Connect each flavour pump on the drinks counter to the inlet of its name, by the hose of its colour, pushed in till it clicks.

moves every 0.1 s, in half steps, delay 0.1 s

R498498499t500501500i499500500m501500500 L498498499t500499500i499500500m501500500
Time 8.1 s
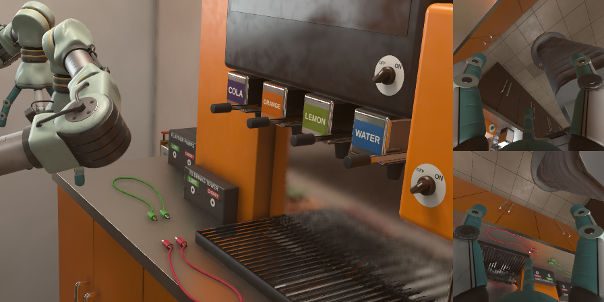C516 R431598545500600500458500591142t500418647i571541647m429541647e453563483 L395595615500600500543500410142t500582647i571459647m429459647e357557670

R503496499498494499500t500509500i492496500m508496500 L504498493498500499500t500491500i492505500m508505500
R513496501495486497500t500512500i490494500m510494500 L514500488495500497500t500488500i490506500m510506500
R530494504491470492500t500511500i491494500m509494500 L536504475488500493500t500489500i490506500m510506500
R547490507486452489500t500508499i491495499m509495499 L560508462480500490500t500492500i491505500m509505500
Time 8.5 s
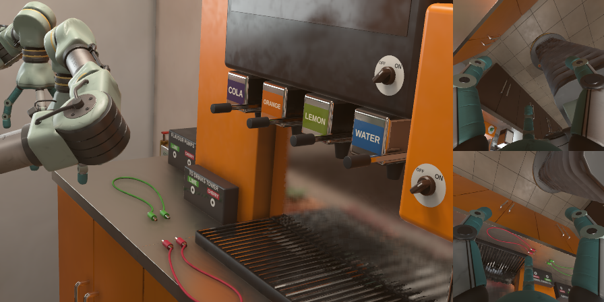C516 R432598545501600498453502588127t500428647i562536647m438536647e453562483 L397595613501600498543498410128t500572647i562464647m438464647e358558669

R560488508483436485500t500506500i491495500m509495500 L582512449475500487500t500494500i490506500m510506500
R564486506482424480500t500505500i491495500m509495500 L596514441471500487500t500495500i490505500m510506500
R559486503484418476500t500506500i490494500m510494500 L604514436467500485500t500495500i490505500m510505500
R552484499485416475500t500507500i490494500m510494500 L606514433465500484500t500493500i490506500m510506500
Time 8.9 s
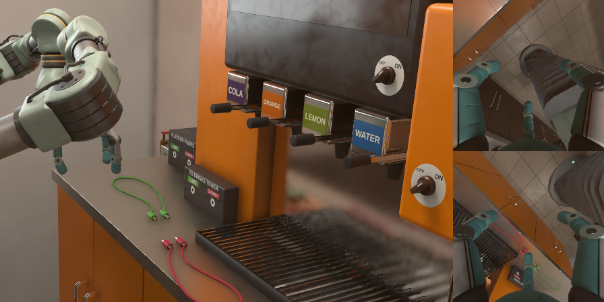C516 R444596546513599490422516561106t500436647i551530647m449530647e449553484 L413598604508598482542480411105t500564647i551470647m449471647e367564667

R544484494487418471500t500508500i490494500m510494500 L605514430466498482500t500492500i490506500m510506500
R536484487491418469500t500508500i490494500m510494500 L605516430466498482500t500492500i490506500m510506500
R527484482495418469500t500508500i490494500m510494500 L606516433466500482500t500492500i490506500m510506500
R520484479500416469500t500508500i490494500m510494500 L607516434466500482500t500491500i490506500m510506500
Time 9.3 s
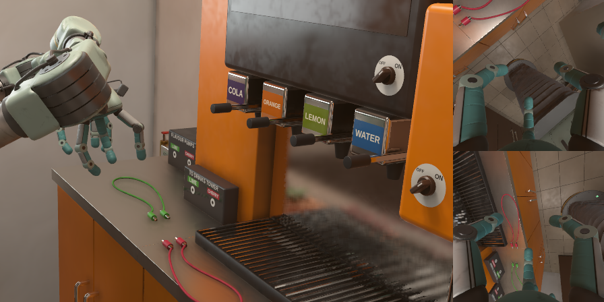C516 R453593545535594496407535513081t500446647i539523647m461523647e445547481 L433601591518591461539458418081t500554647i539477647m461478647e379575662

R511486474504416470500t500508500i489494500m511494500 L602516435468500483500t500492500i489506500m511506500
R504486470509418470500t500511500i489494500m511494500 L594514440470498484500t500489500i489506500m511506500
R496486465512418472500t500512500i489494500m511494500 L573512453475498487500t500488500i489507500m511506500e540562461
R488486462514418473500t500512500i495497500m505497500 L550506467483500490500t500488500i495503500m505503500e526546472
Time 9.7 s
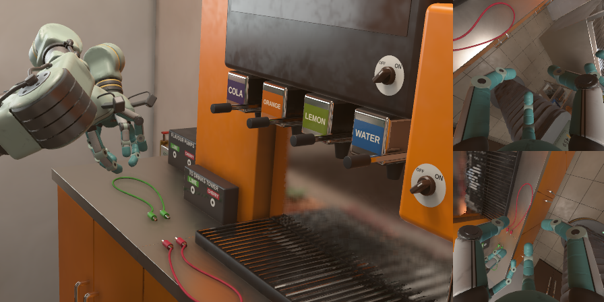C516 R456591541548585521421552467054t500458647i527516647m473516647e443551464 L452604580526579445534439429053t500542647i527484647m473485647e389586655

R480486463516422477500t500512500i495497500m505497500 L527504482490500494500t500487500i495503500m505503500
R476486462517426480500t500513500i496498500m504498500 Lt500487500
R475490468516440484500t500505498i492495497m508495497 Lt500494498i490505497m509506497
R481492477512456488500t500519492i474485485m526485485 Lt500481491i474515485m526515485
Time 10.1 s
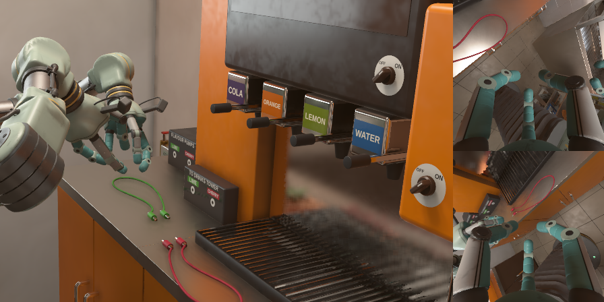C516 R453589535541575552453566442034t500473647i521512647m479512647e437566442 L458605576529575440532433433033t500526647i521488647m479488647e392592651

R487494487509474493500t500505499i494497498m506497498 Lt500494498i493504497m507504497
Rt500515495i486492492m514492492 Lt500486495i488507492m513507492
Rt500494504i513508506m487508506 Lt500507505i513492507m487491507
hold
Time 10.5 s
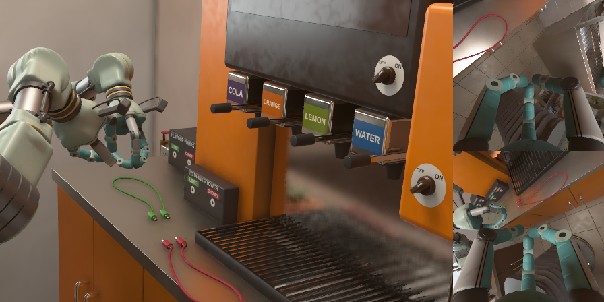C516 R451588533535570562465571439003t500486642i506503640m494503640e431574432 L458605576529575440532433433002t500513642i507497640m494497640e392593651

R497496501
hold
Ri502501501m498501501 Lm498499500
Li501499500
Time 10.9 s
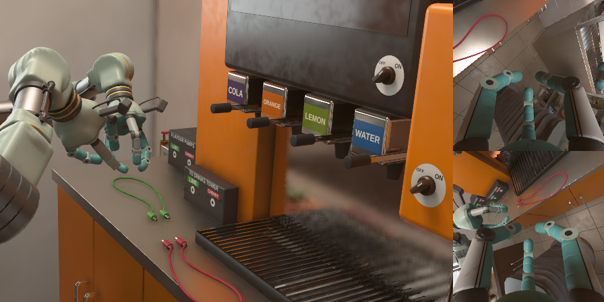C516 R451588533535570562465571439028t500478646i519511646m481511646e431574432 L458605576529575440532433433028t500522647i519489647m481489647e392593651

R493496503 L495494501
R493494503 L493494500
hold
R495496501 L495496501
hold
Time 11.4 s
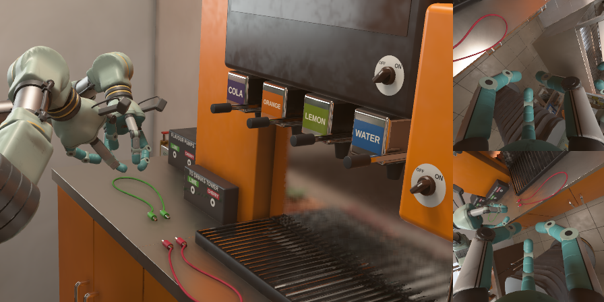C516 R451587533535570562465571439029t500478646i520511646m480511646e431573432 L457604576529575440532433433029t500523647i520489647m481489646e392592651

hold
hold
B501503500
B504509499
B508517499
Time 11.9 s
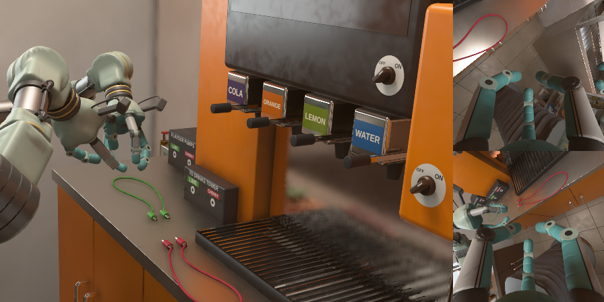C516 R451588533535570562465571439029t500478646i520511646m480511646e431573433 L457604576529575440532434433029t500523647i520489647m481489646e392592652

B512525499
B515533498
B518540497
B521546497
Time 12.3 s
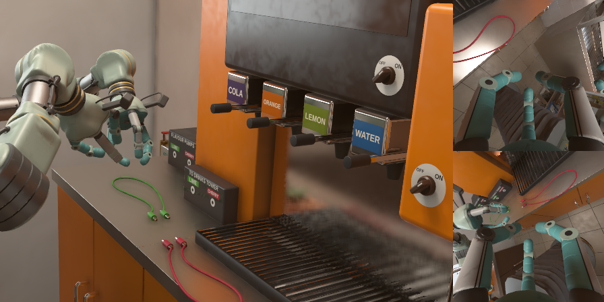C516 R451588546535570562464571439029t500478646i520511646m480511646e431573444 L458604589528575440532433432029t500523647i520489647m481489646e392592663

B523551498
B525555497
B526558496
B528561496
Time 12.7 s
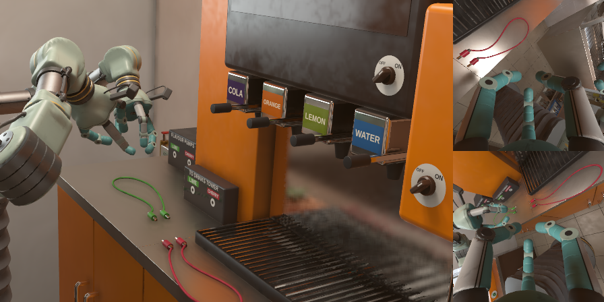C516 R450587570536570561464571440029t500478646i520511646m480511646e430573467 L458604613528575440531433432029t500523647i520489647m481489646e393592686

B529563497
B529565497
B529564496
B529563496
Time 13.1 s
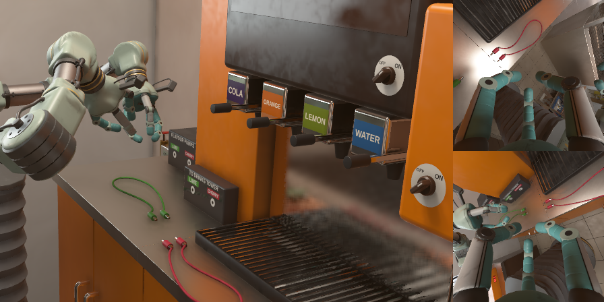C516 R450588599537570561463571440029t500478646i520511646m480511646e429573495 L458604642527575439531433432029t500523647i520489647m481489646e394592715

B528561497
B526557497
B524553497
B522548497
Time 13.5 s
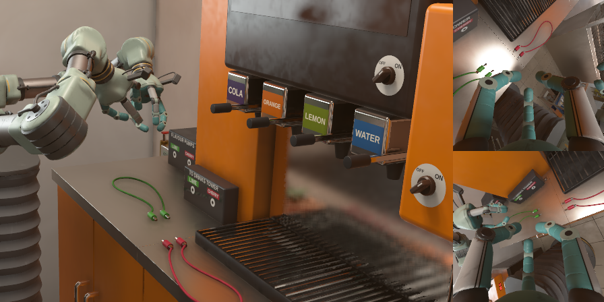C516 R451587627537571560463571440029t500478646i520511646m480511646e428573523 L459604669527574439530433432029t500523647i520489647m481489646e396592743

B519543497
B517536498
R497498493500500500500 B514530498
R499498495 B510522499
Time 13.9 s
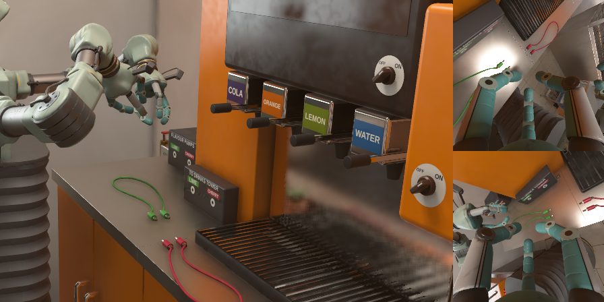C516 R451587646538571560462571440029t500478646i520511646m480511646e427573543 L460604688526574438529433432029t500523647i520489647m481489646e398592764

B506514499
B503506500
hold
R498498492
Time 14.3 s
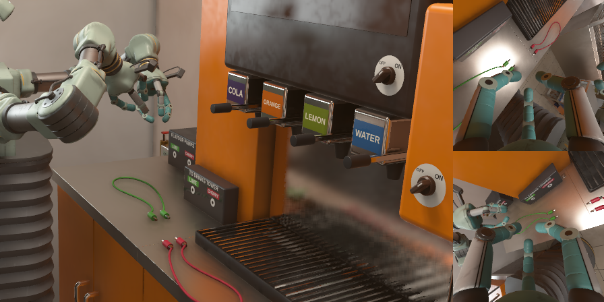C516 R451587651538571560462571440029t500478646i520511646m480511646e427573550 L460604694526574438529433432029t500523647i520489647m481489646e398592771

hold
hold
hold
hold
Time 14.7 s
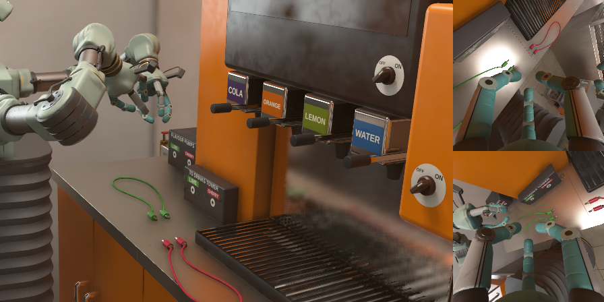C516 R451588649538570560462571441029t500478646i520511646m480511646e427573550 L460604692526575439529433431029t500523647i520489647m481489646e398592771

hold
hold
hold
hold
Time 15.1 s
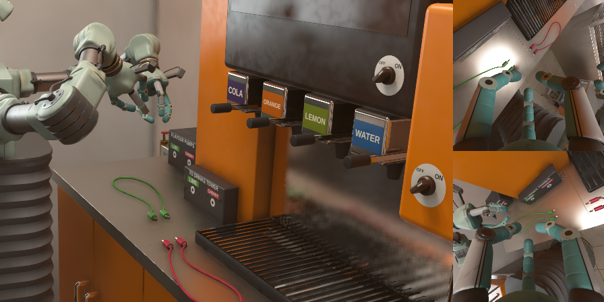C516 R451588650538571560462571441029t500478646i520511646m480511646e428573550 L460604693526575439529433431029t500523647i520489647m481489646e398592771

hold
hold
R496502502 L496502502
R497510501e502516501 L496512502e502514497
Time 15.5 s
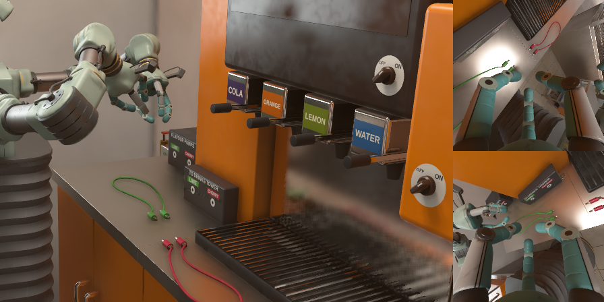C516 R451588650538571560462571441029t500478646i520511646m480511646e428573550 L460604693526575439529433431029t500523647i520489647m481489646e398592771

R497524501e502528501 L496524500e502528497
R497538501e503542502 L497538501e502542497
R497546501e502548501 L497546501e501548498
R496556502e502556501 L497556501e500556500
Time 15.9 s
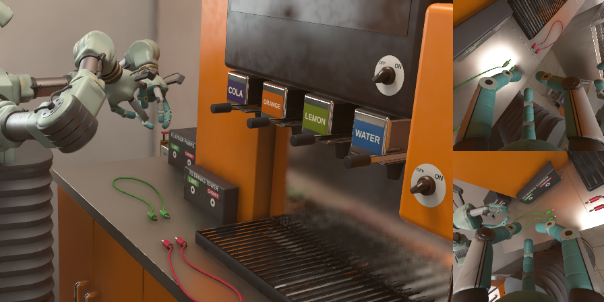C516 R451593650538571560462571441029t500478646i520511646m480511646e427578550 L460610693526575439529433431029t500523647i520489647m481489646e398597771

R496558502e502558501 L496558502e500558500
R496554502e503556502 L496554502e501558498
R496546500e502550504 L496546502e503552499
R496544500e502548501 L496544500e502548497
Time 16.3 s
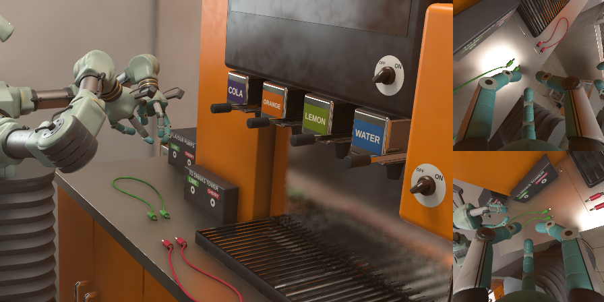C516 R451604650538571560462571441029t500478646i520511646m480511646e427588550 L460621693526575439529433431029t500523647i520489647m481489646e398607771

R496542500e502546501 L496542500e502544497
R496540502e503544502 L497540501e502544497
R496538502e502544504 L497540501e502544497
R496542502e502546504 L497542501e502546497
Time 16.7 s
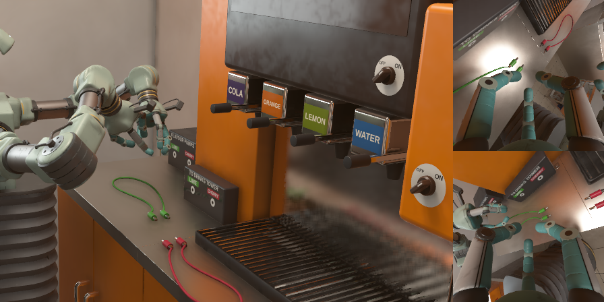C516 R451612650538570560462571441029t500478646i520511646m480511646e427596550 L460629693526575439529433431029t500523647i520489647m481489646e398615771

R497544501e502550504 L497544501e501548498
R497548501e503552502 L497548501e501552498
R497544501e503548502 L497544501e501548498
R497540501e502542501 L497540501e501544498
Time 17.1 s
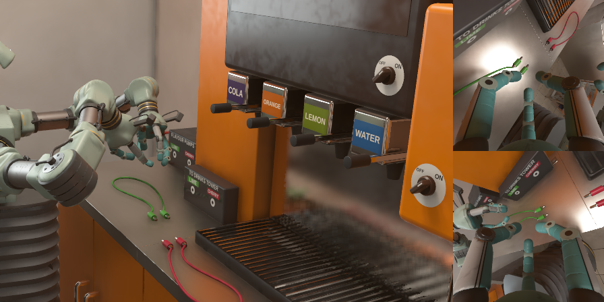C516 R451621650538571560462571440029t500478646i520511646m480511646e427605550 L460638693526575439529433431029t500523647i520489647m481489646e398624771

R496536502e502540501 L496536502e501540498
R496538502e502542504 L496538502e501544498
R496542502e502548504 L496542502e501546498
R497544501e503550502 L497544501e502550497
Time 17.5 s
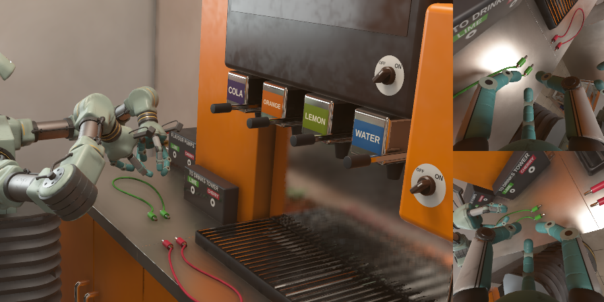C516 R451629650538571560462571441029t500478646i520511646m480511646e427613550 L460646693526575439529433431029t500523647i520489647m481489646e398632771

R497540501e503546502 L497540501e502544497
R497528501e502538504 L497530501e502536497
R497516501e502526504 L497516501e502522497
hold
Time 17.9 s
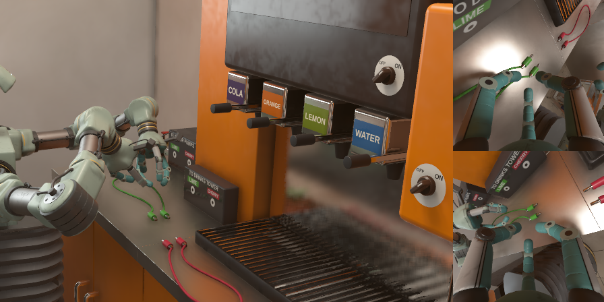C516 R451636650538571560462571441029t500478646i520511646m480511646e428621550 L460653693526575439529433431029t500523647i520489647m481489646e398640771

hold
hold
hold
hold
hold
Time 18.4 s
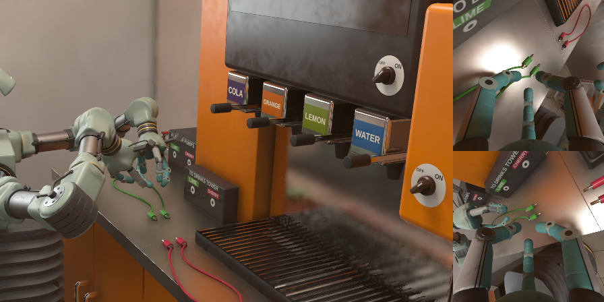C516 R451636650538571560462571441029t500478646i520511646m480511646e428622550 L460653693526575439529433431029t500523647i520489647m481489646e398641771

L502508489500498500500
L507520476500496500500
L514534457500492500500
L521542445500490500500
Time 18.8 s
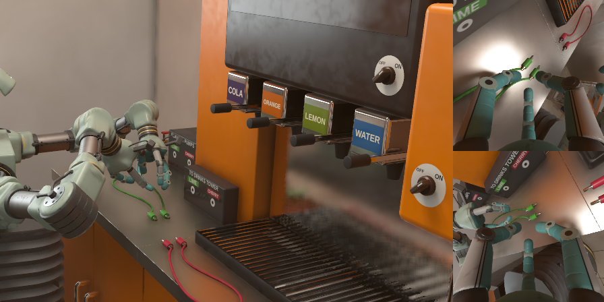C516 R451636650538571560462571441029t500478646i520511646m480511646e428623550 L461655690527575439530433432029t500523647i520489647m481489646e399642770

L524548440498488499500
L522548443498490499500
L514544462498492499500
L508538479
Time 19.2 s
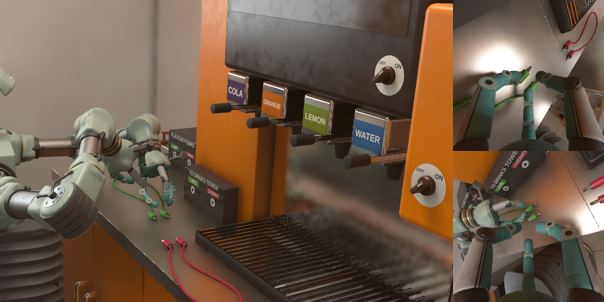C516 R451637650538571560462571441029t500478646i520511646m480511646e428623550 L466664679531574441535433434029t500523647i520489647m481489646e403647763

L503526495
L503516502
L509506508
L514502511
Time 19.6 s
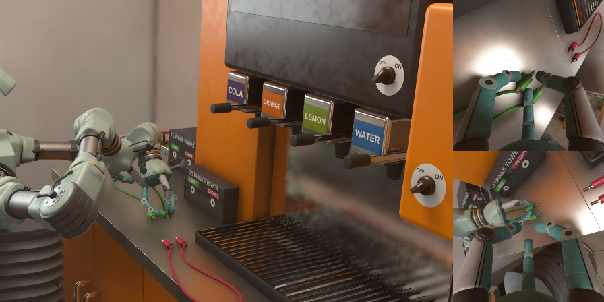C516 R451637650538571560462571440029t500478646i520511646m480511646e428622551 L468669678532574441535433435029t500523647i520489647m481489646e404651761

L515498509
L512496507
L506496506
hold
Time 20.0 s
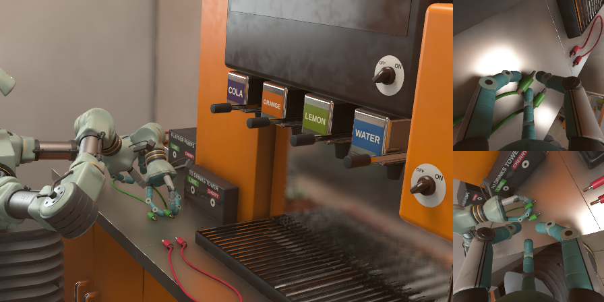C516 R451637650538571560462571441029t500478646i520511646m480511646e428623550 L471669679531574441536433435029t500523647i520489647m480489646e405651760

hold
hold
hold
hold
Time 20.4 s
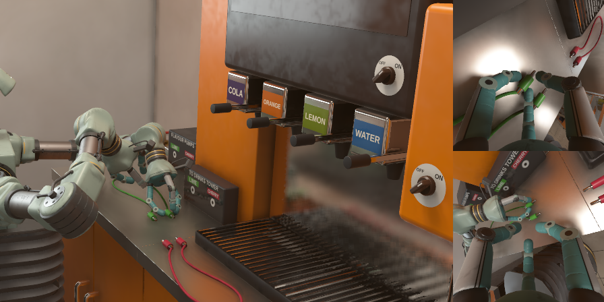C516 R451637650538571560462571441029t500478646i520511646m480511646e428623550 L471669680532574441535433435029t500523647i520489647m480489646e405651760

L499498502
hold
hold
hold
L495498504501498498500
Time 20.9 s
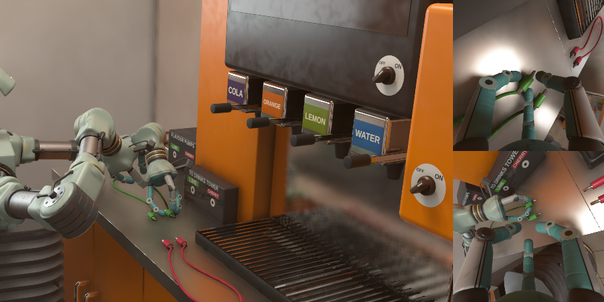C516 R451637650538571560462571441029t500478646i520511646m480511646e428623550 L471669680532574441536433435029t500523647i520489647m480489646e405651760

L493498508
L488498512500496500500
L486500515500496500500
L485502517500494500500
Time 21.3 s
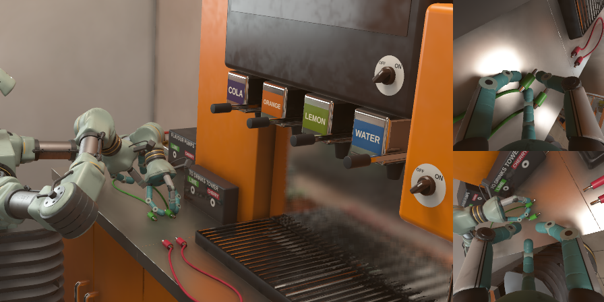C516 R451637650538571560462571441029t500478646i520511646m480511646e428623550 L470670681533574442536433435029t500523647i520489647m481489646e404651761

L486504515
L490506508
L494510506
hold
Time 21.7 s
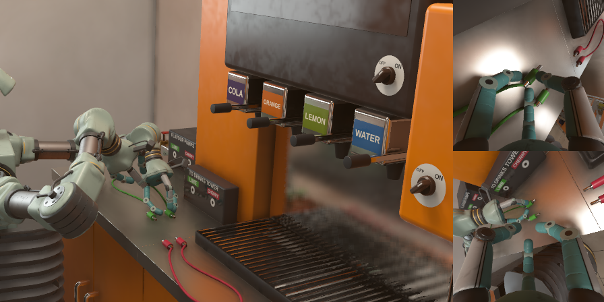C516 R451637650538571560462571441029t500478646i520511646m480511646e428623550 L468670683534574442538433436028t500523647i520491646m481491646e402652764

Li500497500
Li500495501m500496502
Li500494501m499495502
Lm499494502
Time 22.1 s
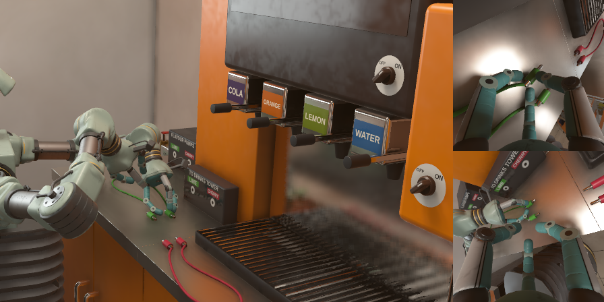C516 R451637650538571560462571441029t500478646i520511646m480511646e428623550 L468671683534574442537433436027t500523647i519492646m481492646e402652764

Li500493502m499493502
Lm499492502
Li500492502
Lm499492502
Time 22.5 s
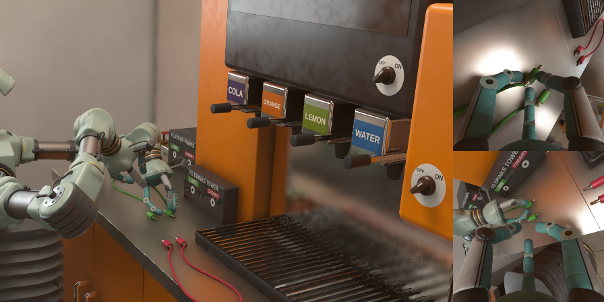C516 R451637650538571560462571441029t500478646i520511646m480511646e428623550 L468670683535574442537433436027t500523647i519491646m481492646e402652764

Lt500495500i496497501m504497501
L497510501t500494500i496500501m505500501
L499512502i495501500m505500500
Lt500494499i495501500m505501500
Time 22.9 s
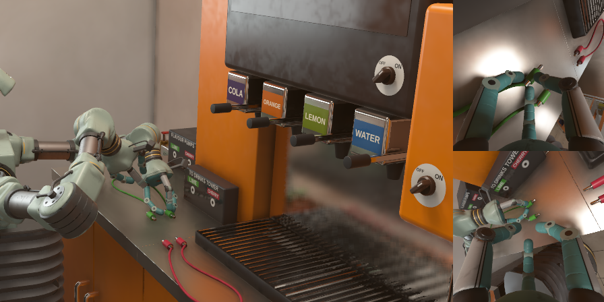C516 R451637650538571560462571441029t500478646i520511646m480511646e428623551 L468671684535574442538433436019t500518647i516493646m484494646e402652764

L500510500t500499500i496500501m505500501
Li496500501m500497501
Li496501500
Lt500499499i495501500
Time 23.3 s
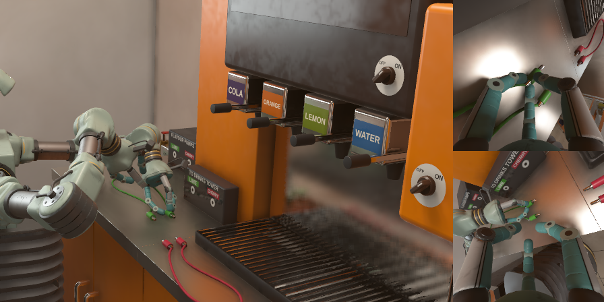C516 R451636650538571560462571441029t500478646i520511646m480511646e428623550 L468671684535574442537433436014t500518647i511495647m487495646e402653764

Lt500497499i499499500m502498500
Lt500494497i495501497m507500498
Lt500492497i493502496m509501497
hold
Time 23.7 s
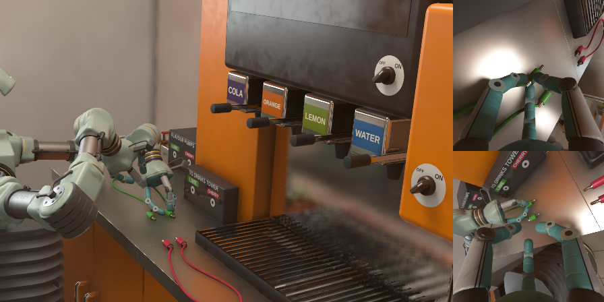C516 R451637650538571560462571441029t500478646i520511646m480511646e428623550 L468671684535574442537433436013t500518647i510496646m487496646e402653764

hold
L497502501
L497494501502498501500
L499476502
L496458507500496500500
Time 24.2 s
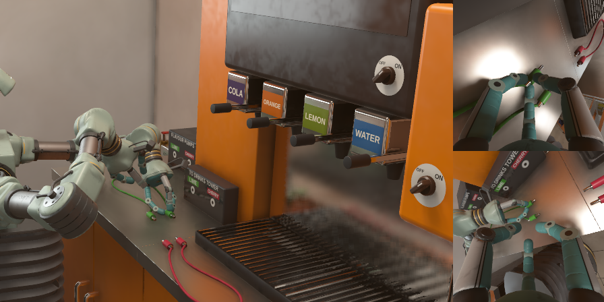C516 R451637650538571560462571441029t500478646i520511646m480511646e428623550 L469671684535574442538433436012t500516646i510495646m487495646e402652764

L489442531498488499500t500496498i494502497m506502497
L479438558498476499500t500498499e477476538
L471444590497460498500
L465452612498450496500
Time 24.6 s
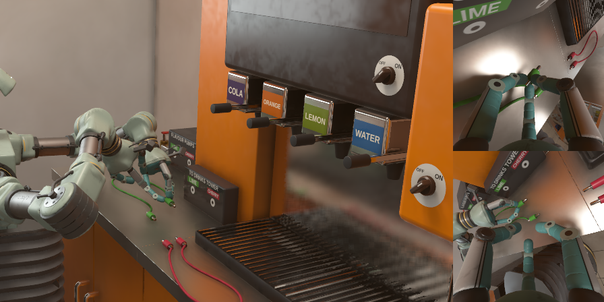C516 R451637650538571560462571441029t500478646i520511646m480511646e428623550 L467661690541574446544432441009t500513645i510496646m487495646e400647768

L463462624496442495500m506502498
L460470628496442495500m507502497
L461476626496440495500t500497499i493503497m508503497
L461480626498442496500i492503496m508503496
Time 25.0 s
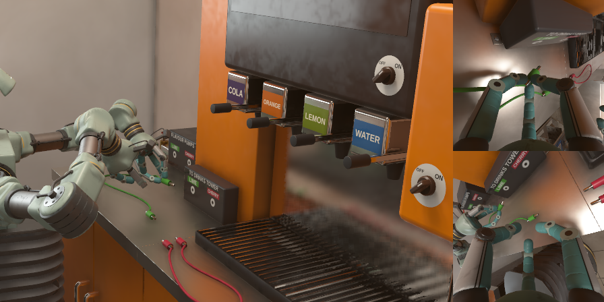C516 R451637650538571560462571441029t500478646i520511646m480511646e428623550 L461655713560571462560429462009t500513645i510496646m487494646e388645782

L463486627498440496500
L463490627499442495500m508503496
L463494627499440495500
L463498627500440496500
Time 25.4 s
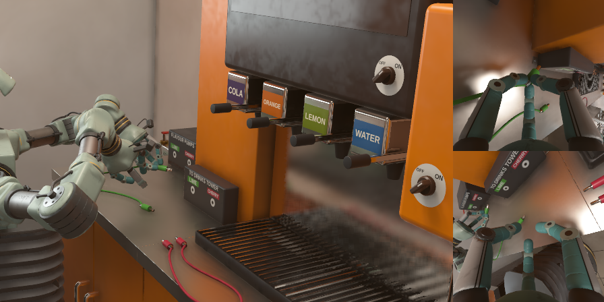C516 R451637650538571560462571441029t500478646i520511646m480511646e428623550 L455653737572568486567427487009t500513645i510496646m487495646e374643793

L463504627500440496500
L464510626501442494500
L464516626501442494500
L467520625503442495500
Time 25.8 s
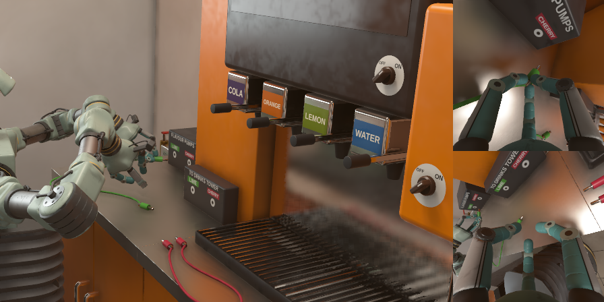C516 R451637650538571560462571441029t500478646i520511646m480511646e428623550 L448654762574566514564424512009t500513645i510496646m487495646e361641800

L475522616502446497500t500499500i494502498m506501498e458490515
L484524600502454497500t500498499i494502497m507502497e468484511
L501522575502470497500t500497499i493503497m508502497e484484504
L514520550501484498500t500498499i494502497m507502497e497496501
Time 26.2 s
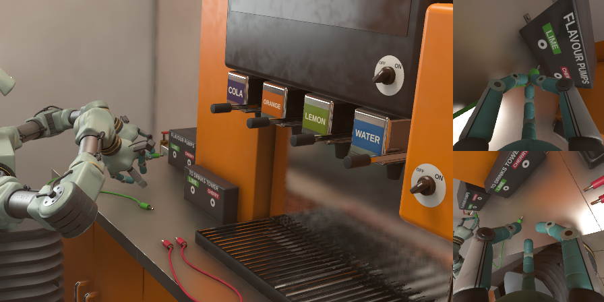C516 R451636650538571560462571440029t500478646i520511646m480511646e428623550 L444659783568563538555423531009t500513645i510496646m487495646e352640803

L520514528e507498497
L515510514e512506496
L509504505e505506499
hold
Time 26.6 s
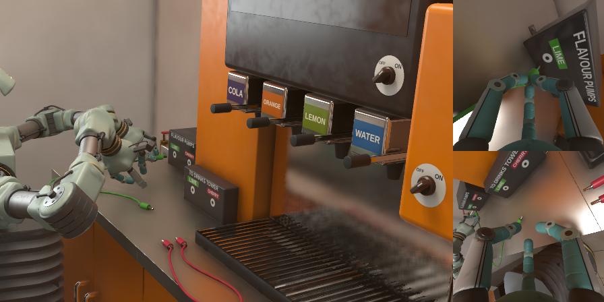C516 R451637650538571560462571440029t500478646i520511646m480511646e428623550 L447662788566563541554422533009t500512645i510496646m487495646e352639803

hold
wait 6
L498498496
hold
hold
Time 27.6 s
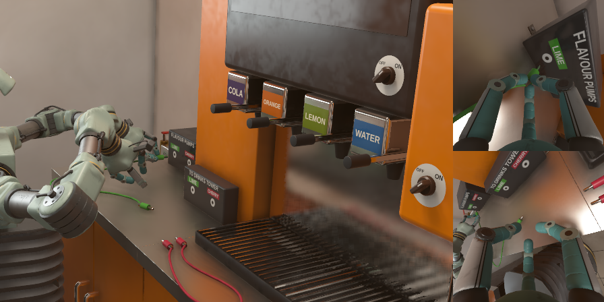C516 R451637650538571560462571440029t500478646i520511646m480511646e428623550 L448662788566563541554422533009t500512645i510496646m487495646e352640803

L498496499
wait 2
L501494505501502498500
L507492511503506495500
L513492517504508493500
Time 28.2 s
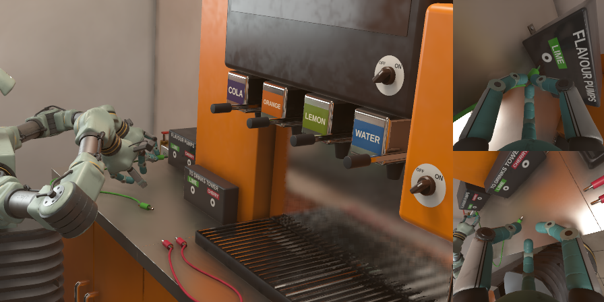C516 R451637650538571560462571440029t500478646i520511646m480511646e428623550 L448661788566563540553422533009t500512645i510496646m487495646e352640803

L518492520504510493500
L521494520
L520496517
L517496510
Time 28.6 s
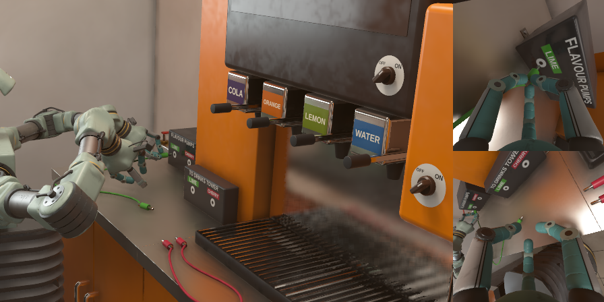C516 R451637650538571560462571440029t500478646i520511646m480511646e428623550 L451660792571560538552420529009t500512645i510496646m487495646e351642804

L511496504
L505496503
hold
hold
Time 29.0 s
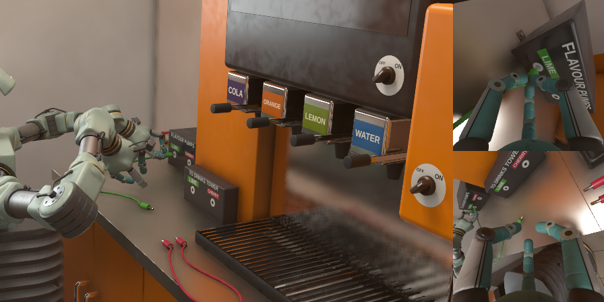C516 R451637650538571560462571440029t500478646i520511646m480511646e428623550 L454660793571559538552420528009t500512645i510496646m487495646e352642803

hold
L511498509
L525496517
L532496524
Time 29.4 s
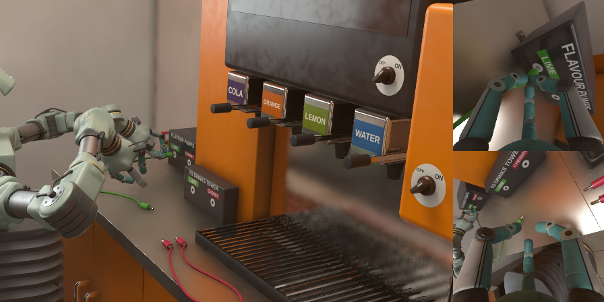C516 R451637650538571560462571440029t500478646i520511646m480511646e428623550 L454660794571560538552420528009t500512645i510495646m487494646e352642803

L534496525t500499500i493504497m507504497
L526496523m509506496
Lt500499500i494507497
hold
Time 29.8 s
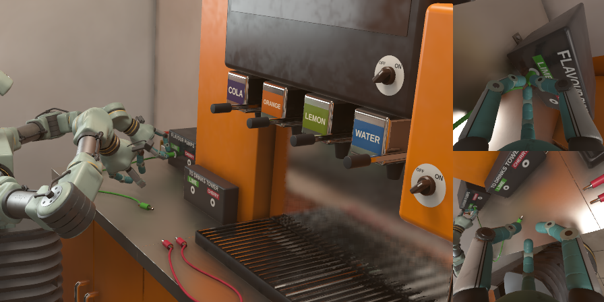C516 R450636649538570560462571441029t500478646i520511646m480511646e428623551 L457660796570561537553420529011t500511645i508490646m486489647e355642802

hold
L519502516
hold
L499500502500500500500
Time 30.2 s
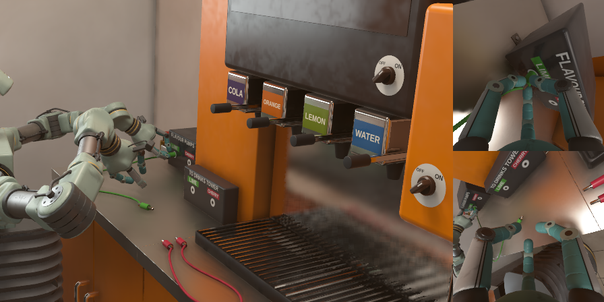C516 R451636650538570560462571441029t500478646i520511646m480511646e428623551 L458660796570561537553421529011t500510644i508491646m486489647e355642802

hold
L502500504
hold
hold
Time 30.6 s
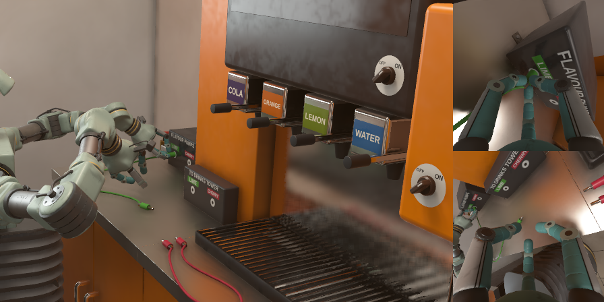C516 R452637650538571560462571440029t500478646i520511646m480511646e428623551 L458660796570562537554421529009t500510645i508493646m486492647e355642802

hold
L502498504t500502500i496504497m507504496
L500498504t500507501i503500499m501501498
L496498502t500511502i509496501m496497500
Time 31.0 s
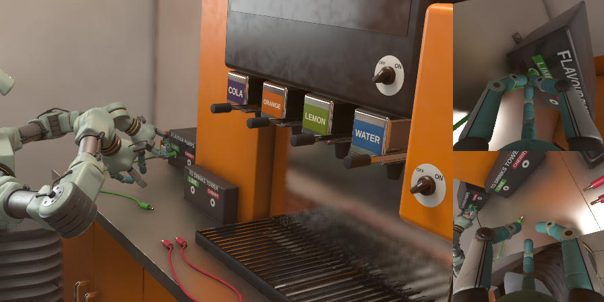C516 R451637650538571560462571441029t500478646i520511646m480511646e428623551 L458660796570561537554421529010t500511645i509493646m486492647e355642802

L489492498t500510502i511495501m495497500
L484484492i510496502m495497500
L474466485i505498501m497498500
L471450475500502500500m499499500
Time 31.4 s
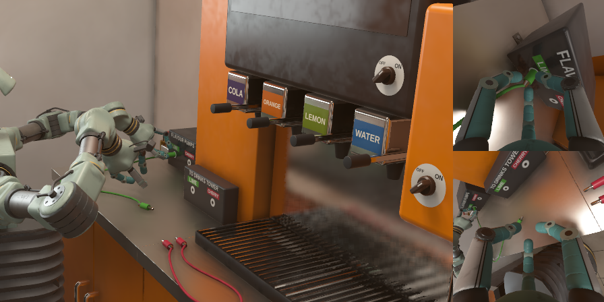C516 R451637650538571560462571440029t500478646i520511646m480511646e428623550 L456659795570561537554421529028t500522647i519489647m481489647e354641803

L467444457499510502500
L470448438499518502500
L474462412500530504500
L478476393499538506500
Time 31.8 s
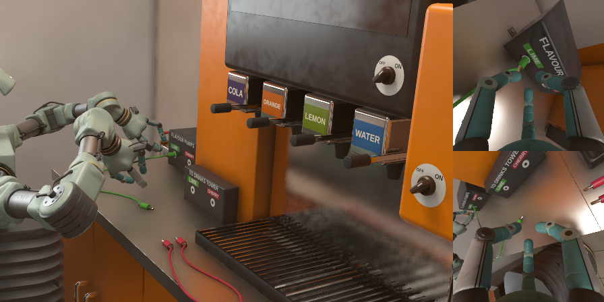C516 R451636650538571560462571440029t500478646i520511646m480511646e428623550 L451650786572561532556421525030t500522647i520489647m480489647e352636803

L482486379498544508500
L482492375499544509500
L482496375500546507500
L482498375500546507500
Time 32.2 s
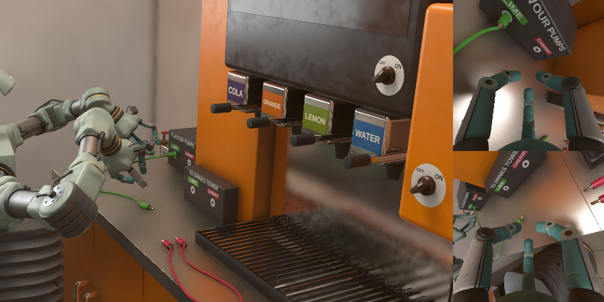C516 R451637650538571560462571440029t500478646i520511646m480511646e428623550 L448647764575565512564424509030t500522647i520489647m480489647e355634802

L482502375500546507500
L481504372500546507500
L483508373500546507500
L483510373500546507500
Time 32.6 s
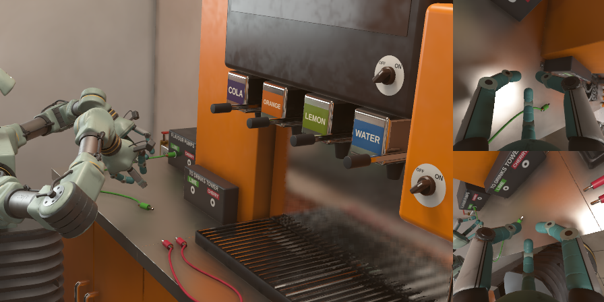C516 R451637650538571560462571440029t500478646i520511646m480511646e428623550 L445648740572568491568427489030t500522647i520489647m480489647e363633799

L484514376500546507500
L484516376502546508500
L485520381503544507500
L485524393501540505500
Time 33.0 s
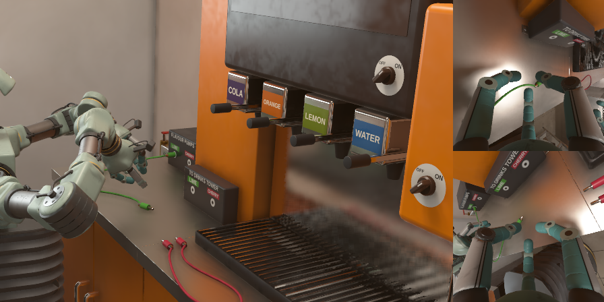C516 R451637650538571560462571440029t500478646i520511646m480511646e428623550 L443651716563572471565431469030t500522647i520489647m480489647e374634793

L488530418502530504500
L491534445501520503500
L494530471500512500500
L495520490
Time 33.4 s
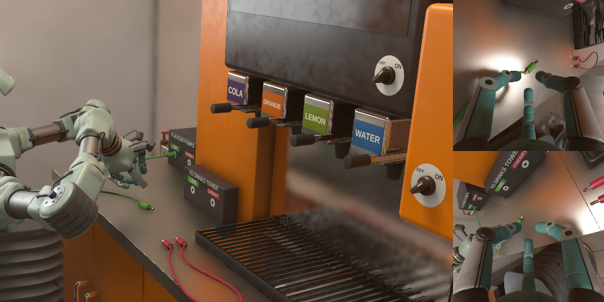C516 R451637650538571560462571441029t500478646i520511646m480511646e428623550 L441658701555574462560433457030t500522647i520489647m480489647e384636786

L497510501
hold
hold
hold
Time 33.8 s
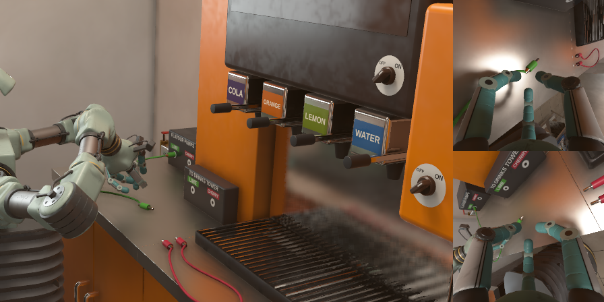C516 R451637650538571560462571441029t500478646i520511646m480511646e428623550 L441660701555574461559432456030t500522647i520489647m480489647e384639786

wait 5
L503504495
L513514487
L525528478501498503500
L532536470
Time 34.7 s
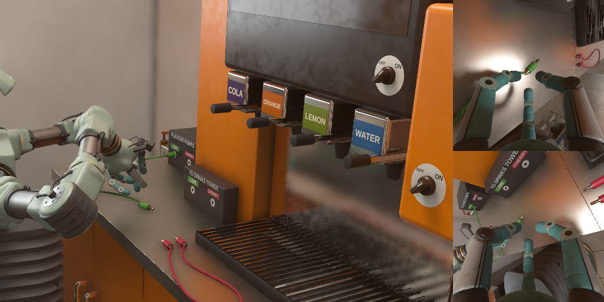C516 R451637650538571560462571441029t500478646i520511646m480511646e428623550 L442662699555574461559433456030t500522647i520489647m480489647e385640785

L527540474
L518538483
L507528492
L499518497
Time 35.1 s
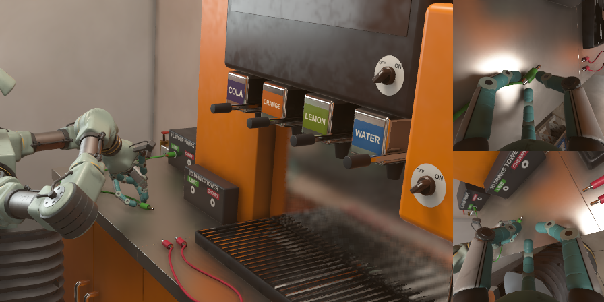C516 R452637650538571560462571441029t500478646i520511646m480511646e428623550 L448669695554575461560434456030t500522647i520489647m480489647e390644780

L497506501
Li500499500
L499502502499500502500
Li499497500
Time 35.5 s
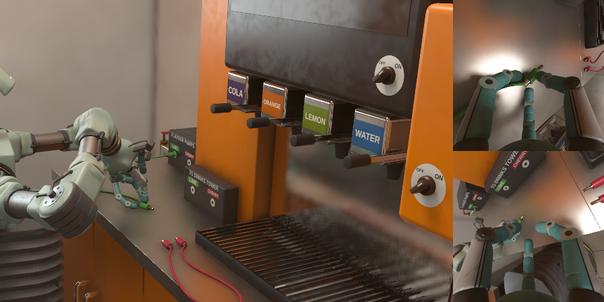C516 R451637650538571560462571440029t500478646i520511646m480511646e428623550 L448670695555574461560433456028t500522647i520491646m481490646e390645780

Lm499497501
hold
Li500496501m499496501
hold
Lm499496502
Lt500495500i497499501m503499501
L497506501i496501501m504501501
L497508501t500494500m504501500
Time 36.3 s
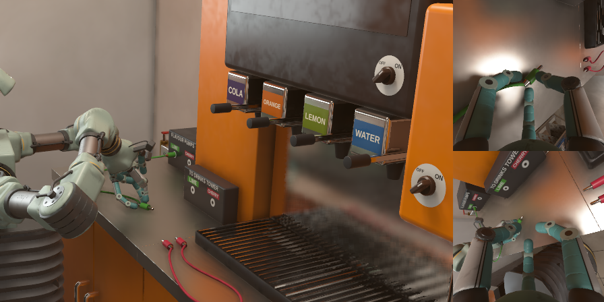C516 R451637650538571560462571441029t500478646i520511646m480511646e428623550 L448670695554574461560433456027t500521647i519490646m481490646e390646780

L497510501t500494500i495501500m505501500
L497508501t500499500i495501501m504501501
L497508501i496501500m504500500
Li495501500m499498500
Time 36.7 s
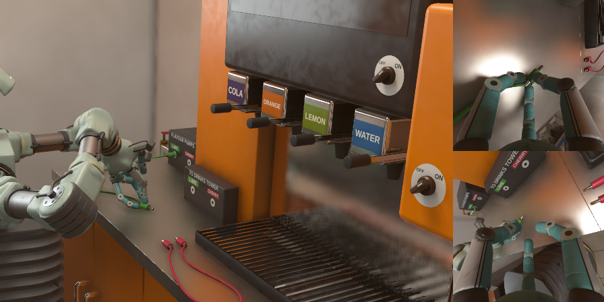C516 R451637650538571560462571441029t500478646i520511646m480511646e428623550 L448671695555574461560433457015t500517648i513494646m486494646e390646780

Li495501500m499497500
Li495501500
Lt500497499i498500499m502499500
Lt500493497i494502496m507501498
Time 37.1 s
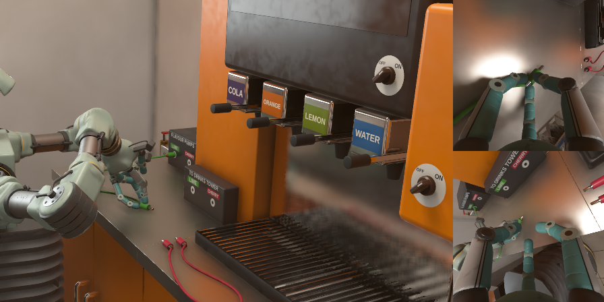C516 R451637650538571560462571441029t500478646i520511646m480511646e428623550 L448671695555574461560433457014t500518647i510496647m486495646e390646780

Lt500492497i492502496m508502497
hold
Li493503496
hold
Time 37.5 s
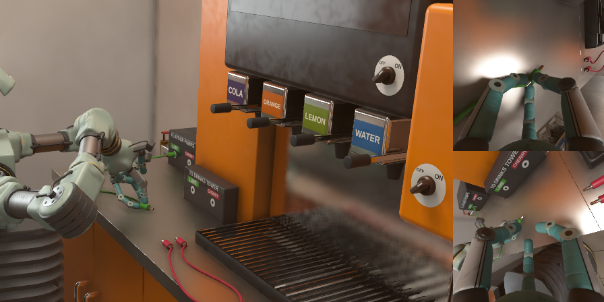C516 R451637650538571560462571441029t500478646i520511646m480511646e428623550 L448671695555574461560433457012t500517647i510496646m487495646e390647780

L497502501
L497494501
L497478501
L497460501500496500500
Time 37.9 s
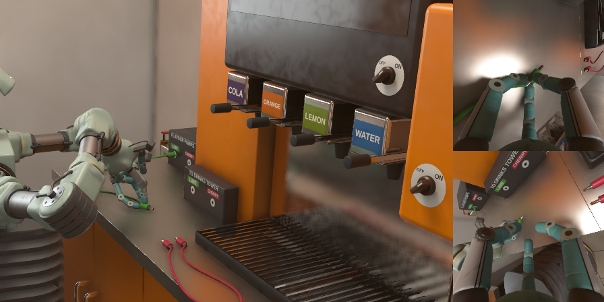C516 R451637650538571560462571441029t500478646i520511646m480511646e428623550 L448671695554574461560433457012t500516647i510495646m487494646e390646780

L501448498499486497500
L507448497498472496500t500498499i494502498m506501498
L516460493499456495500
L522472490497442493500
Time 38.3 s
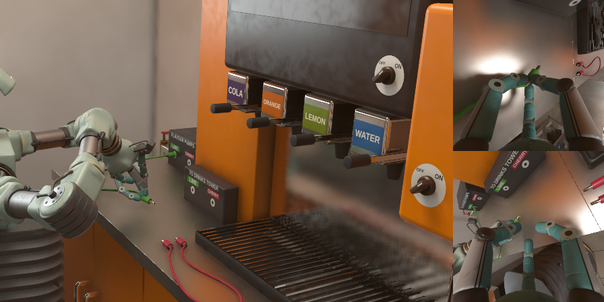C516 R451637650538571560462571440029t500478646i520511646m480511646e428623550 L449663695558574465563432462010t500513645i510496646m487494646e392640778

L526480488498432492500e546432432
L526484488499430490500e541408424
L526486488499428490500m507502497e535386407
L528488489499428490500t500497499i493503496e528380395
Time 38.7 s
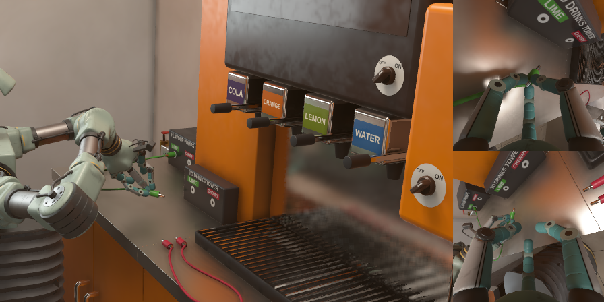C516 R451637650538571560462571441029t500478646i520511646m480511646e428623550 L454660693570571490570429489010t500513645i510496647m486494646e400628767

L528490489502428489500i492504496m508503497e521384380
L528492491503430490500m509503496e515398371
L529496494502438492500t500497499e509424380
L531500500502450492500e505448398
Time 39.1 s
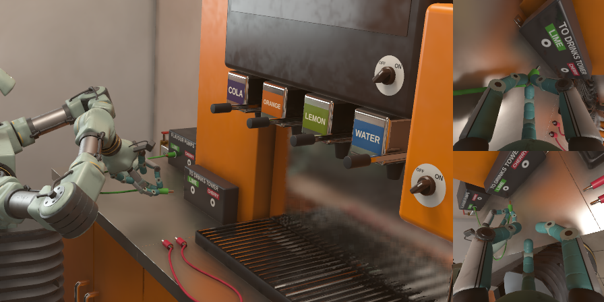C516 R451637650538571560462571440029t500478646i520511646m480511646e428623551 L460658692572566523563425519009t500512645i509496646m487494646e404606746

L533506508501468494500t500498499i493503496m508502497e502472434
L531512514501482498500i494502497m507502497
L525510517
L516508512500498500500
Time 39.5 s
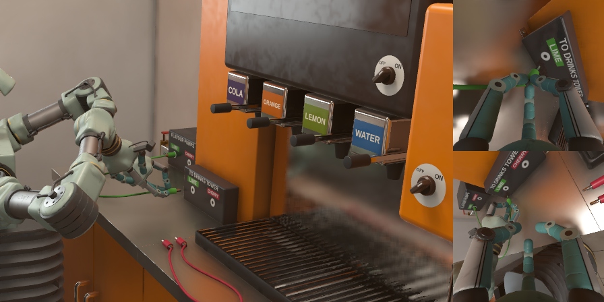C516 R451637650538571560462571441029t500478646i520511646m480511646e428622551 L466659693566563541554422533009t500512645i509496646m487494646e405599732

L508502507
hold
hold
hold
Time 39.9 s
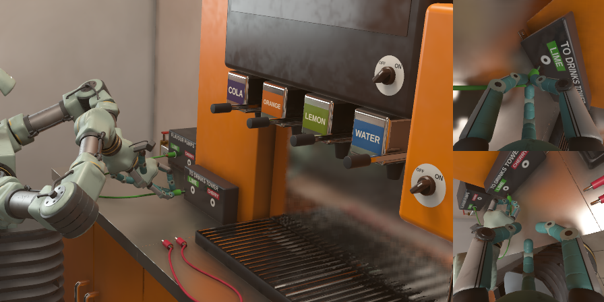C516 R451637650538571560462571440029t500478646i520511646m480511646e428622551 L469661695566563542554422533009t500512645i510496646m487494646e405600732

hold
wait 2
L501498505502502497500
L507498509503506495500e498496503
L512498514504508493500e497494505
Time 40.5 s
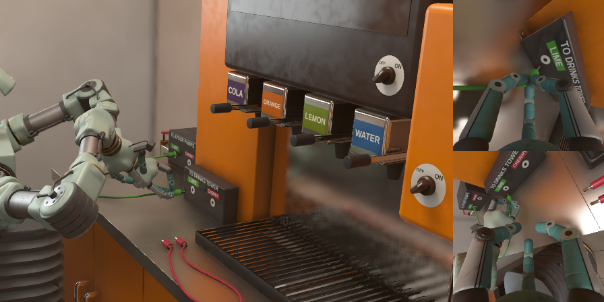C516 R451637650538571560462571441029t500478646i520511646m480511646e428622551 L469661695566562542553422533009t500512645i510496646m487494646e405601733

L517498518502506492500e496494507
L519498519
L519498516
L516496512
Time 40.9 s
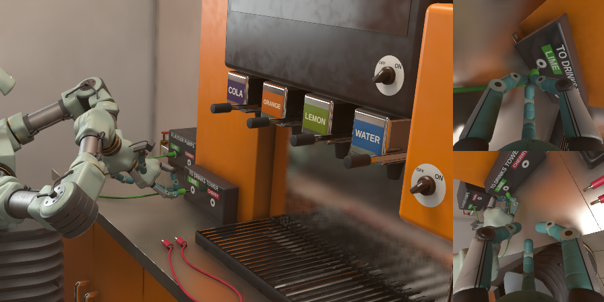C516 R451637650538571560462571440029t500478646i520511646m480511646e428622551 L472661698570559540551419529009t500512645i510496646m487494646e404599734

L509498508
L504498505
hold
hold
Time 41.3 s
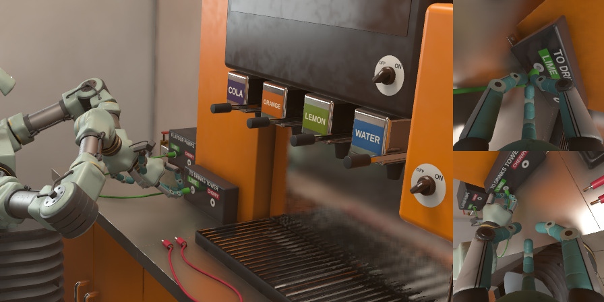C516 R451637650538571560462571441029t500478646i520511646m480511646e428622551 L475661699570559540551419529009t500512645i510496646m487494646e405600735

hold
L513496513
L526496523
L534496532
L534496532i493504497m508504497
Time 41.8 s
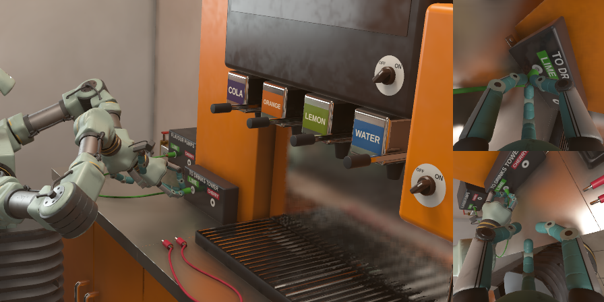C516 R451636650538570560462571441029t500478646i520511646m480511646e428622551 L477661700570559540551419529008t500511645i509495646m487493646e405601736

L533498531501500498500t500499500i493506497
hold
Lm509507496
hold
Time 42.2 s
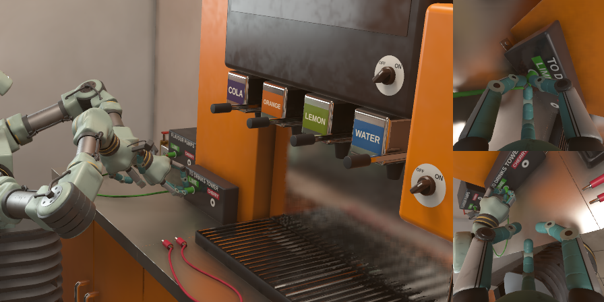C516 R451636649538570560462571441029t500478646i520511646m480511646e428622551 L479660702570560539552420528010t500509644i508492646m486490647e405602737

hold
hold
L502500504500500500500
hold
hold
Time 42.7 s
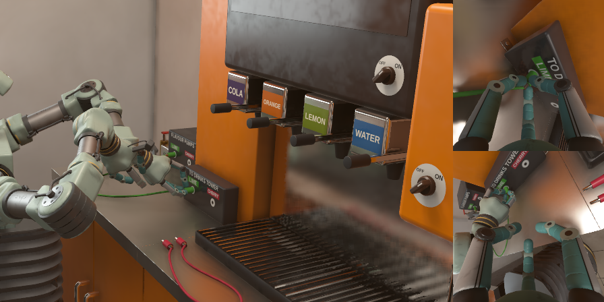C516 R451636650538570560462571441029t500478646i520511646m480511646e428622551 L478660702570560539553420529009t500509644i508493646m485491647e405602738

hold
hold
L497498501500500500500
hold
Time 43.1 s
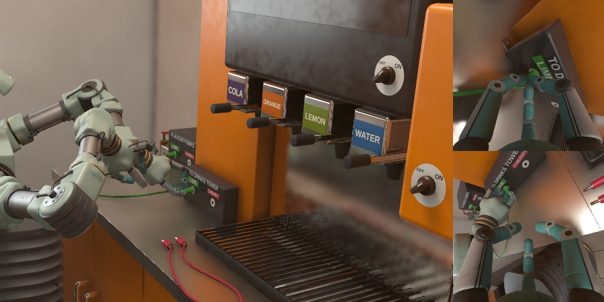C516 R451637650538570560462571441029t500478646i520511646m480511646e428622551 L478660702570560539553420528008t500510645i508494646m485492647e405602737

hold
L499496502
hold
L497496501
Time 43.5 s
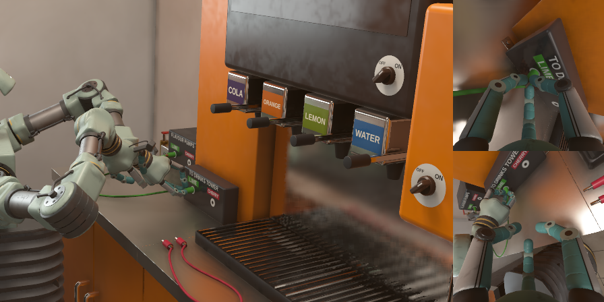C516 R451637650538571560462571440029t500478646i520511646m480511646e428622551 L478660701569561539554421529008t500510645i508495646m486494647e405601737

Li493504496
hold
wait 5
R504502493500494500500 L502498504
R513506482498484499500 L506500506501500498500t500502500i497501498m506501497
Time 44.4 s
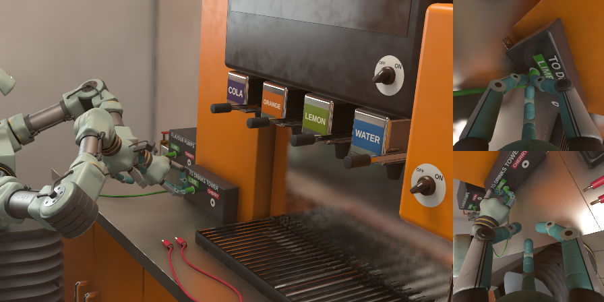C516 R451637650538571560462571440029t500478646i520511646m480511646e428622551 L478660701570561539553420529008t500510645i508495646m486494647e405601737

R529514464497470501500 Lt500508501i505497500m500498499
R544522447497456501500 L501500503t500511502i510494501m495496500
R557528436497446501500 L496496500t500509502i511494501m494496500
R563530430497438501500 L487488495t500505501i510495501m494496501
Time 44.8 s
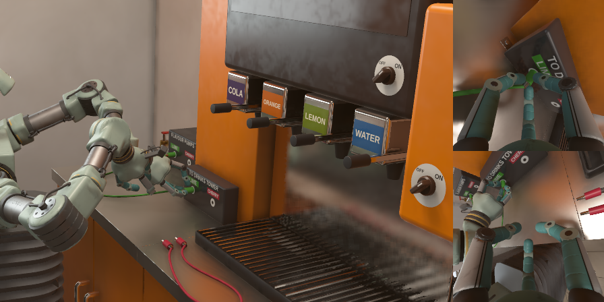C516 R457640643524572565475570433029t500478646i520511646m480511646e424628546 L479660701570560539553420528021t500519646i514491646m484491646e405602737

R563530426498434499500 L476470490i504498500m498498500
R564532424498432499500 L466452491498502499500i501500500
R564532424497434498500 L455440508498510499500
R564532429495434497500 L446440531499520502500
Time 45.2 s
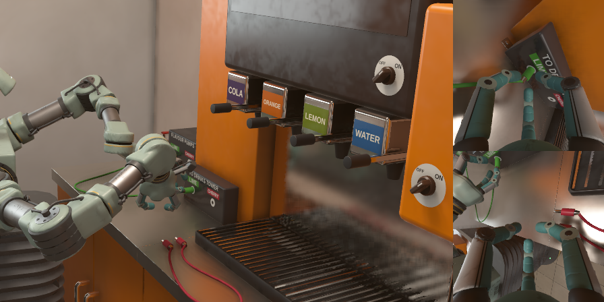C516 R469646629496572569503569428029t500478646i520511646m480511646e423632545 L475655700571560538553420528030t500522647i520488647m480488647e403598737

R561532434496438495500 L436446564498532503500
R555534440498442496500 L429454590498542503500
R542536453497454498500 L421464609497550505500
R528536468497466498500 L419468615499552506500
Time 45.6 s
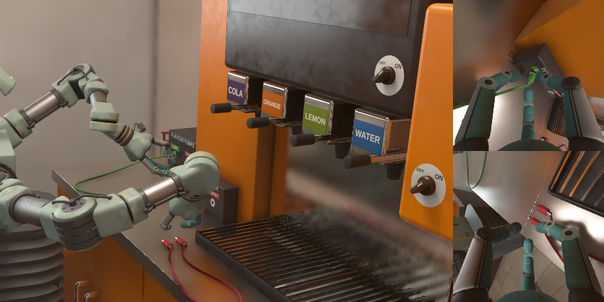C516 R480653616471573562531568434029t500478646i520511646m480511646e432630553 L464646711576562522559421517029t500522647i520489647m480488647e391593756

R516530481497480498500 L418472617500554507500
R505522491 L418474617501554505500e344562647
R499512497 L420478618501554505500e337570624
L420480618500554504500e342572596
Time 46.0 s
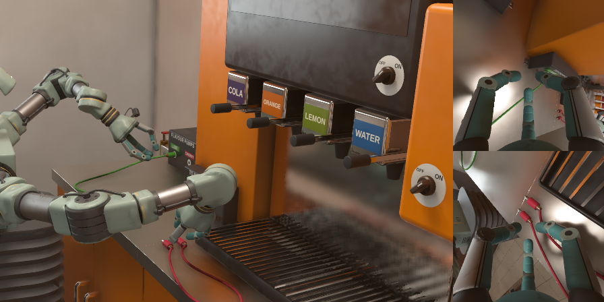C516 R483659613464574557539567437029t500478646i520511646m480511646e437629559 L449641732576565495565424495029t500522647i520489647m480488647e365601788

R497500501 L424484615501554505500
L426486612501552505500
L428490608502552504500
L428492608502552504500
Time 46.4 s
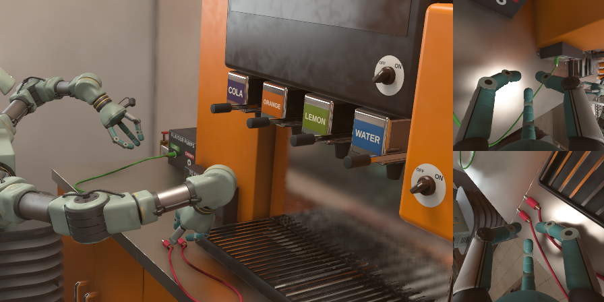C516 R483659613465574557539567437029t500478646i520511646m480511646e437630559 L435639752568567472562426474029t500522647i520489647m480488647e338614802

L430494605504552505500
L431496599504550505500
L442496582503542502500
L458498559502532501500
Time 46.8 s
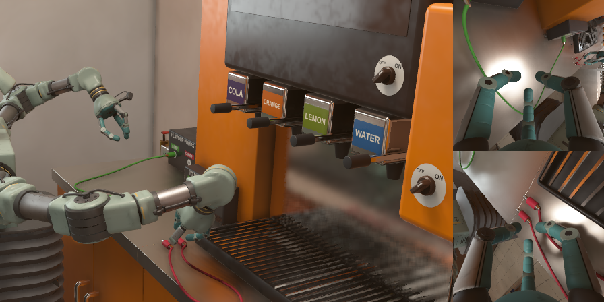C516 R483660613465574557539567437029t500478646i520511646m480511646e437630559 L422638771555570453553428455029t500522647i520489647m480488647e325622806

L475498534502520501500
hold
L495498504
hold
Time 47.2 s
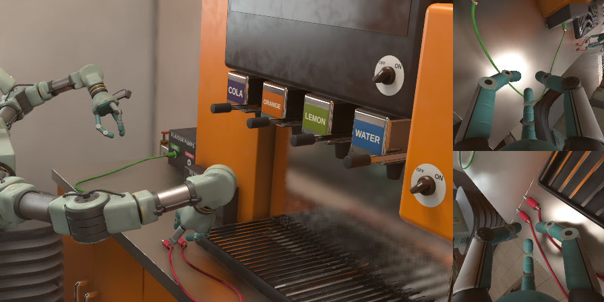C516 R483660613465575557539567437029t500478646i520511646m480511646e437630559 L417638777548570447547428448029t500522647i520489647m480488647e323623806

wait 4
L499498497
R498498499
hold
hold
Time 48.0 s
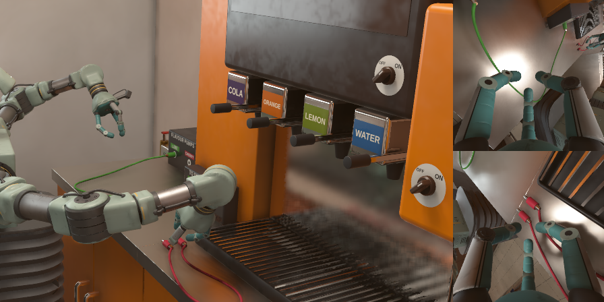C516 R483660613465575557539567437029t500478646i520511646m480511646e437630559 L418638777548570448547429448029t500522647i520489647m480488647e323623806

L498498499
hold
R496498502
R488502512
R479508527
R465516542
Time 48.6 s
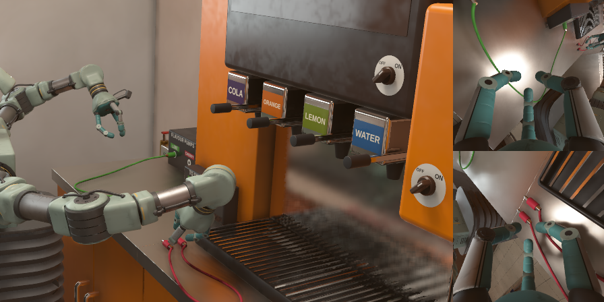C516 R482660614465575557539567437029t500478646i520511646m480511646e437630559 L418638776548570448547429448029t500522647i520489647m480488647e323623806

R458524554
R462528547e489518487
R472530535503502499500e495510492
R484526516e495510492
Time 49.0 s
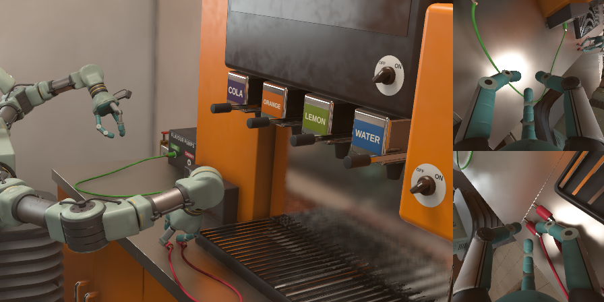C516 R476665623465575556539566436029t500478646i520511646m480511646e436634556 L418638776548570448547429448029t500522647i520489647m480488647e323623806

R491522504
R490508494500500500500
R483504490
R478500487
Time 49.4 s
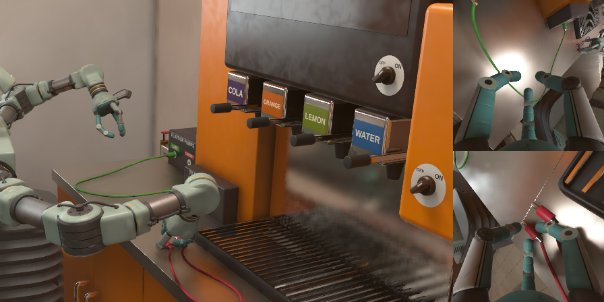C516 R474669623465574557539567437029t500478646i520511646m480511646e434635554 L418638776548570448547429448029t500522647i520489647m480488647e323623806

R476498486
R478498487
R483496490
R489496496
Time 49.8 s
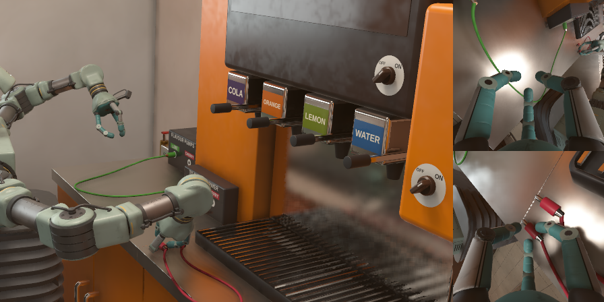C516 R470669621465574557539567437029t500478646i520511646m480511646e431636551 L418638776548570448547429448029t500522647i520489647m480488647e323623806

hold
hold
R498498499
hold
hold
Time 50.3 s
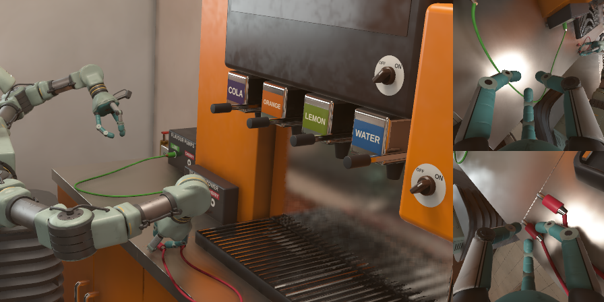C516 R469669621465574557539567437029t500478646i520511646m480511646e430636550 L418638777548570448547429448029t500522647i520489647m480488647e323623806

R499498497
R503498495500498500500
R508500491500496500500
R511500490500494500500
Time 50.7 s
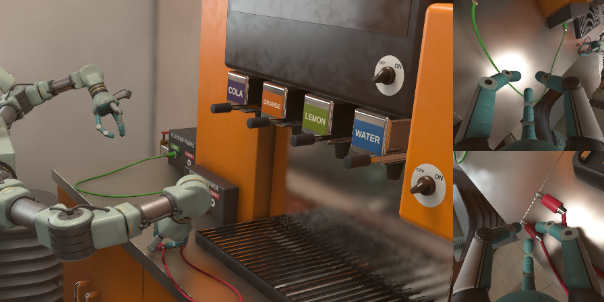C516 R469669620465574557539567437029t500478646i520511646m480511646e430636550 L418638776548570448547429448029t500522647i520489647m480488647e323623806

R512504491
R511506490500496500500
R507508492
R503508495
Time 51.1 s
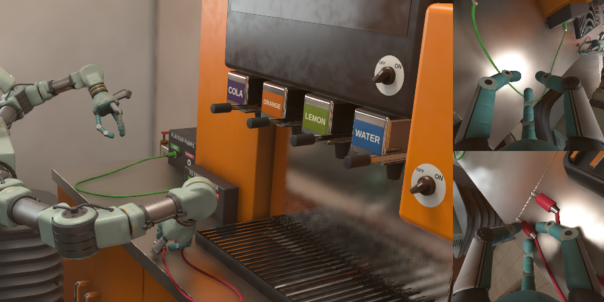C516 R472670619463574556541567438029t500478646i520511646m480511646e432636552 L418638776548570448547429448029t500522647i520489647m480488647e323623806

hold
Ri500502501m500502501
Ri500504501m500503501
Rm500504501
Ri500505501m500505501
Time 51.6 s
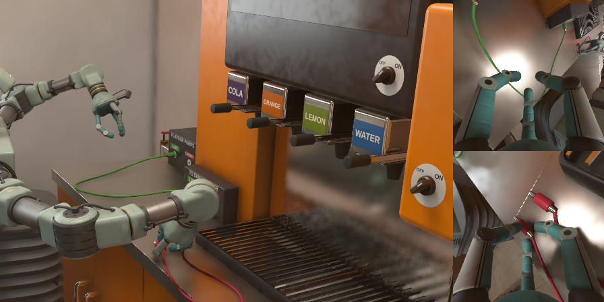C516 R472670618463574556541567438027t500478646i519509646m480509646e432636552 L418638777549570448547429448029t500522647i520489647m480488647e323623806

hold
Ri501506501m500506501
R498504499
Ri501506501m501506501
Rt500504500i497502501m504502501
R498508499i496500501m504500501
R498510499t500505500m504500500
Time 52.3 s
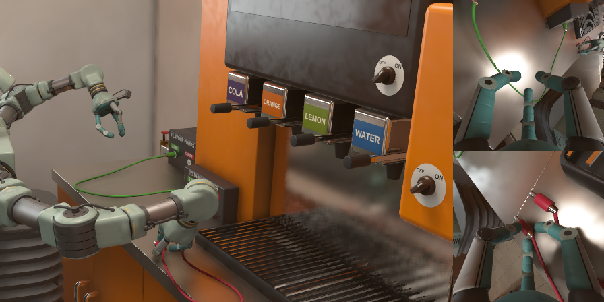C516 R472670618463574556541567438025t500480646i518509646m482509646e432636553 L417638777549570448547429448029t500522647i520489647m480488647e323623806

R498510499t500505500i496500500m504500500
R498508499t500499500i496500501m504500501
R498508499t500499500
Ri496500501m504500501
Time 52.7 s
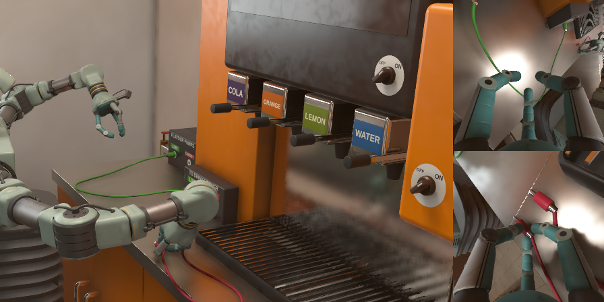C516 R472671618463574556541567438016t500481647i513505646m486505646e432636552 L417638777549570448547429448029t500522647i520489647m480488647e323623806

Ri496500501m500503501
Ri499502500m501503500
Rt500506498i495500498m506500498 L498498499
R497506501498498499500t500508497i493499496m509499497
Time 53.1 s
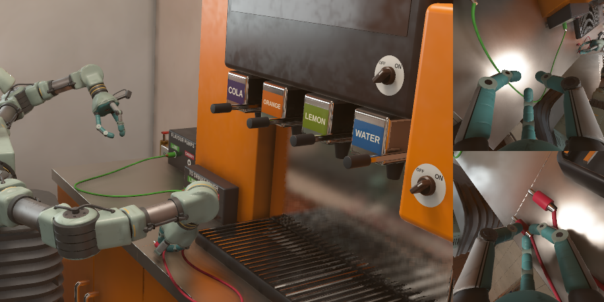C516 R473671618463574556541567438014t500480647i511503646m487504646e432636552 L418638777549570448547429448029t500522647i520489647m480488647e323623806

Ri493499497
hold
hold
R498500499
R498492499
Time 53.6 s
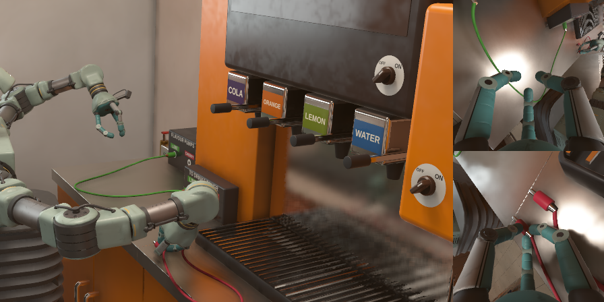C516 R472671618462574556542567439013t500481647i511504646m488504646e432636553 L417638776549570448547429448029t500522647i520489647m480488647e323623806

R496474502498502499500
R495456509500504500500
R484442527502512501500t500503499m507498497
R473440553502520501500
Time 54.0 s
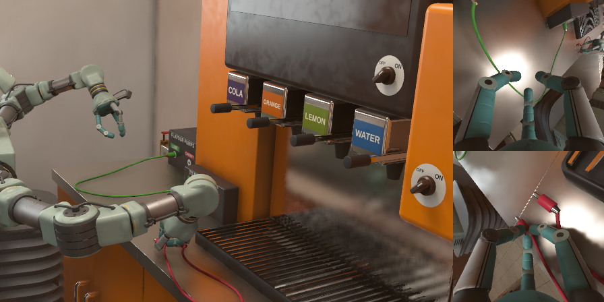C516 R472666619463574556540567438010t500486645i511504646m488505646e432635553 L418638776548570448547429448029t500522647i520489647m480488647e323623806

R458448585503532499500i494499498
R452460607504540500500
R448468621506546501500
R452472627506548501500t500502499i493498496m508497496e510496511
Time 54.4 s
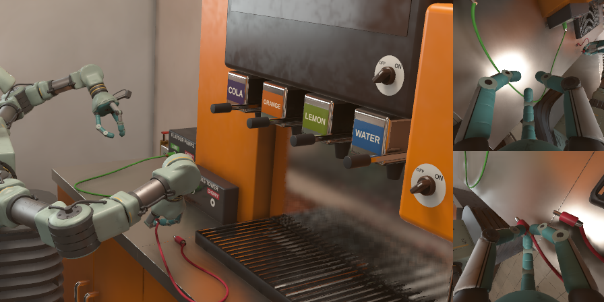C516 R466658635476573563527568432010t500486645i511504646m488505646e431634551 L417638776549570448547429448029t500522647i520489647m480488647e323623806

R456476632506548501500t500503499i492497496e524490526
R461478635506548501500m509496496e536482541
R464480637506548501500
R468484639507548500500
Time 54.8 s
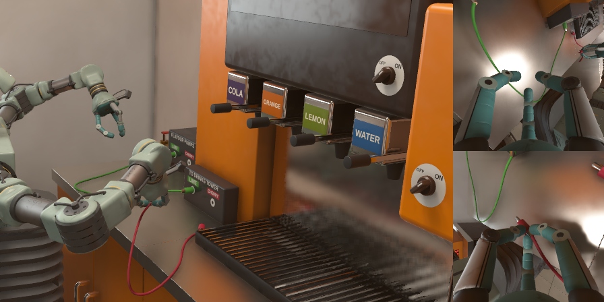C516 R459654659495572570505570429009t500486645i511504646m489505647e434633555 L418638776548570448547429448029t500522647i520489647m480488647e323623806

R471488641507548500500
R476490642507548500500t500503499
R480492642507546500500
R484494640505546499500
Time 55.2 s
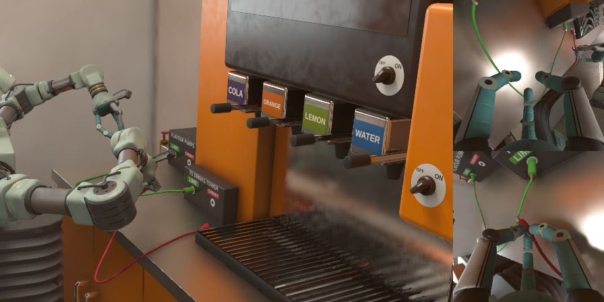C516 R454653685517569570485572432009t500486645i511504646m489505647e446627572 L418638777548570448547429448029t500522647i520489647m480488647e323623806

R488496640505546499500
R493500640505546499500i491497496
R496502642507546497500
R497506641507544497500e493464690
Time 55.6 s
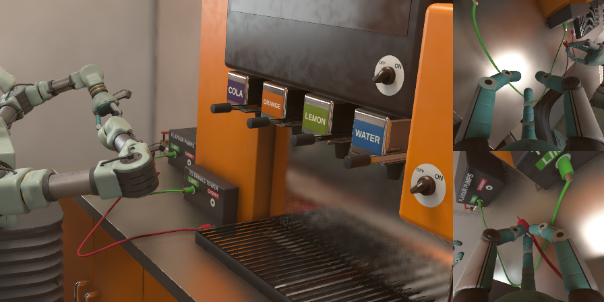C516 R453653711536567564467574441009t500486645i511504646m489505647e455619603 L418638777548570448547429448029t500522647i520489647m480488647e323623806

R500508640505544496500
R505508639504542498500
R509512636504540498500t500503499e447488674
R515514635502540497500e431486666
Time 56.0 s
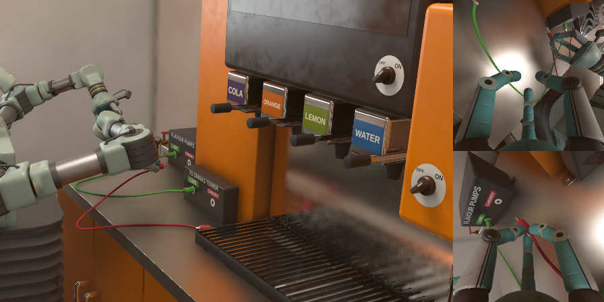C516 R454654738553565554454576454009t500486645i511504646m489505647e451613637 L417638777549570448547429448029t500522647i520489647m480488647e323623806

R519516623502536497500e421484651
R524516608502530497500e424502630
R530516579504520498500e445518591
R533518550503512499500e469534559
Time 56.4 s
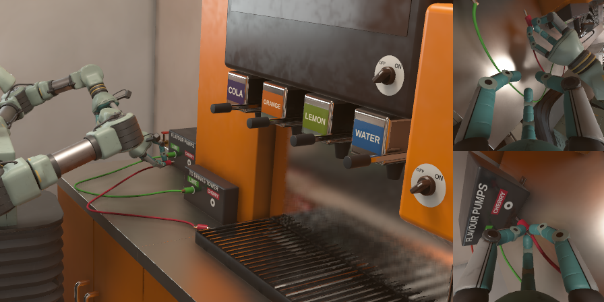C516 R457658760565563542447577465009t500487645i511504646m489505647e438611665 L417638777549570448547429448029t500522647i520489647m480488647e323623806

R532514524
R523508512
hold
R503498499501500498500
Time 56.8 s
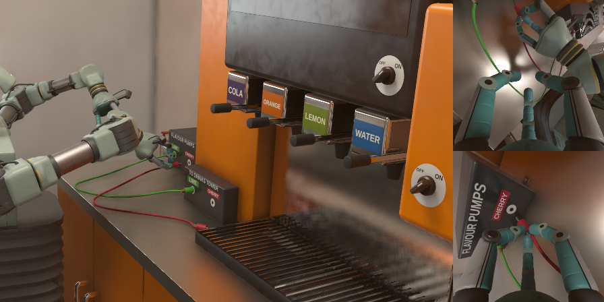C516 R462661766566563540446577468009t500487645i511504646m489505647e434615672 L418638777548570448547429448029t500522647i520489647m480488647e323623806

hold
hold
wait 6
R499496495
hold
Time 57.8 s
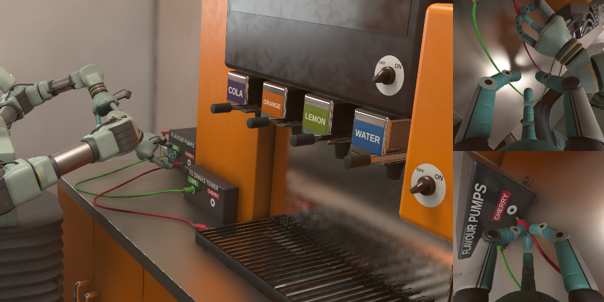C516 R463661766567563540446578468009t500487645i511504646m489505647e434616673 L417638777549570448547429448029t500522647i520489647m480488647e323623806

hold
hold
R503496499500504500500
R509496501500508500500
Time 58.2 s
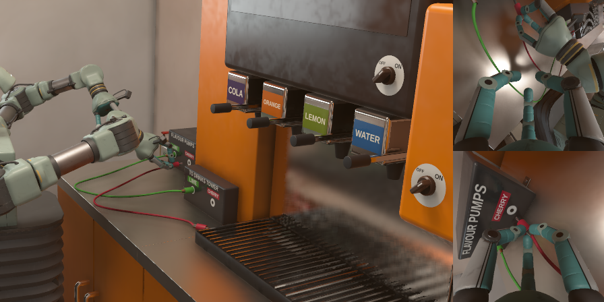C516 R463661766567563540446578468009t500487645i511504646m489505647e434615672 L417638777549570448547429448029t500522647i520489647m480488647e323623806

R516494505501510498500
R518494509501508498500
R520496510501506498500
R520498510
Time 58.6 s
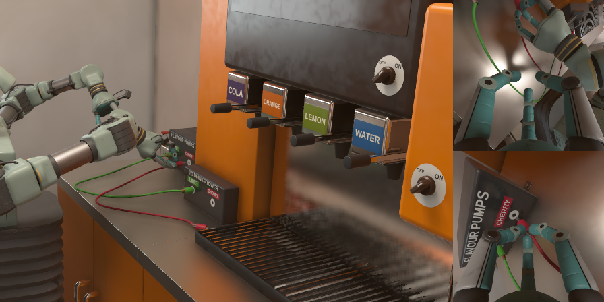C516 R466660767569562536445578471009t500487645i511504646m489505647e432616675 L417638777549570448547429448029t500522647i520489647m480488647e323623806

R515498507
R511496502
hold
hold
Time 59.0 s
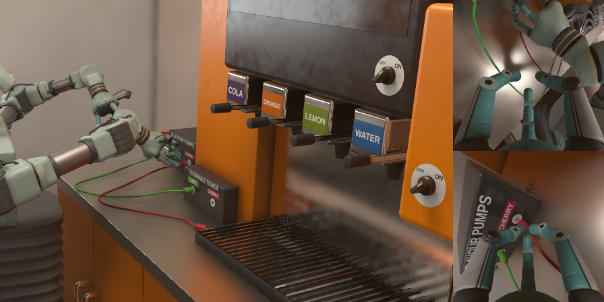C516 R469660769570562536445578471009t500487645i511503646m489505647e431618677 L417638777549570448547429448029t500522647i520489647m480488647e323623806

R499498497
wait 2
R515496502
R533494508
R545494511t500503499
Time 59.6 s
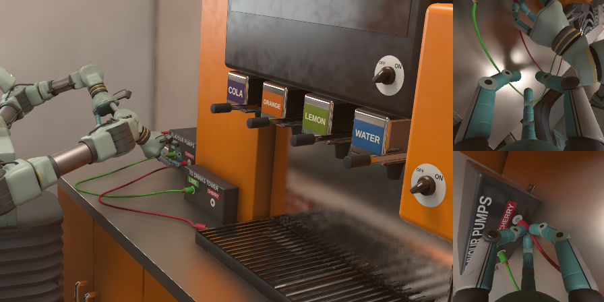C516 R469660769570562536445578471009t500487645i511504646m489506647e431618677 L417638777549570448547429448029t500522647i520489647m480488647e323623806

R547494512t500502499
R543496507
R534498502
hold
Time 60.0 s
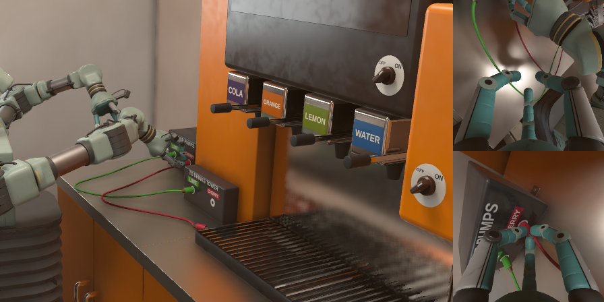C516 R473660771569563536444578471010t500490644i510507646m489511647e429621680 L416638776549570448547429448029t500522647i520489647m480488647e323623806

hold
Ri493494497
hold
hold
R503500499500500500500
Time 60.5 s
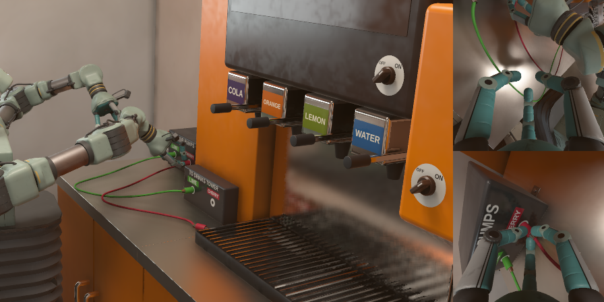C516 R473659771568563536444577471011t500490644i510508646m488512647e429621680 L417638776549570448547429448029t500522647i520489647m480488647e324623806

hold
hold
hold
R508496498
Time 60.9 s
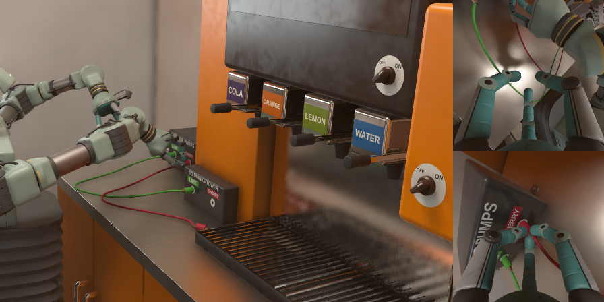C516 R473660771568564536443577470009t500490644i510506646m489509647e429620680 L418638777548570448547429448029t500522647i520489647m480488647e324623806

hold
Rt500498500i494497497m506494496
R507498497t500493501i501501499m499498498
R503498495t500490502i507505500m493501499
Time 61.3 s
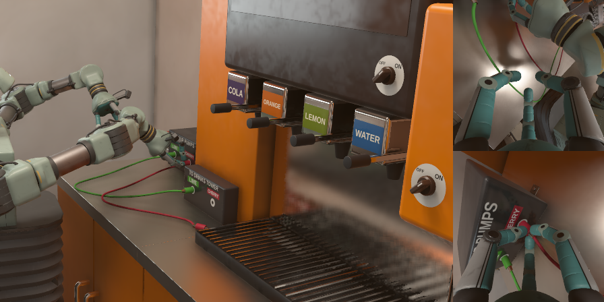C516 R473660771568564536443577470010t500488644i511506646m489509647e429620680 L417638777549570448547429448029t500522647i520489647m480488647e324623806

R499498495t500491502i509506501m492502500
R492490490i509506501m492502500
R480480486t500497501i505503501m495501501
R474462477i501501500m499500500
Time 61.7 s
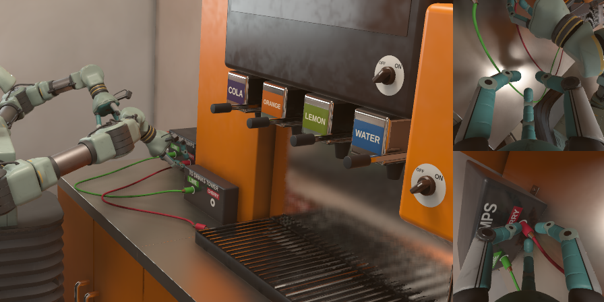C516 R472660771568564536444577470028t500478646i519511646m481511646e430620679 L418638777548570448547429448029t500522647i520489647m480488647e324623806

R469446470500502500500
R475442448499508502500m501500500
R484448425499514502500i500499500
R498462398498522503500
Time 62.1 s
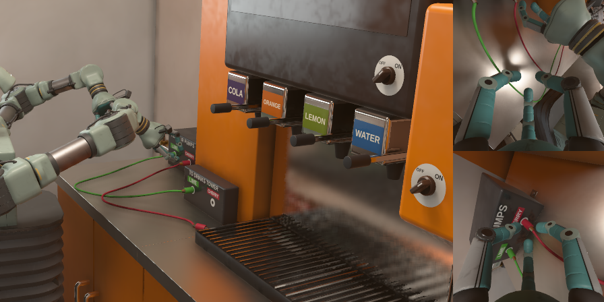C516 R468651764569564534443577472030t500478647i520512647m480511646e431612674 L417638777549570448547429448029t500522647i520489647m480488647e323623806

R508478379499528506500
R513488366499532506500
R513494361499534506500
R513496361499534506500
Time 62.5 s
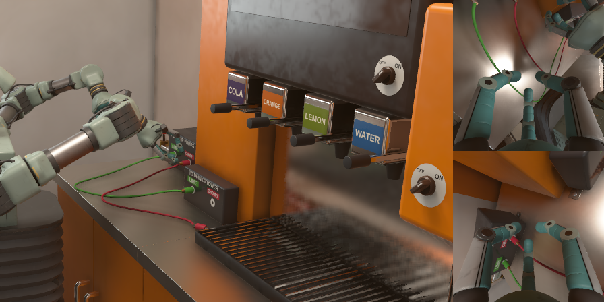C516 R469647742572566522437575482029t500477647i520511647m480511647e436602662 L418638777549570448547429448029t500522647i520489647m480488647e323623806

R515500362499534506500
R515502362499534506500
R516504360499536506500
R516506360499536506500
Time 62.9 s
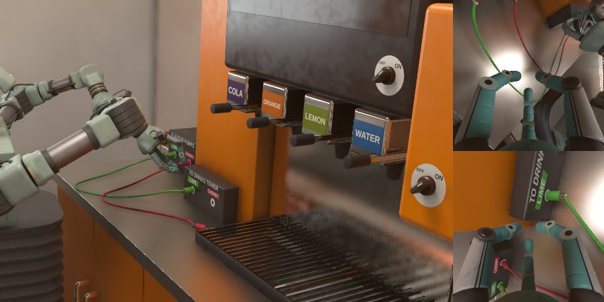C516 R473648717573568506432573496029t500477647i520511647m480511647e441596646 L417638777549570448547429448029t500522647i520489647m480488647e323623806

R515510362499534506500
R515512362500534507500
R517514363500534507500
R516518365501532505500
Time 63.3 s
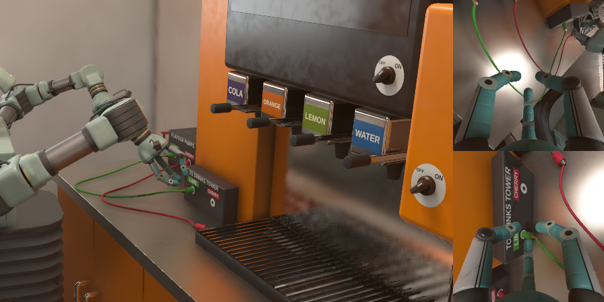C516 R476650691570571491430570511029t500477647i520511647m480511647e444593630 L417638777549570448547429448029t500522647i520489647m480488647e323623806

R515522374501530505500
R512528395500526504500
R508534421500520504500
R504532454499512502500
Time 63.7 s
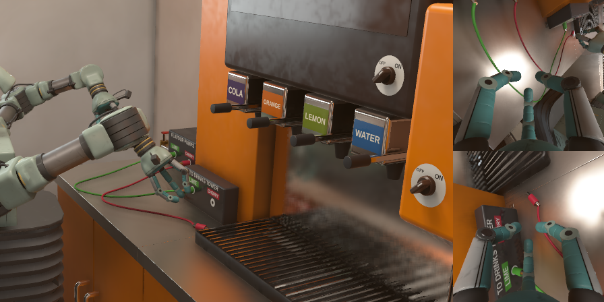C516 R479655669564574479431568524029t500477647i520511647m480511647e446595614 L417638777549570448547429448029t500522647i520489647m480488647e323623806

R502526478
R500514493500502500500
hold
R498500499
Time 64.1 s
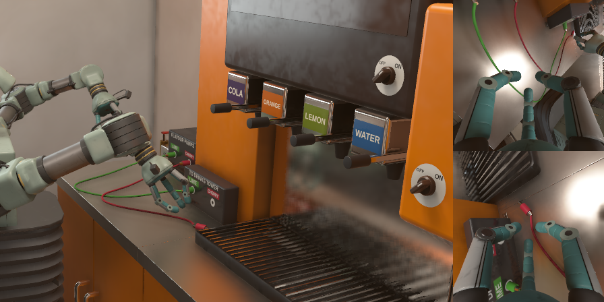C516 R479659665563574476431567527029t500477647i520511647m480511647e447597611 L417638777548570448547429448029t500522647i520489647m480488647e323623806

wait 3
R511504490500504500500
R522512483500508500500
R539526470500512500500
R549536464501516498500
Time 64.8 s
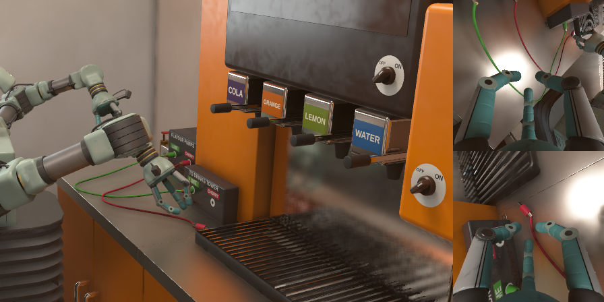C516 R481661664562574475432567528029t500477647i520511647m480511647e448599611 L417638777549570448547429448029t500522647i520489647m480488647e323623806

R546542467501514498500
R531540476500510500500
R514530488
R504518493500502500500
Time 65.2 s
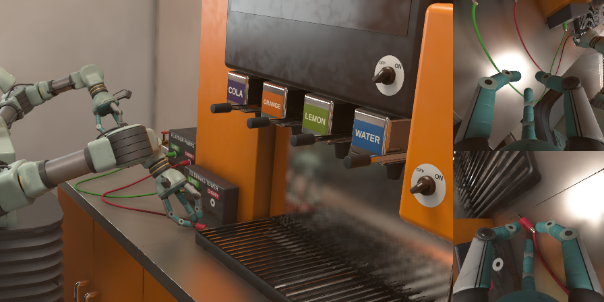C516 R489668659560574470434567534029t500477647i520511647m480511647e450604609 L418638777548570448547429448029t500522647i520489647m480488647e323623806

R499508497
hold
Ri500502501
Ri500503501
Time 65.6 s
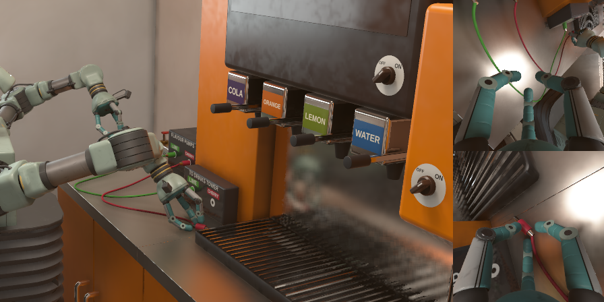C516 R489670659560574469435567534028t500477647i520509646m481509646e451606609 L417638777549570448547429448029t500522647i520489647m480488647e323623806

Rm500503501
Ri500504501
Ri500505501m500504501
Rm499504501
Ri500506501
Rt500504500i496502501m503501501
R500504496t500505500i496500501m504500501
R500508496t500505500i496499501m504499501
Rt500505500i495499500m504499500
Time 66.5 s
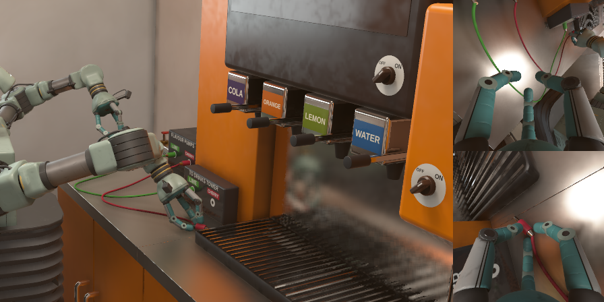C516 R490670659560574469435567534021t500481647i516508646m484508646e451606609 L417638777549570448547429448029t500522647i520489647m480488647e323623806

R499508495t500505500i495499500m504499500
Rt500500499m504500501
Rt500500499i496499500m504500500
Ri500502500m505499500
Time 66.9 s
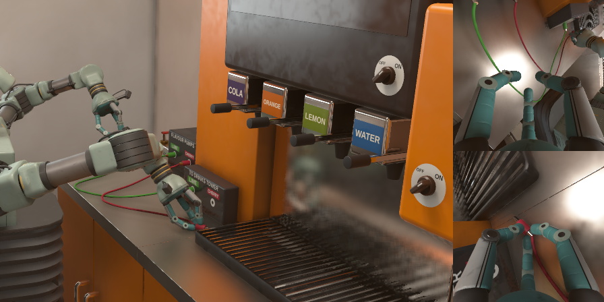C516 R490671659560574469435568534014t500482647i512505646m487505647e451606609 L417638777549570448547429448029t500522647i520489647m480488647e323623806

Rt500503499i498501499m503501499
Rt500506498i494499497m507499497
Rt500507497i492498497m507498496
hold
R499504495m507498497
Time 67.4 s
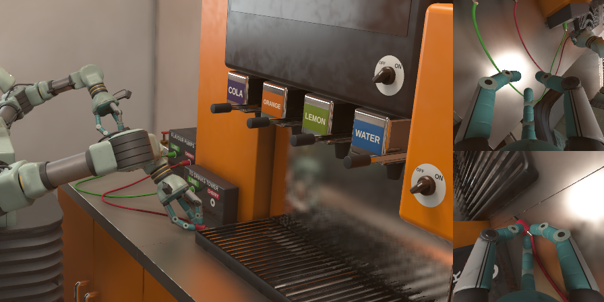C516 R490671659560574469435568534013t500482647i512505646m488504646e451607609 L417638777549570448547429448029t500522647i520489647m480488647e323623806

hold
hold
R499500495
R499492495
R499476495
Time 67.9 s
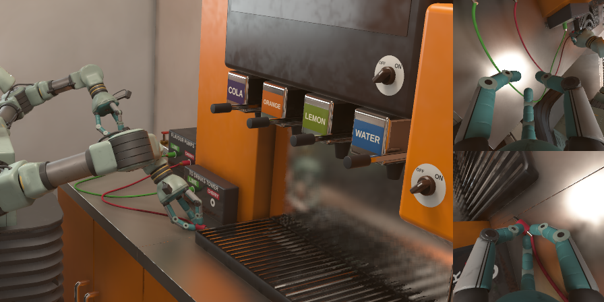C516 R490671658560574469435568534012t500483646i511505646m488505646e451606609 L417638777549570448547429448029t500522647i520489647m480488647e323623806

R498458496500496500500
R492446502499484497500t500502499i495498497m506498497
R484446504499472495500
R477458507498454492500
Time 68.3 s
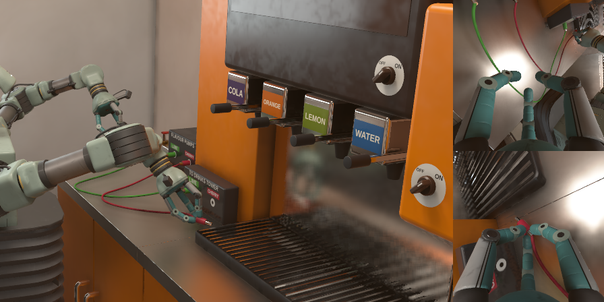C516 R489664659562573472433568530010t500486645i511505646m488505646e450603607 L418638777548570448547429448029t500522647i520489647m480488647e323623806

R474472508498440492500i495499498
R472482509499432490500m505499498
R472486511500428488500t500502500i494498498m506498498
R471488513500428488500t500503499i493498497m507498497
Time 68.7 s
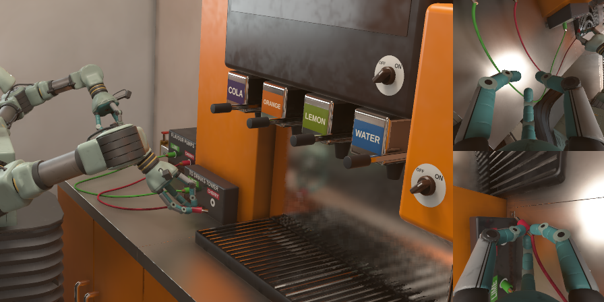C516 R485659661572569497431572504010t500486645i512505646m488505646e447601597 L417638777549570448547429448029t500522647i520489647m480488647e323623806

R472492511500430488500i492497496m508497496
R480496514502438489500t500503499
R490502513502448492500i493498497m507497497
R507506516503464495500t500502499m506498497
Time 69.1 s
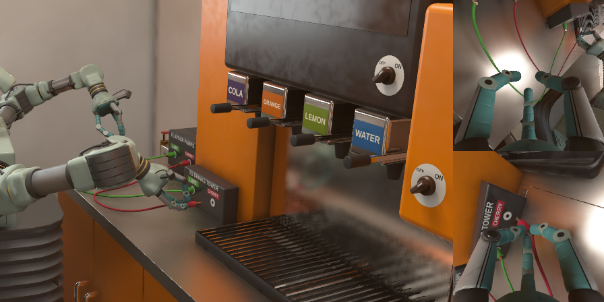C516 R481658665572564528441577476009t500487645i511505646m489505646e444608581 L417638777549570448547429448029t500522647i520489647m480488647e323623806

R519512516502480497500t500501500i494499498m506498498
R521510515
R517508510
R509502505t500502499i494498497
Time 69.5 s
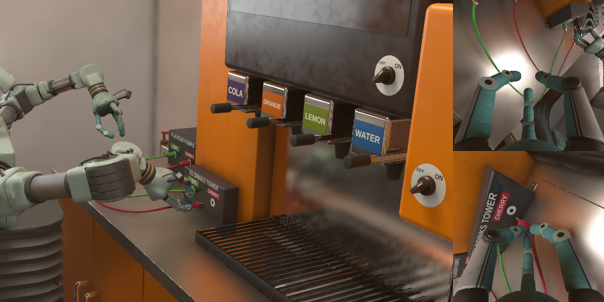C516 R484660669569562538446578470010t500487645i512505646m488505647e445614576 L418638777548570448547429448029t500522647i520489647m480488647e323623806

hold
hold
hold
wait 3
R504496500501498503500
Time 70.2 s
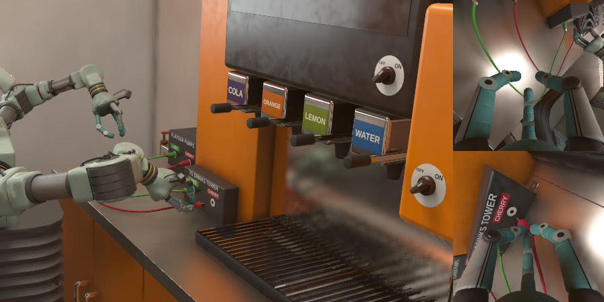C516 R485660669569562538446578470010t500487645i512505646m488505647e445614577 L418638777549570448547429448029t500522647i520489647m480488647e323623806

R510496503500498504500
R516496508500498504500
R519496511499498502500
R521496512
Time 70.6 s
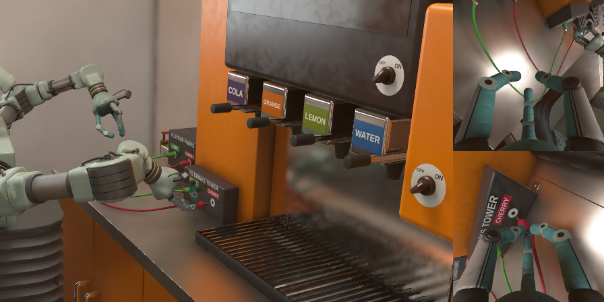C516 R487660670567564538444577469010t500487645i512505646m488505647e445614577 L417638777549570448547429448029t500522647i520489647m480488647e323623806

R519498511e507496516
R515498507
R510498503
R504496500500500500500
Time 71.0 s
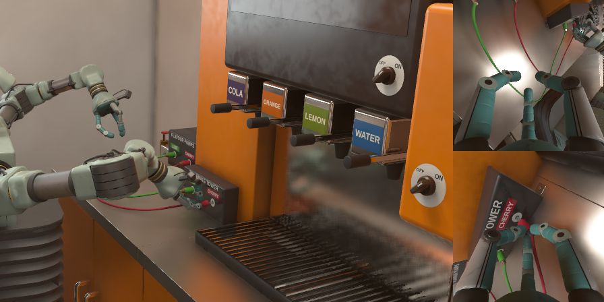C516 R490660673567564538445577469010t500487645i512505646m488505647e446614580 L418638777549570448547429448029t500522647i520489647m480488647e323623806

hold
hold
R500498500
R502498501
hold
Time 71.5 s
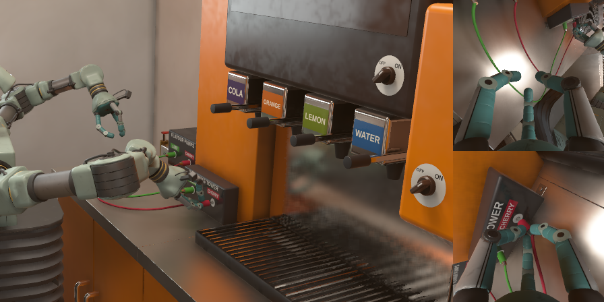C516 R491660673567564538444577468010t500487645i512505646m488505647e447614580 L417638777549570448547429448029t500522647i520489647m480488647e323623806

hold
R501498498i493497497m507497497
Rt500503499i492497496m508497496
Ri491497496m509496496
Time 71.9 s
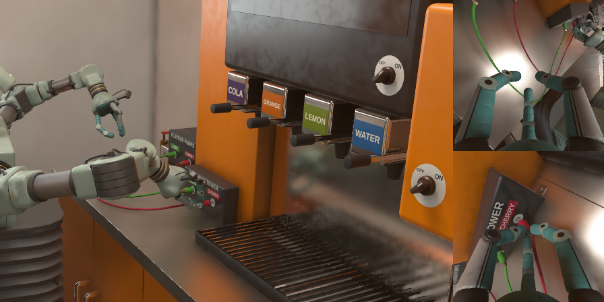C516 R491660673567564538444577468009t500487645i512505646m489505647e447614581 L417638777549570448547429448029t500522647i520489647m480488647e323623806

R503498499
R515496507
R526494515
R533494520i492496496m507496496
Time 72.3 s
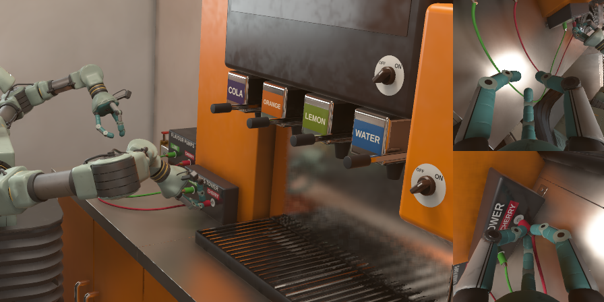C516 R492660673567564538444577468009t500489645i511506646m489506647e447614581 L417638776549570448547429448029t500522647i520489647m480488647e323623806

R535496519
R530494516
R526496511
hold
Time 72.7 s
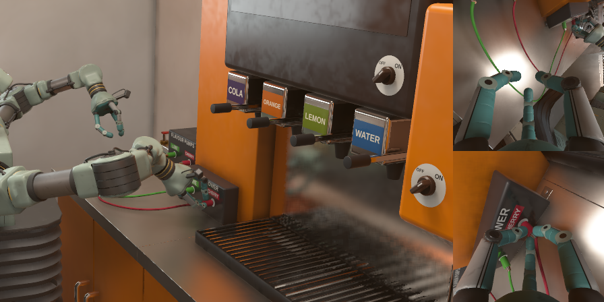C516 R494659675566565538443576468012t500490644i511511646m489512646e448614584 L417638776549570448547429448029t500522647i520489647m480488647e324623806

Rm508491496
R502500501500500500500
R502500501
hold
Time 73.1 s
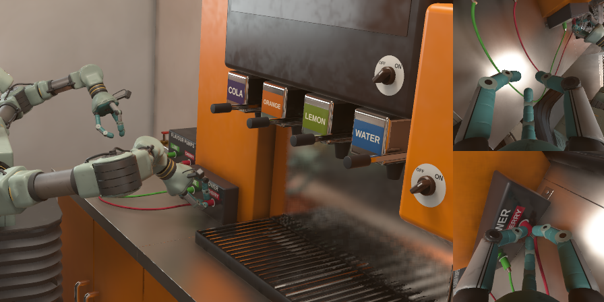C516 R495660675565566538443575468010t500490644i511509646m489509646e448614584 L417638776549570448547429448029t500522647i520489647m480488647e324623806

hold
hold
R506498501
R504498500t500496501i496497498m503496498
R503498499t500484502i509504500m491503500
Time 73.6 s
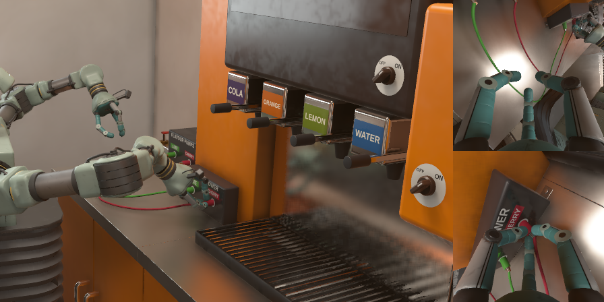C516 R495660675565566537443575468009t500490644i512508646m489508646e448614584 L417638776549570448547429448029t500522647i520489647m480488647e323623806

R499498497t500474503i520511501m479510501
R492494493t500476501i523512501m477511501
R482486487m483509500
R475464483t500487501i508504500
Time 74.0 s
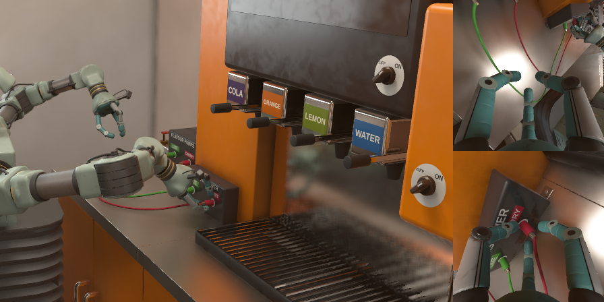C516 R495660675565566538443575468045t500470646i527516647m473516647e448614583 L418638777548570448547429448029t500522647i520489647m480488647e323623806

R467448480t500491501m497502500
R455434473t500498500
R443426466500498500500t500501500
R428424457501498498500t500502500e460460457
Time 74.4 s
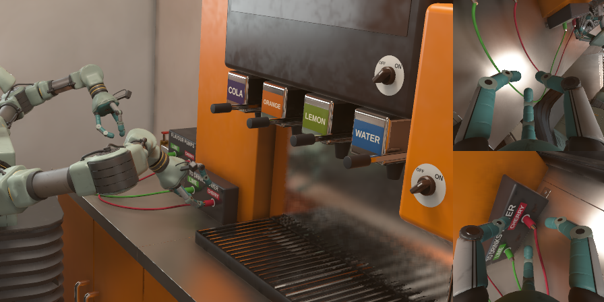C516 R489652672566565538443576468066t500457647i535520647m465520647e445610579 L418638777549570448547429448029t500522647i520489647m480488647e323623806

R419426452501498498500t500502500
R419434452501498498500
R426442456501498498500
R444456464
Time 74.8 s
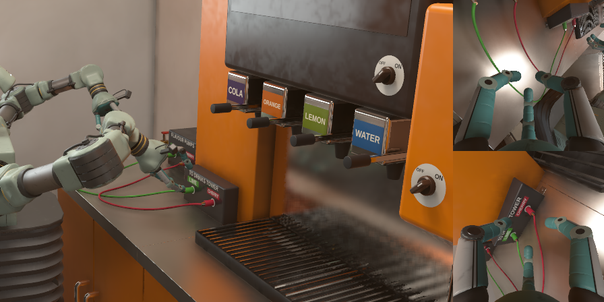C516 R476639664566564539445577468064t500460647i535520647m465520647e437603570 L417638777549570448547429448029t500522647i520489647m480488647e323623806

R463468476500498500500
R479484488
R491492495
hold
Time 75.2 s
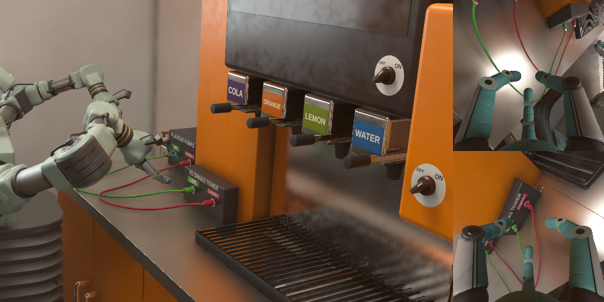C516 R468633659566564540446577467064t500460647i535520647m465520647e432601565 L417638777549570448547429448029t500522647i520489647m480488647e323623806

hold
hold
hold
hold
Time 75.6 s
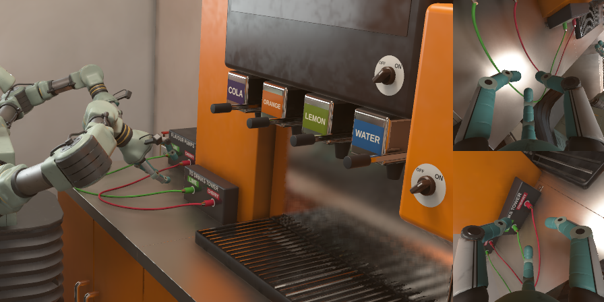C516 R468632659566564540445577467064t500460647i535520647m465520647e432601565 L418638777548570448547429448029t500522647i520489647m480488647e323623806

hold
hold
hold
hold
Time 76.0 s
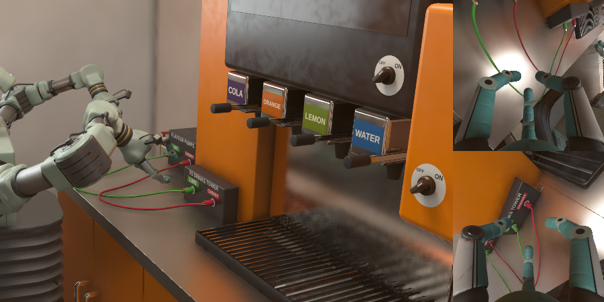C516 R468632659566564540445577467064t500460647i535520647m465520647e432601565 L418638777549570448547429448029t500522647i520489647m480488647e323623806

done
